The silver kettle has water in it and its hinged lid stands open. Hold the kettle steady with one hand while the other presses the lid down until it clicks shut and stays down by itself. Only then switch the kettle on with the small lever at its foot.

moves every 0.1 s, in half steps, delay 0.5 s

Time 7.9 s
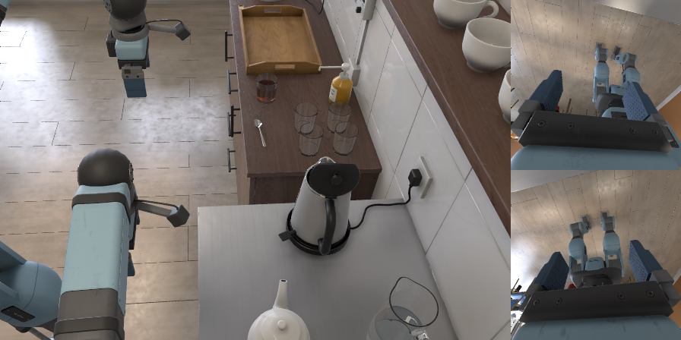C547 R452676361500600500508500400094e458641262 L446656453500600500508500400094e380593527

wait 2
L500498504
L502498510499498498500
L502496516499496496500e485502506
L503494523497494497500e478502509
L502494527497492497500e475506512
L503494533497492497500e469508514
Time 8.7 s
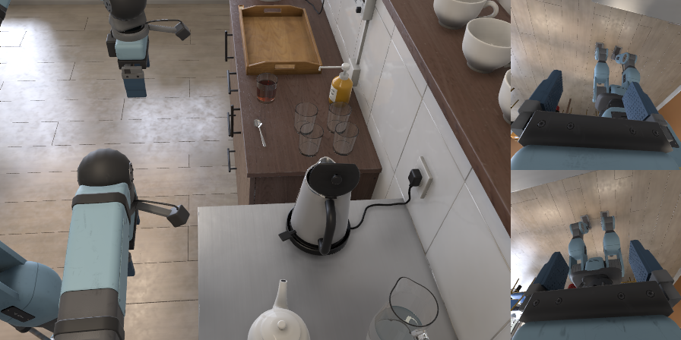C547 R452676361500600500508500400094e458641262 L446656453500600500508500400094e380594527

L502492538496492495500e464512517
L502490542495490493500e459514521
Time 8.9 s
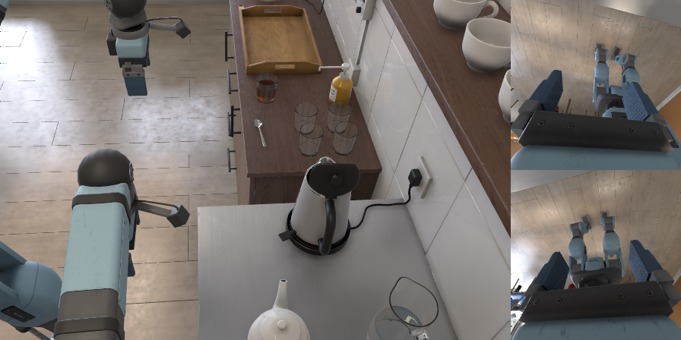C547 R452676361500600500508500400094e458641262 L446656456502600499510499401094e378594528

L500492549495490493500e455518522
L499494552493490494500e453522523
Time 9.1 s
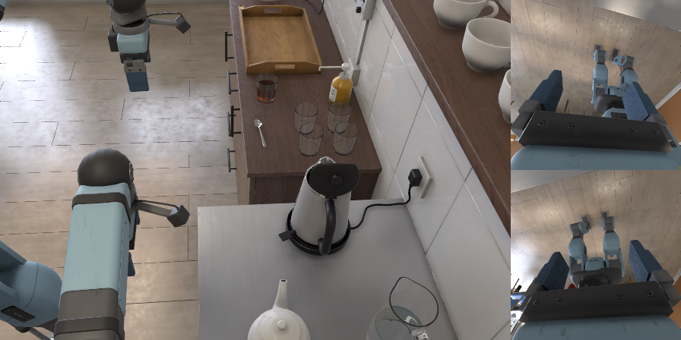C547 R452676361500600500508500400094e458641262 L446655458502600498513498401094e375595529

L500494554491488493500e451528524
L498496555491488493500e449534524
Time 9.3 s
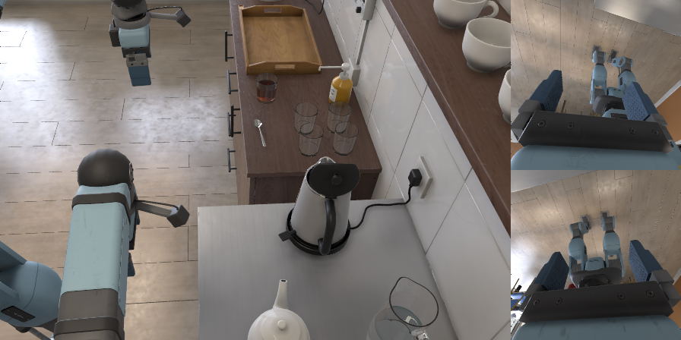C547 R452676361500600500508500400094e458641262 L446654463505600496517495402094e371596531

L496500555490488491500e449540524
L496504555488488492500e452544526
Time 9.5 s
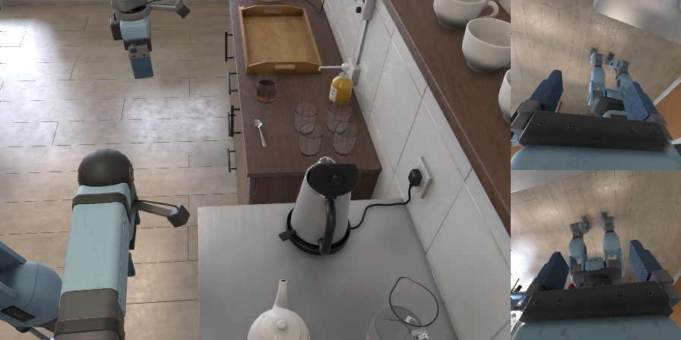C547 R452676361500600500508500400094e458640262 L446653468507600494520493402094e366598534

L495508553486490493500e456550524
L497514551486492493500e458556523
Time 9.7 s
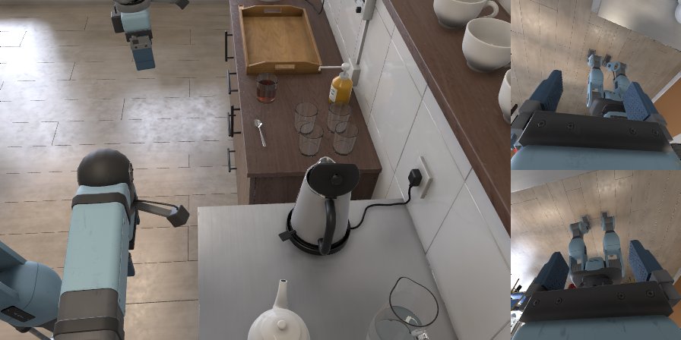C547 R452676361500600500508500400094e458640262 L446653474510599491524489404094e361601537

L499518546486492493500e464562523
L501520540484494491500e470568523
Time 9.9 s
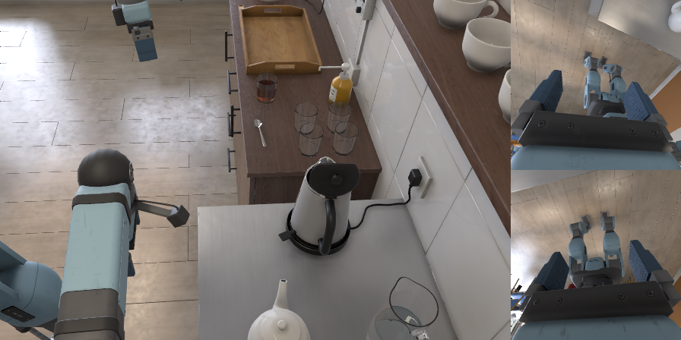C547 R452676361500600500508500400094e458641262 L446653480514598487528484405094e355606540

L504526533484496491500e474570521
L508530525483498494500e486572519
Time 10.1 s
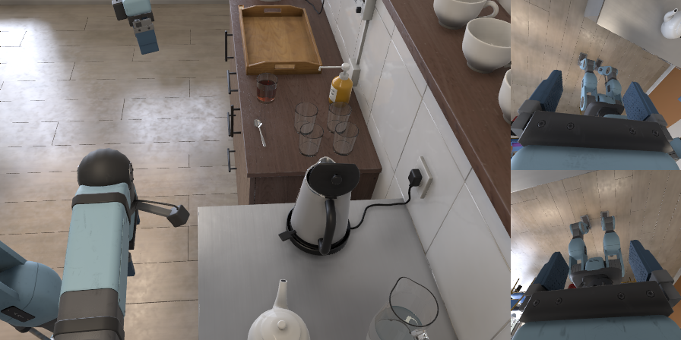C547 R452676361500600500508500400094e458641262 L445653486517597483531478408094e350612542

L511532517483500494500
L517536510484500493500e501578514
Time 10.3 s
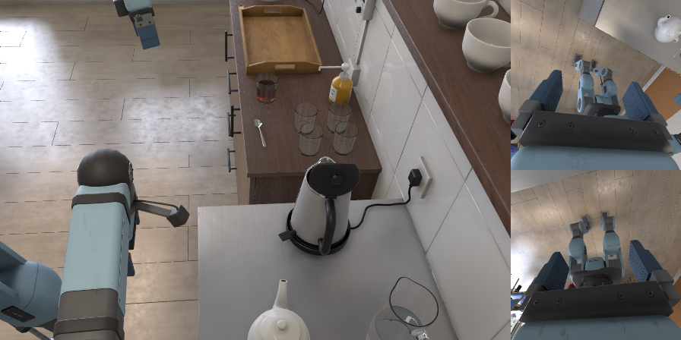C547 R452676361500600500508500400094e458641262 L445655491521595478533472410094e346619545

L524540501484502493500e515578511
L532542494484504493500e528582510
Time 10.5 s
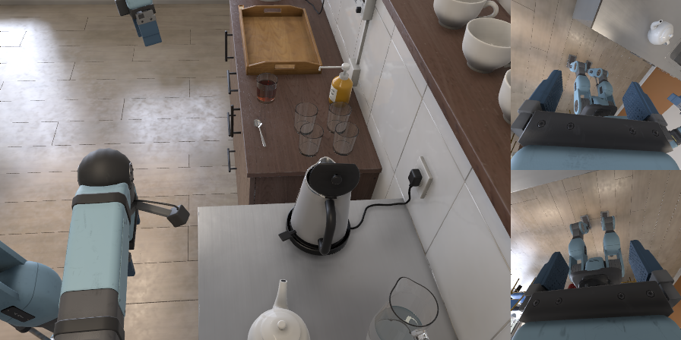C547 R452676361500600500508500400094e458640262 L446658495525593472533464413094e343627548

L541546490485506495500e542586507
L548550485488506498500e553582503
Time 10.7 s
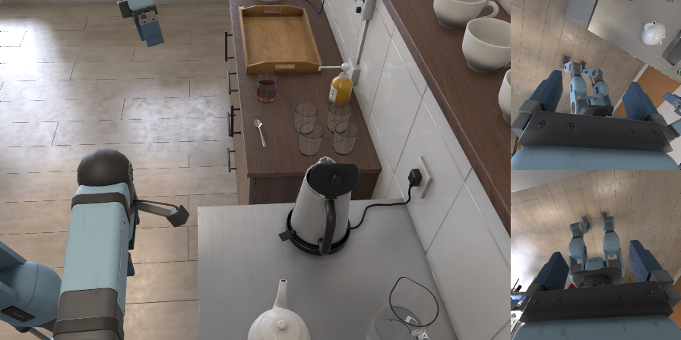C547 R452676361500600500508500400094e458641262 L447662497527590465532457416094e342636549

L558554477493506499500e563574496
L565552468496506500500e578568490
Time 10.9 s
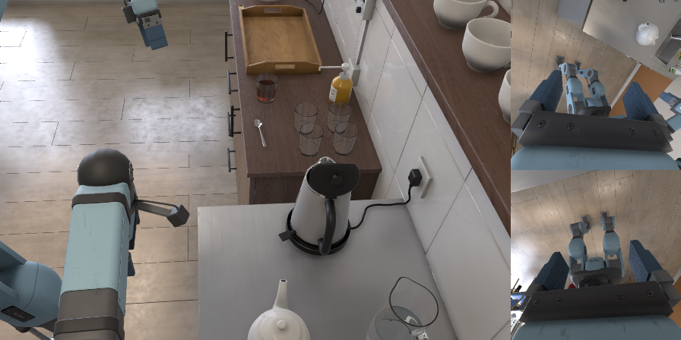C547 R452676361500600500508500400094e458641262 L449666498529587459530451418094e344645551

L570554459499506503500e587558485
L573552450503508501500e593552478
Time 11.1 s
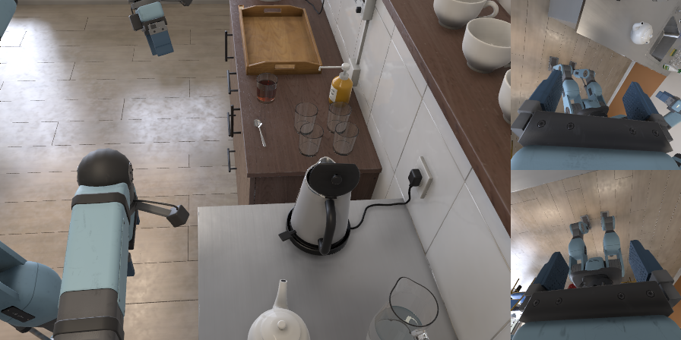C547 R452676361500600500508500400094e458640262 L455673496530583452527445421094e348655551

L571548441507510501500e595536475
L571542435510512503500e601526468
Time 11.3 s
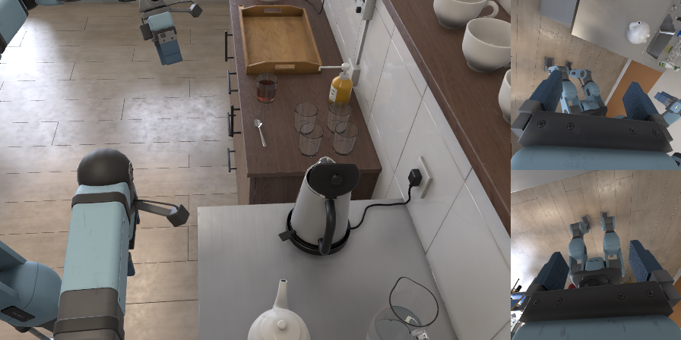C547 R452676361500600500508500400094e458641262 L462679493529581450525443422094e355663551

L569534430513514499500e600516465
L564528427514514499500e595502462
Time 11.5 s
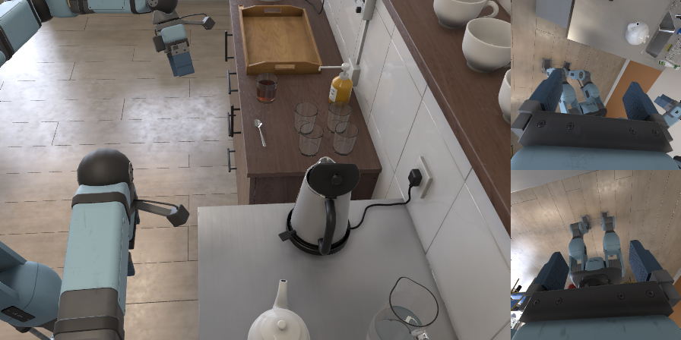C547 R452676361500600500508500400094e458641262 L470685488526582449523443421094e365670549

L559522427519512499500e593494459
L555516428521512498500e587484459
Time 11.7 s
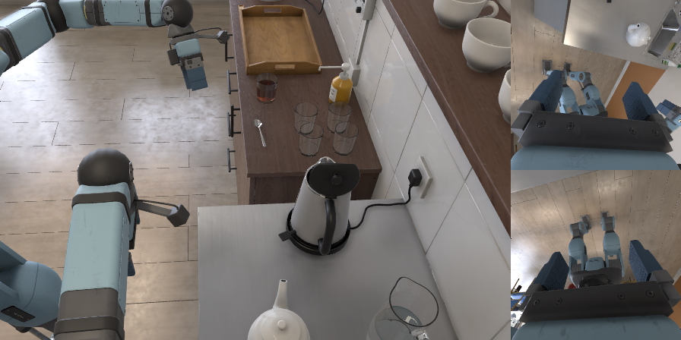C547 R452676361500600500508500400094e458641262 L478690481523584450520446418094e376674546

L551510433520512496500e582478457
L546506437522512496500e574470458
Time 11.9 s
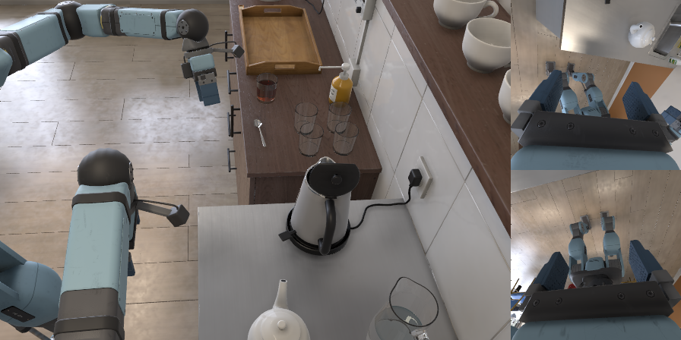C547 R452676361500600500508500400094e458640262 L486694473520586453515450415094e388676542

L542502443523512493500e570468455
L539498448523510493500e559466459
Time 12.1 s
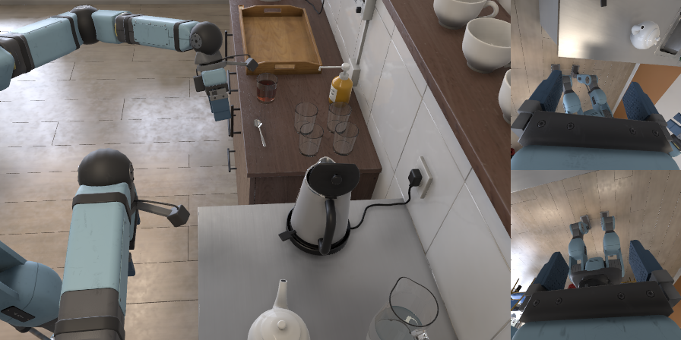C547 R452676361500600500508500400094e458640262 L492696465518589459511457411094e399676538

L535496452521508494500e555462459
L531494460519508494500e547462462
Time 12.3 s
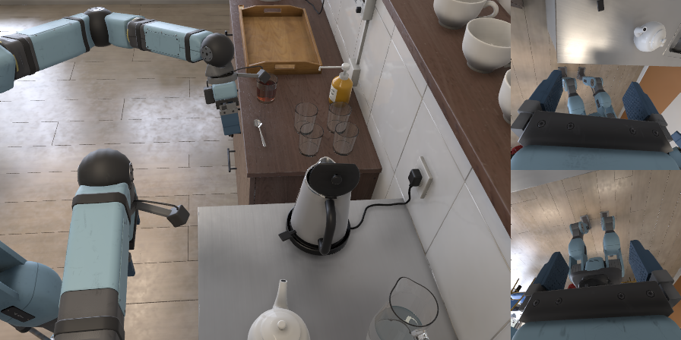C547 R452676361500600500508500400094e458641262 L498697458518592465506464407094e408673533

L527494466519506494500e540464465
L523492471519506493500e534470467
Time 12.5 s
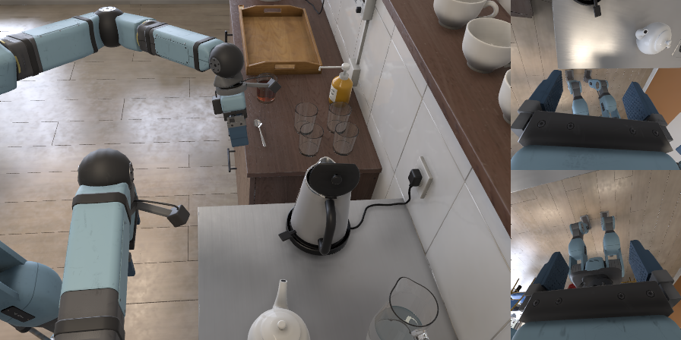C547 R452676361500600500508500400094e458641262 L502697453518594471502470404094e416670528

L521490477517504493500e528470472
L519492482513504495500e523472476
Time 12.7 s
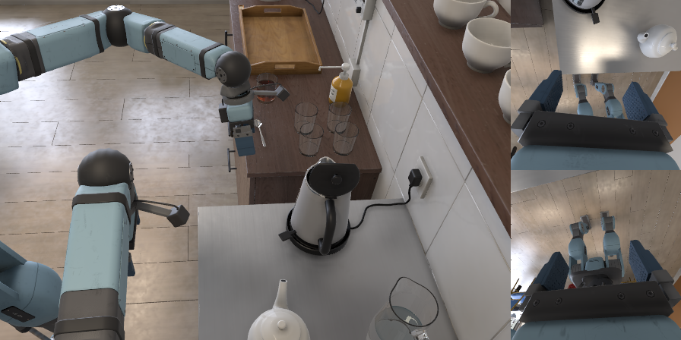C547 R452676361500600500508500400094e458641262 L506697447520596479498479402094e422665523

L513494484509504496500e518478480
L509494490507502497500
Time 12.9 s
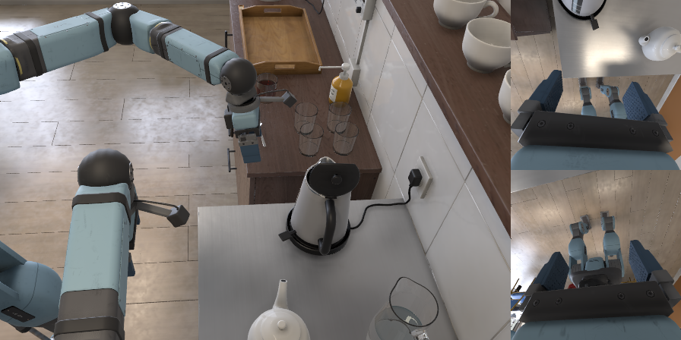C547 R452676361500600500508500400094e458641262 L509696442522597487494488401094e427661519

L506496493506500498500
L504498499504500499500
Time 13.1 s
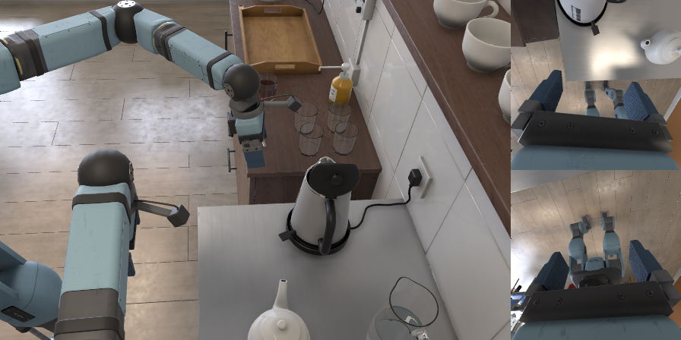C547 R452676361500600500508500400094e458641262 L511695441523597492493493400094e430658516

hold
hold
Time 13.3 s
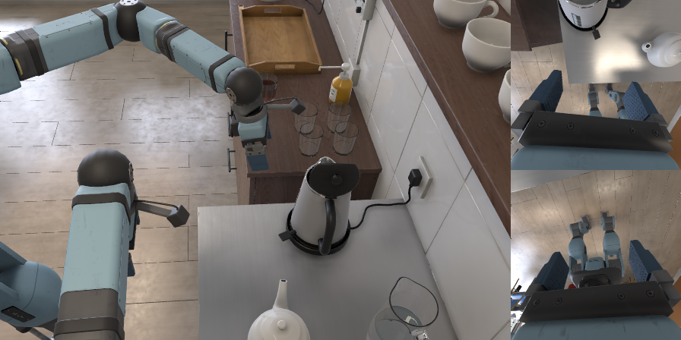C547 R452676361500600500508500400094e458641262 L513694438525597496491498400094e432655513

R516508509501498497500 L505498496500500500495
R535518518501498493492 L510494494500500500487
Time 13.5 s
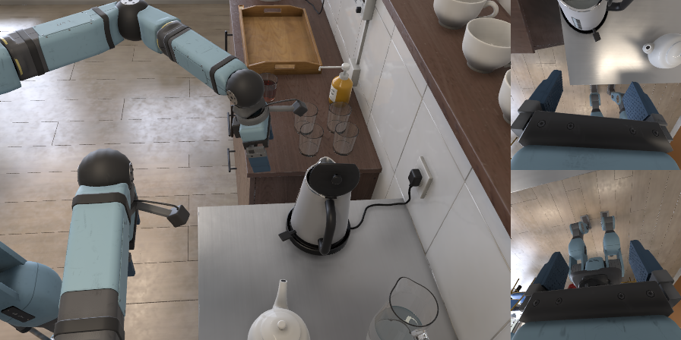C547 R452676361500600500508500400094e458641262 L514694438525597497491499400094e433655512

R554528528502496488500 L516490491
R570536537505492485487 L520488490500500500486
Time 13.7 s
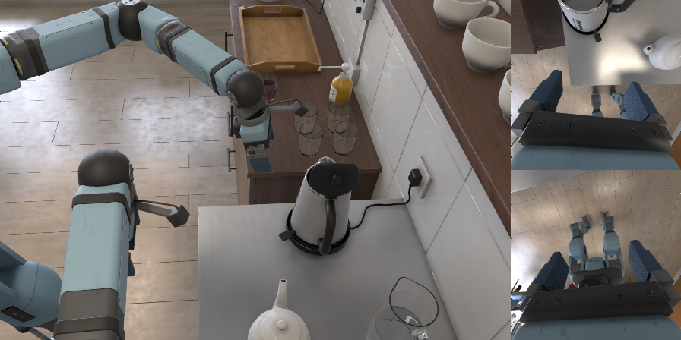C547 R452676361500600500508500400094e458641262 L514694438526597498491500400094e433654512

R582542543505490481500 L525484488
R587544545506490476494e514516535 L532480483500500500484
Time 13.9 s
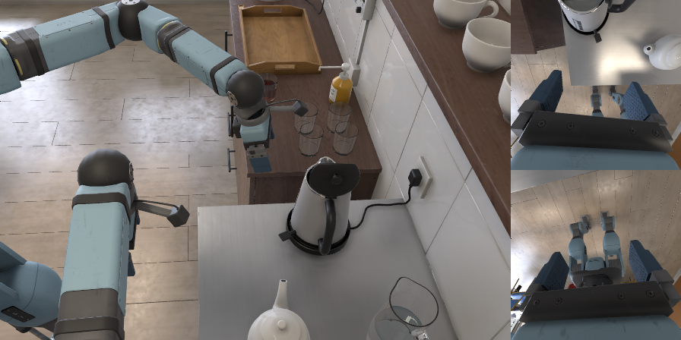C547 R454677362501600500508500400094e459641263 L514694438526597498491500400091e434654511

R589546546507490476500e513516532 L538476481
R589546546507490474494 L539476480500500500483
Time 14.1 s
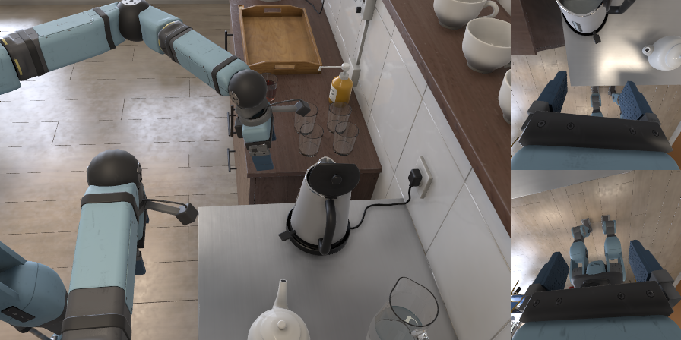C547 R459680365505600501510501400093e460643265 L516692437526597498491500400081e435654510

R589546546507488474500 L541478479
R588546547508488471495 L543478479499500498484
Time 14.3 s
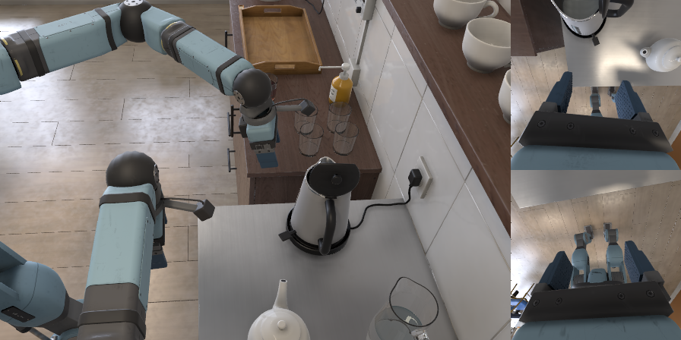C547 R468684370512599503514502401081e461645269 L519691435526597498491500400067e437653508

R588546547508488471500 L545480478
R588548547508486471494 L545484478500500500483e524486452
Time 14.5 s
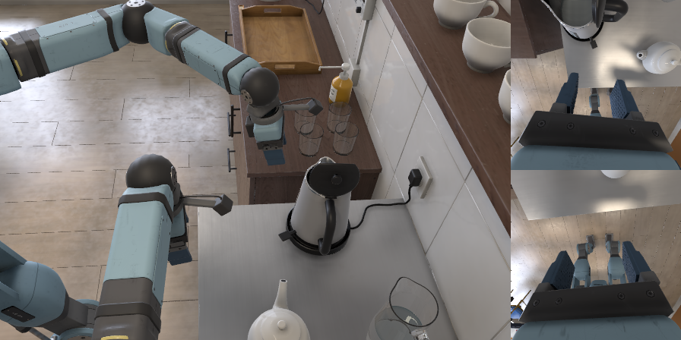C547 R481691376523597507519503402069e463647272 L524687433525597498491500400041e439652504

R586548548508486471500 L545490478e523488450
R585550546508488471500 L545494478e519492451
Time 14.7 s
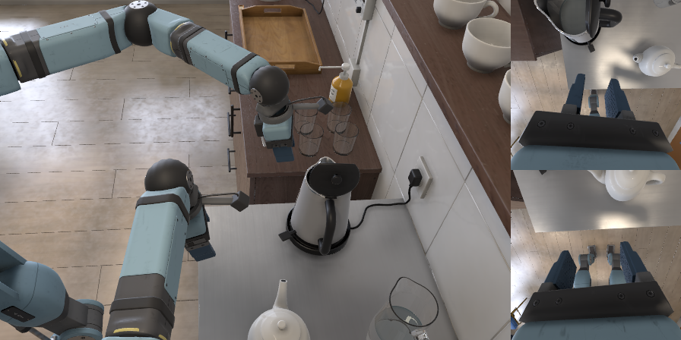C547 R488695380530595509522503403069e464650276 L527686431525597498491500400034e442651499

R584550544508488471500 L546502480
R582552545509488473500 L545508482
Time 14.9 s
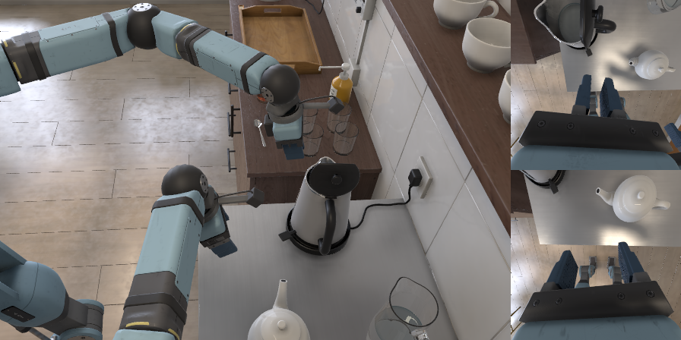C547 R498700385539591513527503404064e465653280 L532683429526597498491500400018e445650494

R582554545509488473500 L539518484
R580558544507488474497 L533526487
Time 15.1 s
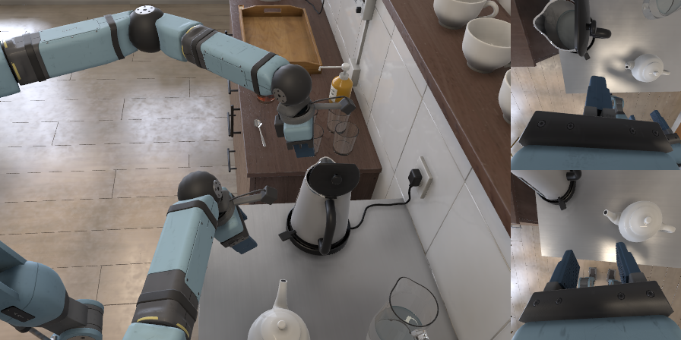C547 R508705391548586518532502405058e466656285 L537682426525597498491500400000e447648488

R577560542507490476500 L526534490
R574562540506490478500 L520536492
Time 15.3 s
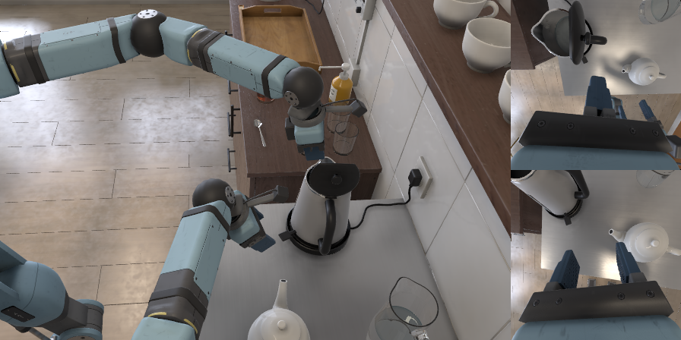C547 R519712397557578524538501407058e467660289 L544682423525597498491500400000e450648482

R566566536505492481500 L514532497
R556564532505494485500 L510526498
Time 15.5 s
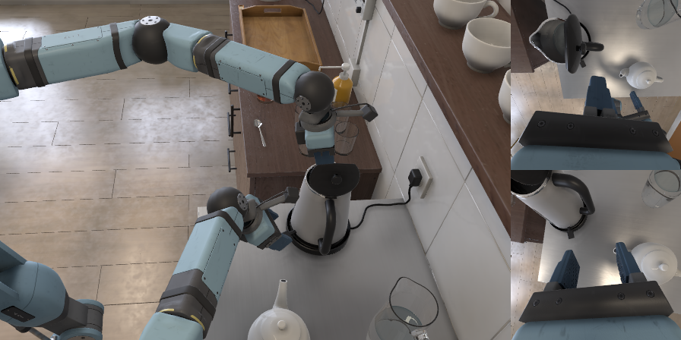C547 R529719402564572529542499409058e467665294 L548685422525597498491500400000e452649477

R539554523 L506520500
R522540513 L504514499
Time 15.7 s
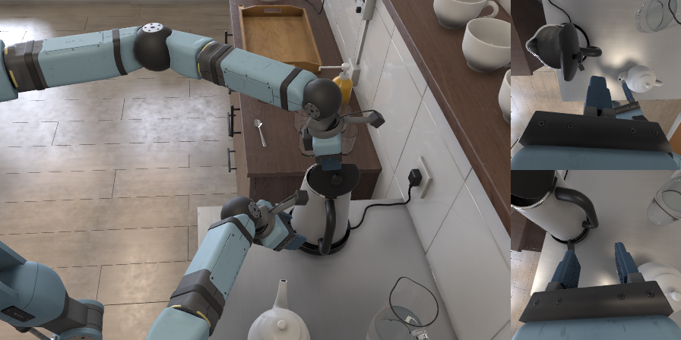C547 R537725406568565533545498411055e467670300 L551689420525597498491500400000e453651473

R510520504501500497500 L500506500
L499502498
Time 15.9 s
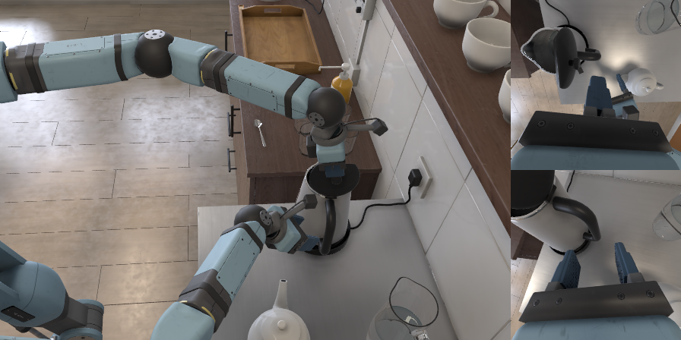C547 R543731409571561535547496412055e466676307 L552691420525597498491500400000e453653471

R500498500500500500500
hold
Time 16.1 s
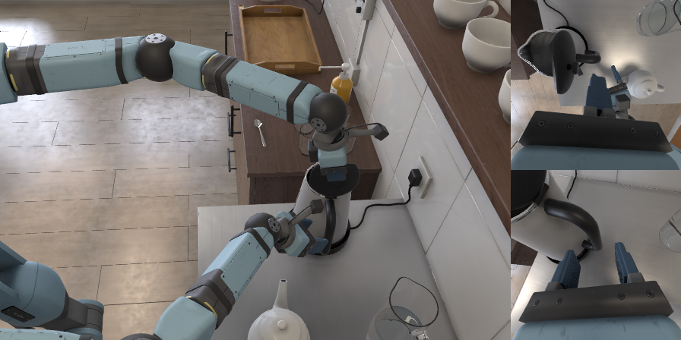C547 R548737412572559537548496412055e464680313 L553694420525597498491500400000e454654470

hold
R511508506 L501506502
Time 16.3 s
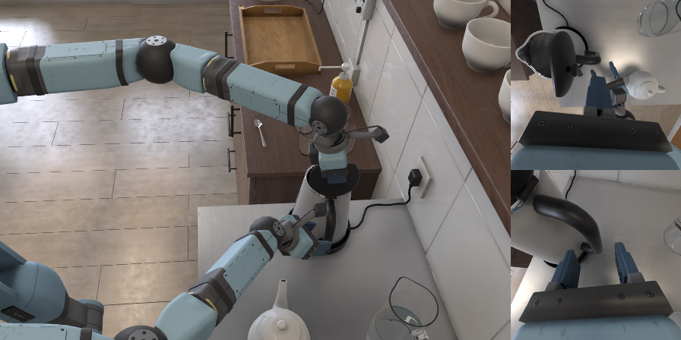C547 R549740413573558537548495413055e464682316 L553695420525597498491500400000e454655470

R522518511 L503514503
R527524515 L506524504
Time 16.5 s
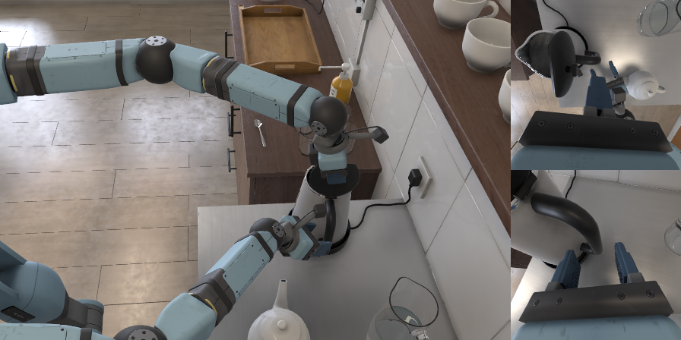C547 R549740413573558537548495413055e464682316 L553695420526597498491500400000e454655470

R531526518 L509532505
R528522517 L509534505
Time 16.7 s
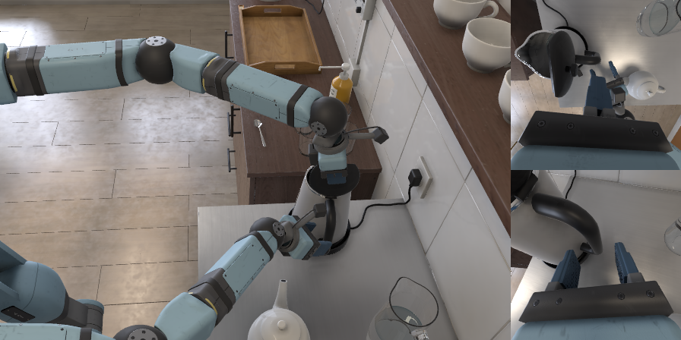C547 R549740413573558537548495413055e464682316 L553695420526597498491500400000e454655470

R522518511500500500460 L508532503e503508490
R511508506500500500460 L507524501
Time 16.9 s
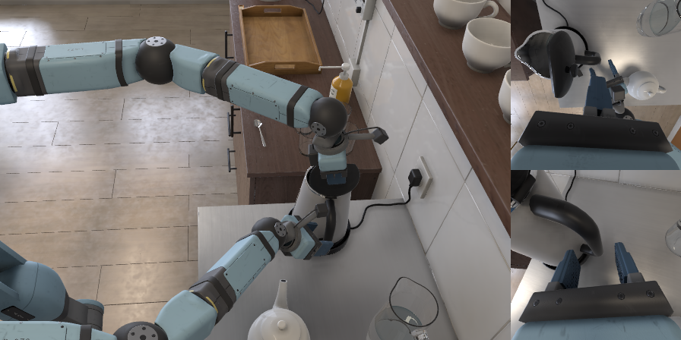C547 R552743414572558537548495413055e463683319 L553697420526597498491500400000e454656469

R503502501500500500460 L505516502
R499500498500500500464 L502508499
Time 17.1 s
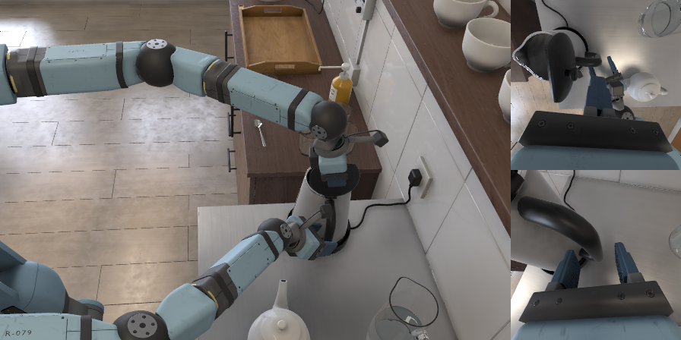C547 R555745416572558537548495413055e461685326 L554700421526597498491500400000e454657469

hold
L500500500
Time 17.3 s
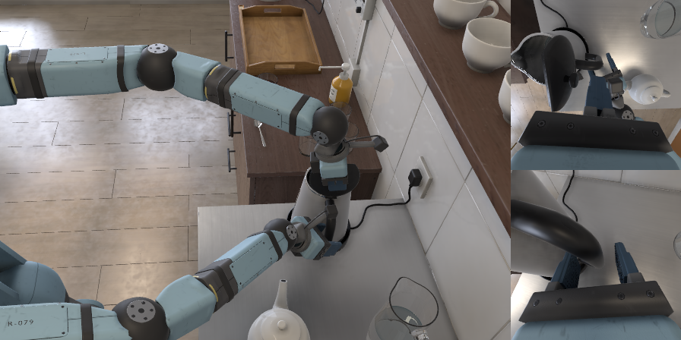C547 R557747417572558537548495413055e460686331 L555704421525597498491500400000e454659468

hold
hold
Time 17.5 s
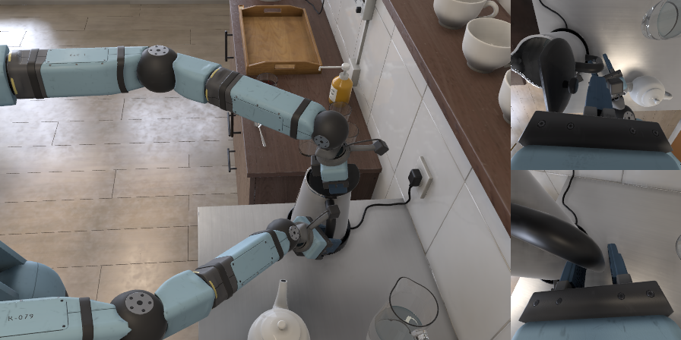C547 R558747417572558537548495413023e459686332 L556705421526597498491500400000e454659467

hold
L501500513
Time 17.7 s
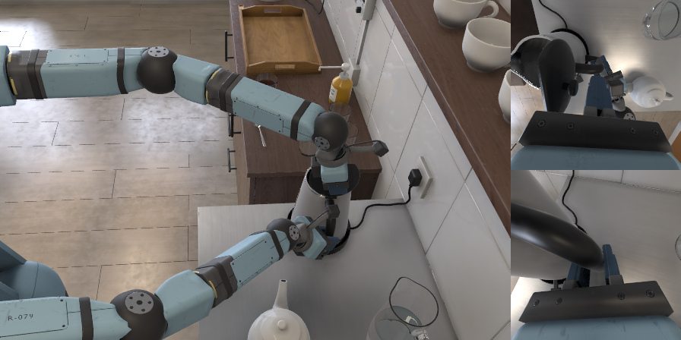C547 R558747417572558537548495413023e459686332 L556706421526597498491500400000e454659467

L502500527
L502494538
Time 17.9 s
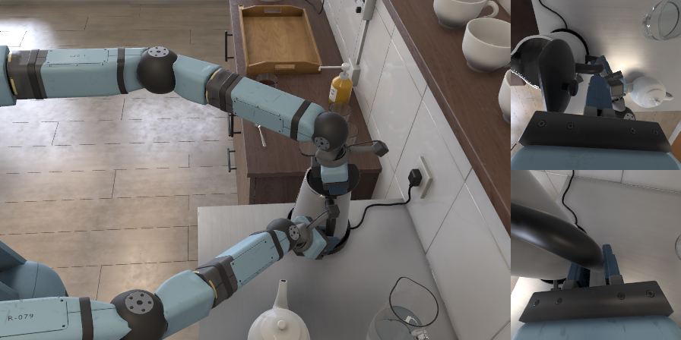C547 R558747417572558537548495413023e459686332 L556706421526597498491500400000e454659467

L505490545
L507492555
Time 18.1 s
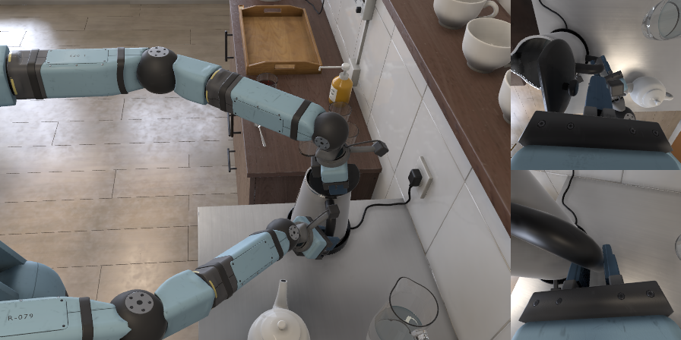C547 R558747417573558537548495413023e459686332 L556706422526597498491500400000e454659467

L508502564
L508518570
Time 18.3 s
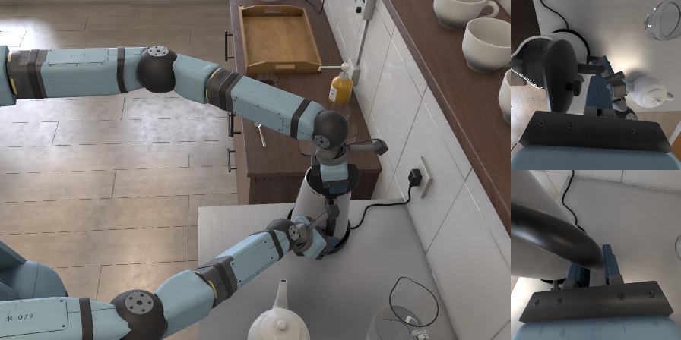C547 R558747417573558537548495413023e459686332 L556706424526597498491500400000e454660468

L509530565
L508534548
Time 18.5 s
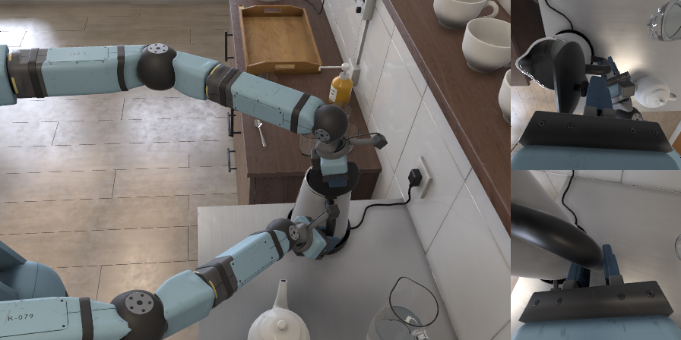C547 R558747417573558537548495413023e459686332 L557705429526597498491500400000e453659471

L506534532e498510505
L504530522
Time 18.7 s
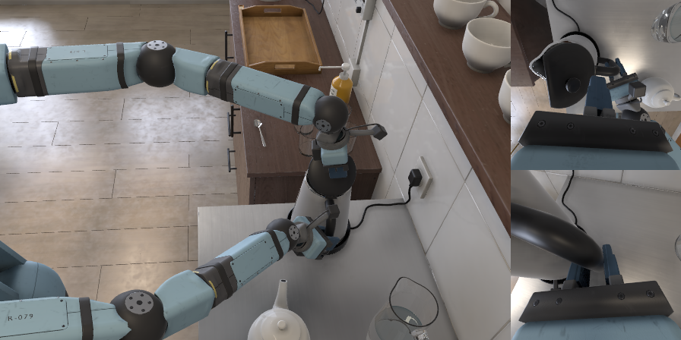C547 R558747417573558537548495413023e459686332 L557705436526597498491500400000e452660474

L504522516
L503522507
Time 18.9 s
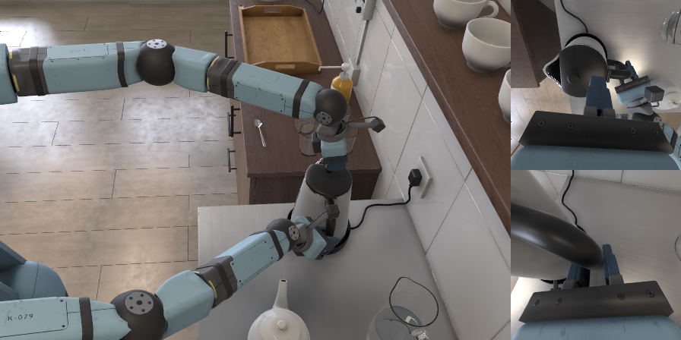C547 R558747417573558537548495413023e459686332 L558708444526597497491500400000e452662477

L501522502
L500528500
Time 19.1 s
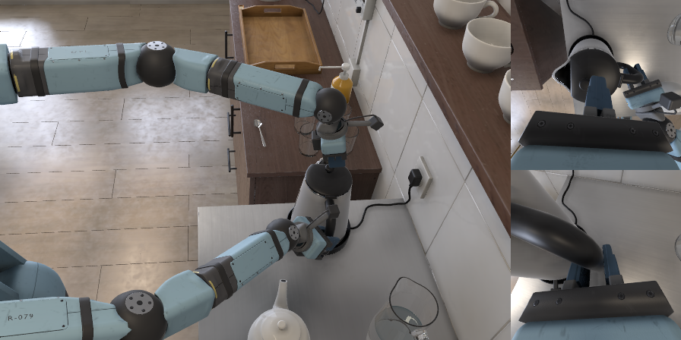C547 R558747417573558537548495413023e459686332 L559713449526597498491500400000e451663477

L502532499
L502534499
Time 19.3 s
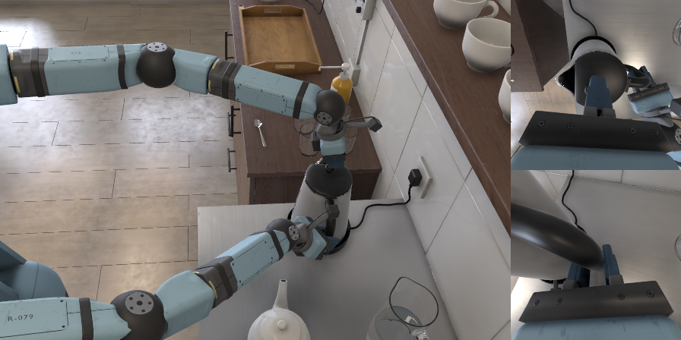C547 R558747417573558537548495413023e459686332 L559715450526597498491500400000e451664477

hold
hold
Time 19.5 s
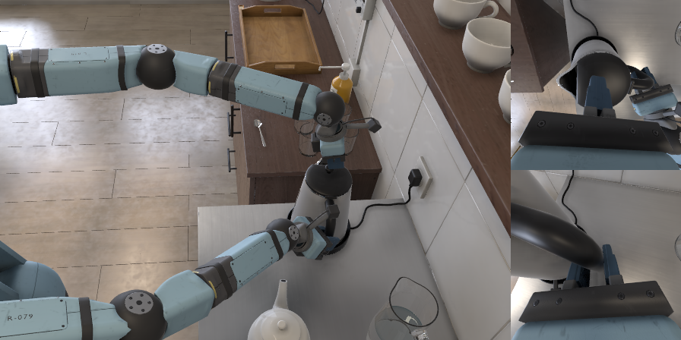C547 R558747417573558537548495413023e459686333 L559716450526597498491500400000e451665477

L503518501
L500502500
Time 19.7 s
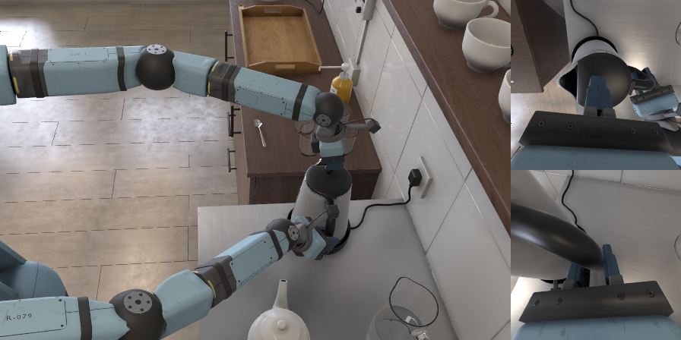C547 R557747417573558536548495412023e459686333 L559716450526597498491500400000e451665477

L491486495
L478472487499500498500
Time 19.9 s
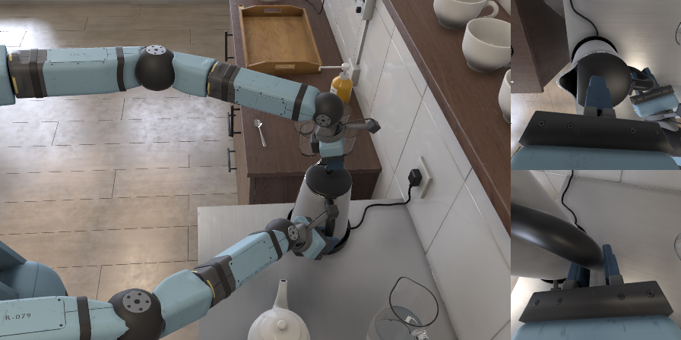C547 R557747417573558536548495412023e459686333 L559716450526597498491500400000e451665477

L453476478499504492500e475488572
L430492465497508488500e463494590
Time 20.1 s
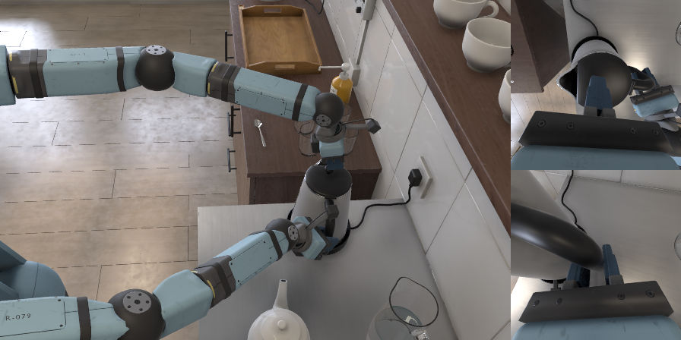C547 R557747417573558536548495412023e459686333 L559716450526597498491500400000e451665477

L422516462493512483500e457512588
L425534459491516478500e453524581
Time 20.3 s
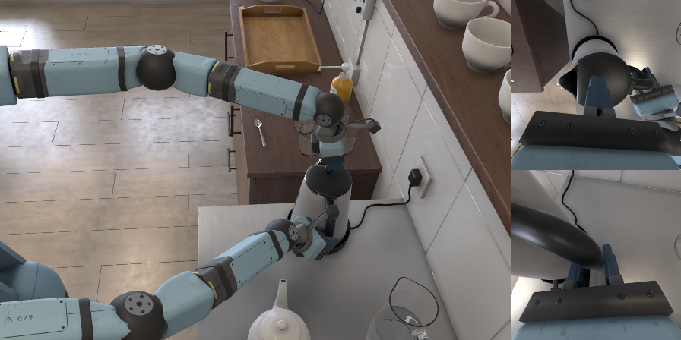C547 R558747417572558537549495413023e459686332 L559715449525597498491500400000e451665479

L434552459492518475500
L445564464492520473500
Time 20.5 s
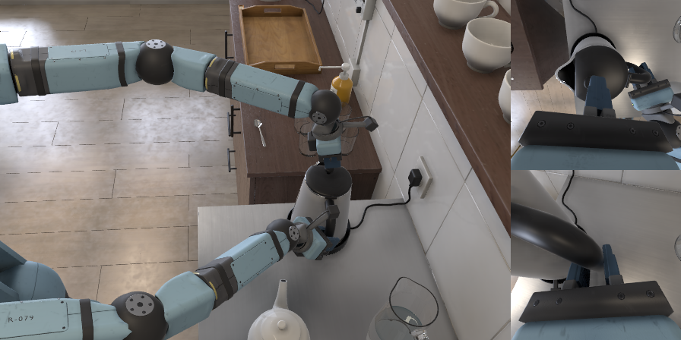C547 R558747417572558537549495413023e459686332 L554712447528596497490500401000e448663486

L458576471492520473500
L471584477492518473500
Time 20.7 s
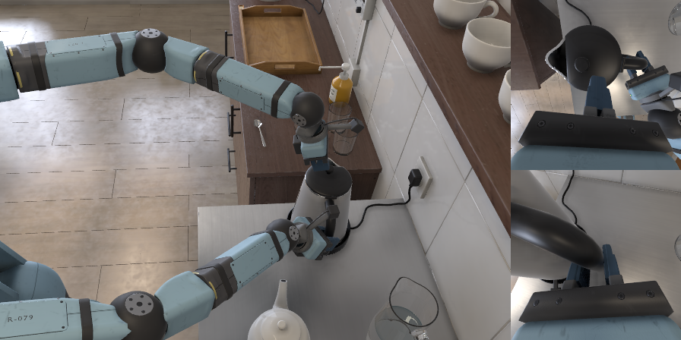C547 R558747417572558537549495413023e459686332 L545713443534594494485499401000e443664496

L486590482492518473500e477554511
L497592486492518475500
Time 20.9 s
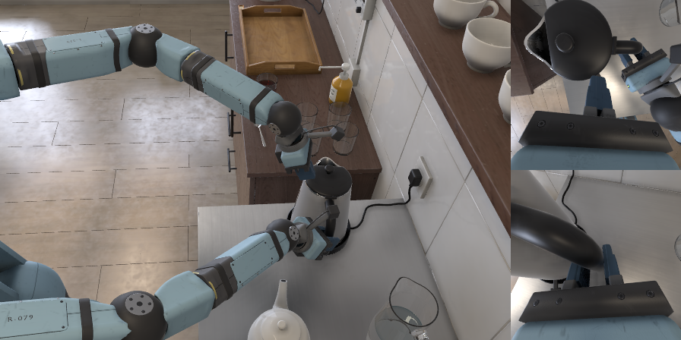C547 R558747417572558537549495413023e459686332 L538718438543590489479498402000e438668503

L503590492494514481500
L507584495497508486500
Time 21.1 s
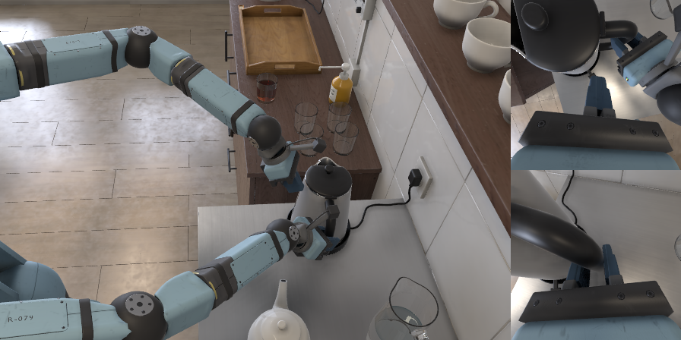C547 R558747417572558537549495413023e459686332 L532729434553583481469498405000e434674508

L508564499
L506542500499502498500
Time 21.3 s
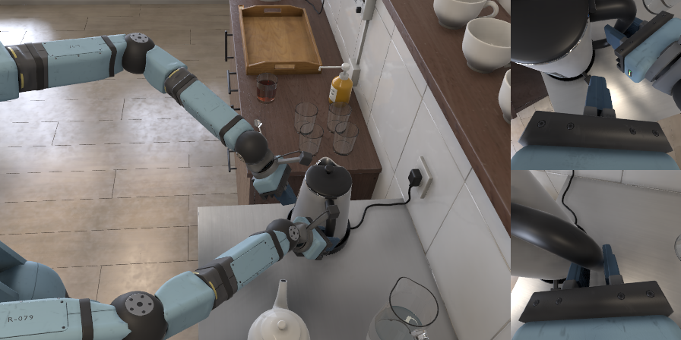C547 R558747417572558537549495413023e459686332 L531736433558578477464498407000e432680509

L503520501
hold
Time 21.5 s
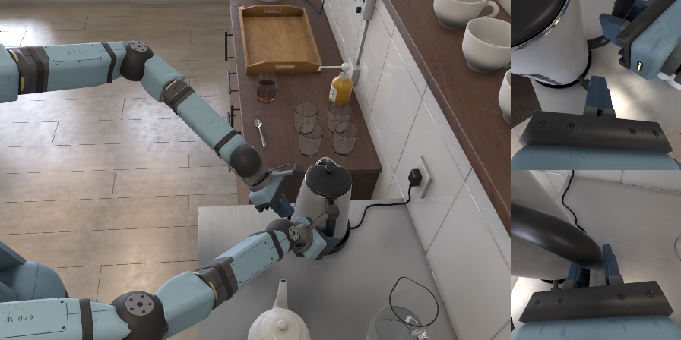C547 R558747417572558537549495413023e459686332 L531747432562573471459499409000e430686508

hold
hold
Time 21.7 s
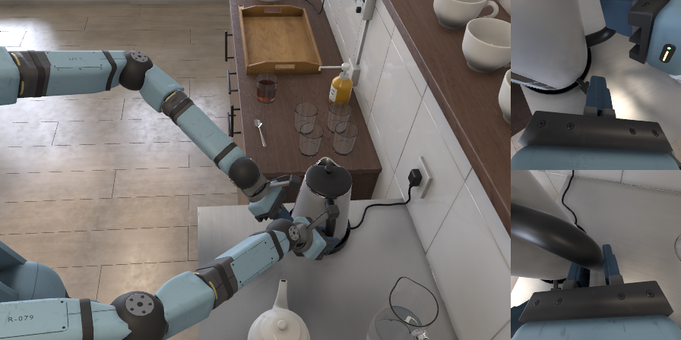C547 R558747417572558537549495413023e459686332 L532754431564571470458500409000e429691506

L504514500e506500493
L505528502
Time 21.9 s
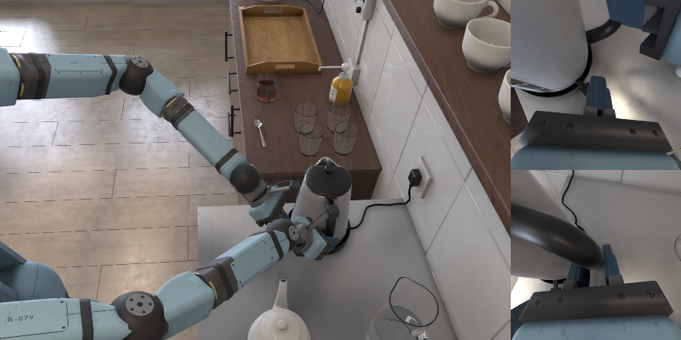C547 R558747417572558537549495413023e459686332 L532757432564570469457500410000e429692506

L505532502
L503530503
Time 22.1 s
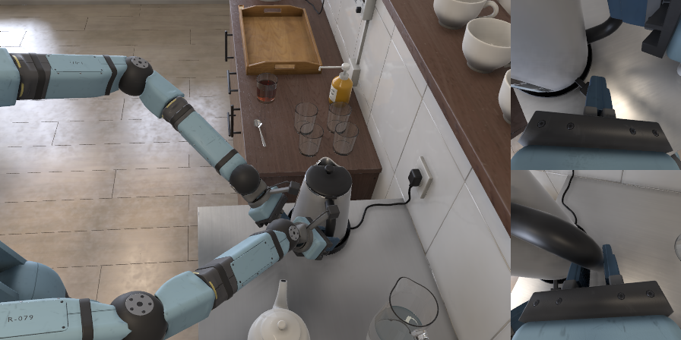C547 R558747417572558537549495413023e459686332 L532757432564570469457500410000e429692506

L501526502
L500522500
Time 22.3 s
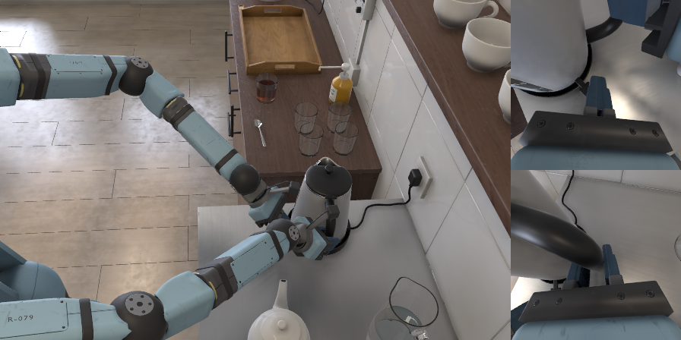C547 R558747417572558537549495413023e459686332 L533758432564570470457500410000e430692505

L500522500
L500520500
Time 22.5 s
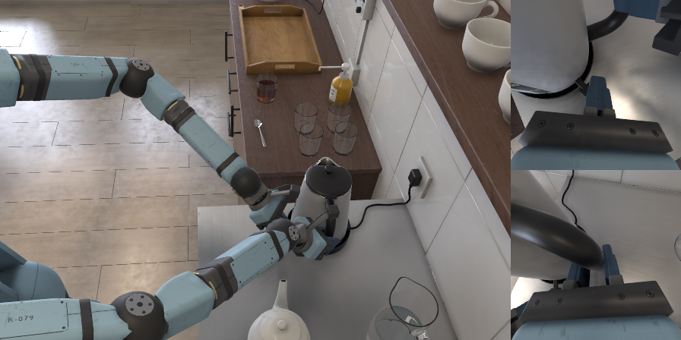C547 R558747417573558537548495413023e459686332 L533762432564571469457500410000e430694504

L500514500
hold
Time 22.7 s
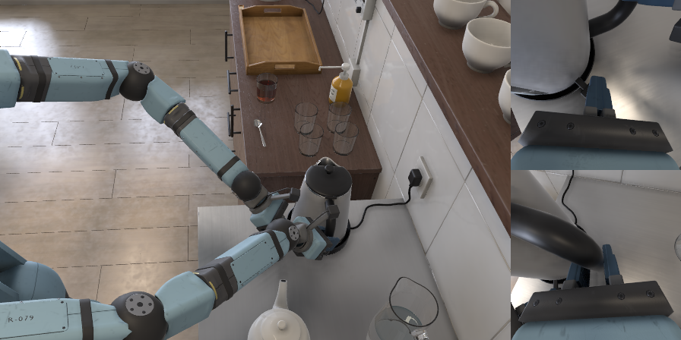C547 R558747417573558537548495413023e459686332 L533765432564570469457500410000e430695503

hold
R501500502502500499533 L500504500
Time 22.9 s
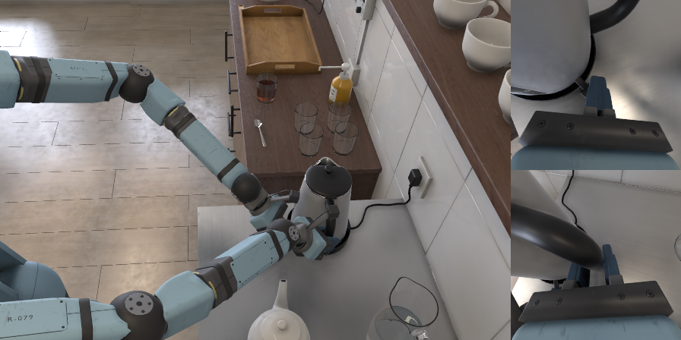C547 R558747417573558537548495413023e459686332 L533766432564570469457500410000e430696502

L500492500
L500478500
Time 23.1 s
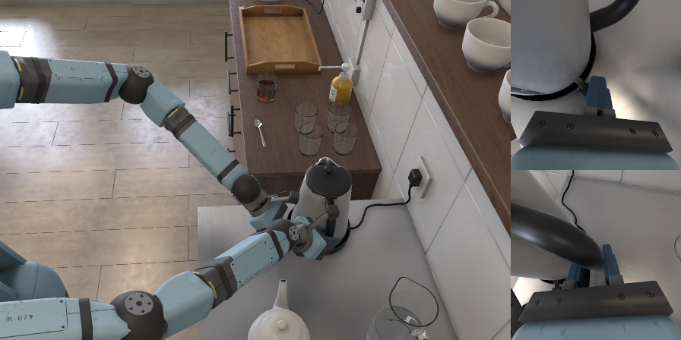C547 R558747417573558537548495413023e459686332 L533766432564570469457500410000e430696502

R500500500 L496466501
R489490494 L483466507e493478524
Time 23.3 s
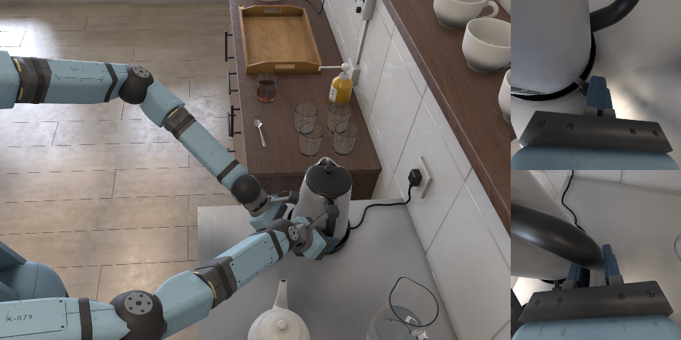C547 R558747417573558537548495413023e459686332 L533766432564570470457500410000e430697502

R474478484 L472468516500500500531
R463468476 L457470521
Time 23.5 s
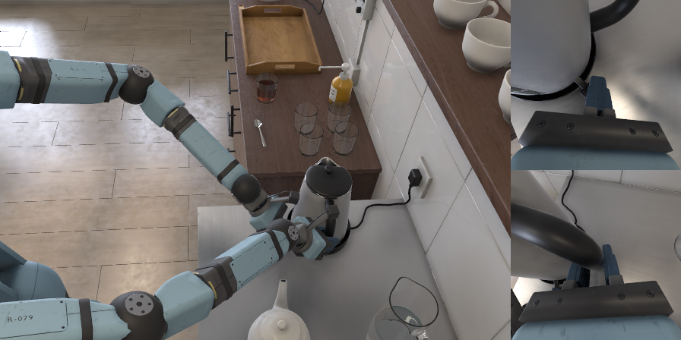C547 R558747417573558537548495413024e459686332 L533766432564571470457500410000e430696502

R454458466501500502515 L444476527500500500540
R451446453 L438478529500500500540
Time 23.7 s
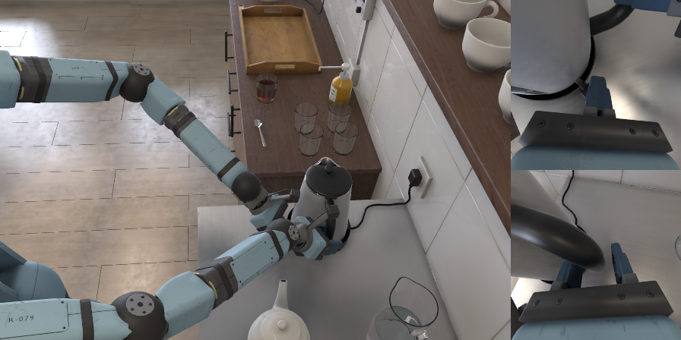C547 R557747417573558537548495413056e459686332 L533761432564571470457500410000e429695504

R454436439500500500538 L438478529500500500540
R456436432 L447480523500500500540
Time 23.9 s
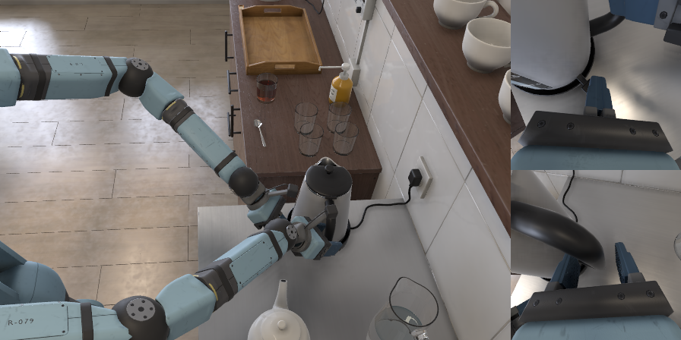C547 R555745416573558537548495413056e461685326 L530759434564570470457500410000e428692508

R459440435 L456482520500500500532
R469454450 L467488515
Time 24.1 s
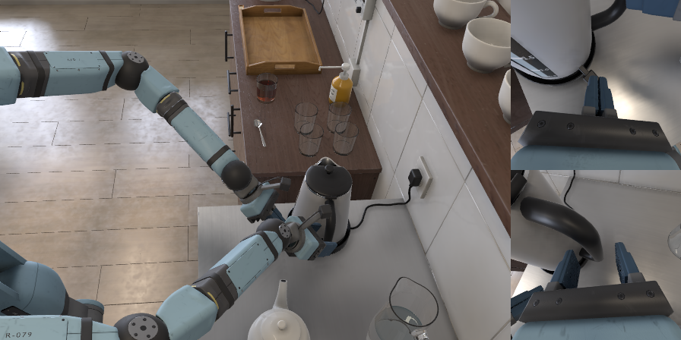C547 R550740412573558537548496412056e464682316 L524756437564570470457500410023e423691514

R479470468 L478492511
R490486485 L490496506e495488509
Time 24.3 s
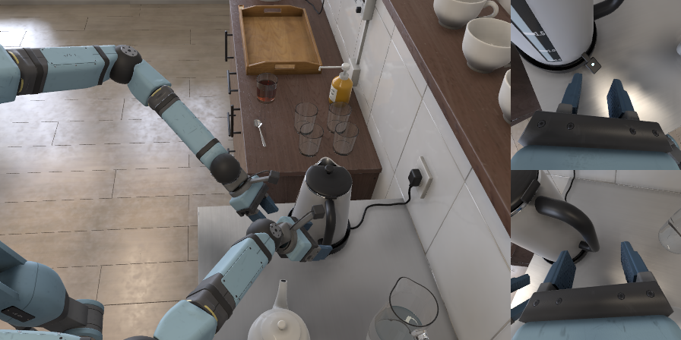C547 R545733406573558537548496412092e466678304 L517753440564570470457500410062e418690519

hold
R502502499
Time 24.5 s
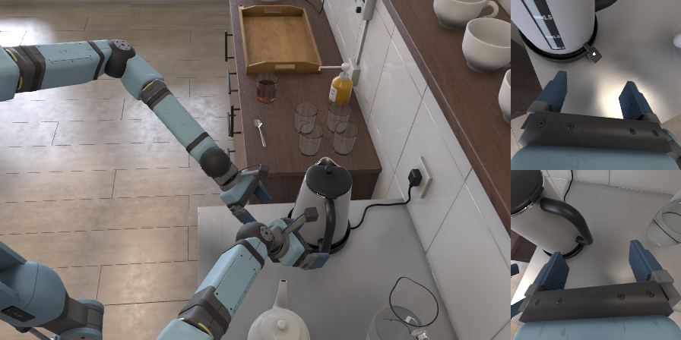C547 R540726398573558537548496412094e466673293 L512751442564570470458500409094e414690523

hold
hold
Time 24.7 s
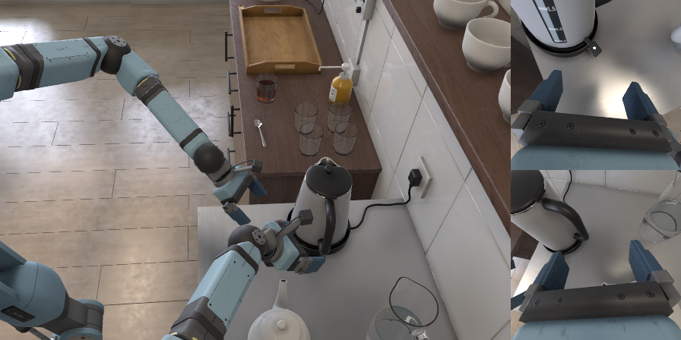C547 R537722394573558537548496412094e466671288 L509750443564570470457500409094e411689525

hold
hold
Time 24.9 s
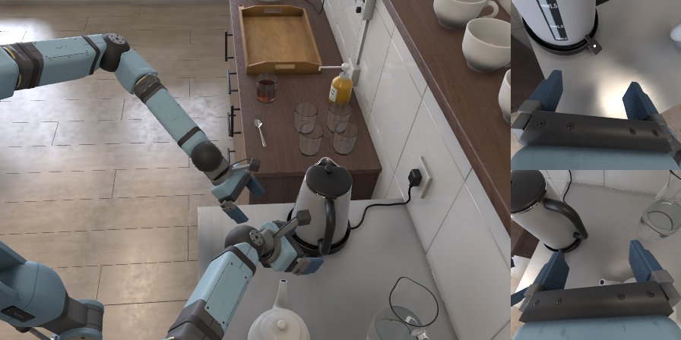C547 R537722394573558537548496412094e466670287 L509750444564570470457500410094e411688526

hold
hold
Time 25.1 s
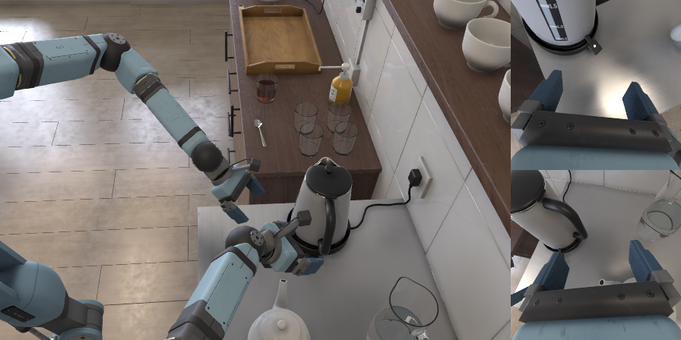C547 R537722394573558537548496412094e465670287 L509750444564570470457500410094e412688526

hold
hold
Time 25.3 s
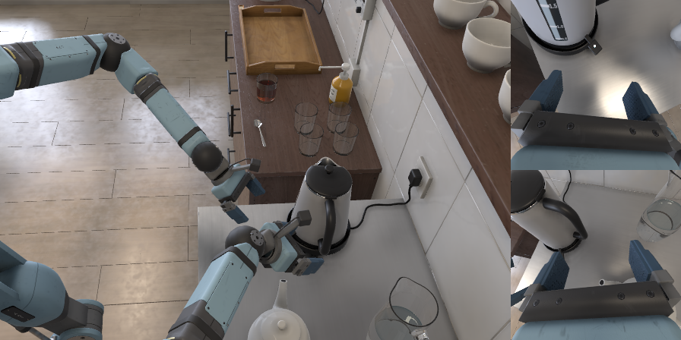C547 R537722394573558537548496412094e465670287 L509750444564570470457500410094e412688526

hold
hold
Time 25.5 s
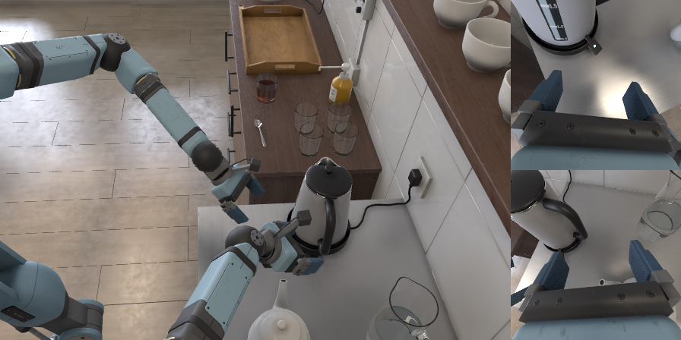C547 R537722394573558537548496412094e466670287 L509750444564570470457500410094e412688526

hold
hold
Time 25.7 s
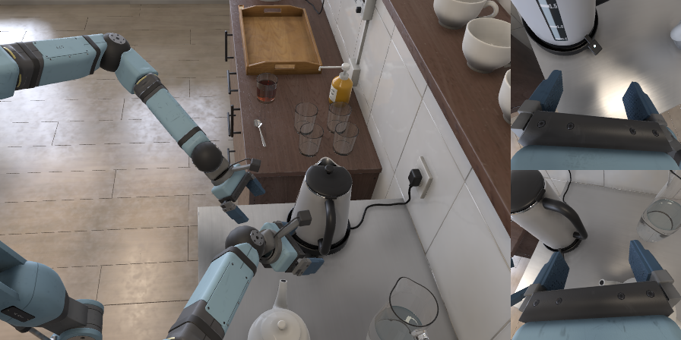C547 R537722394573558537548496412094e466670287 L509750444564570470457500410094e412688526

hold
hold
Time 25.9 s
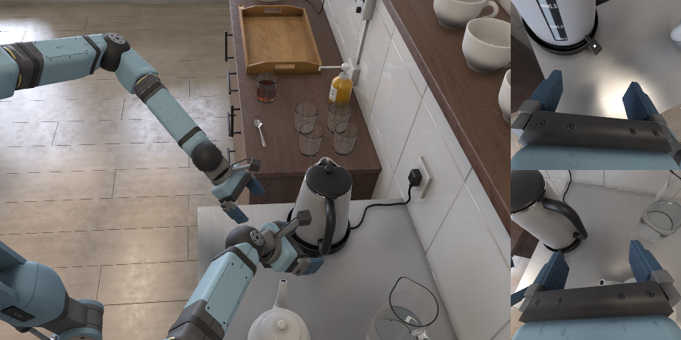C547 R537722394573558537548496412094e466670287 L509750444564570470457500410094e412688526

hold
hold
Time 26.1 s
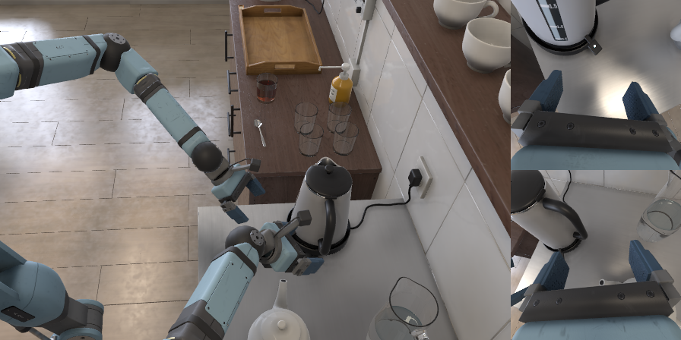C547 R537722394573558537548496412094e466670287 L509750444564570470457500410094e412688526

hold
hold
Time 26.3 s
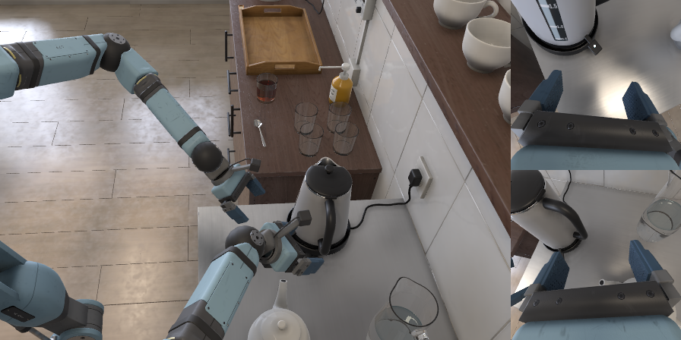C547 R537722394573558537548496412094e466670287 L509750444564570470457500410094e412688526

done
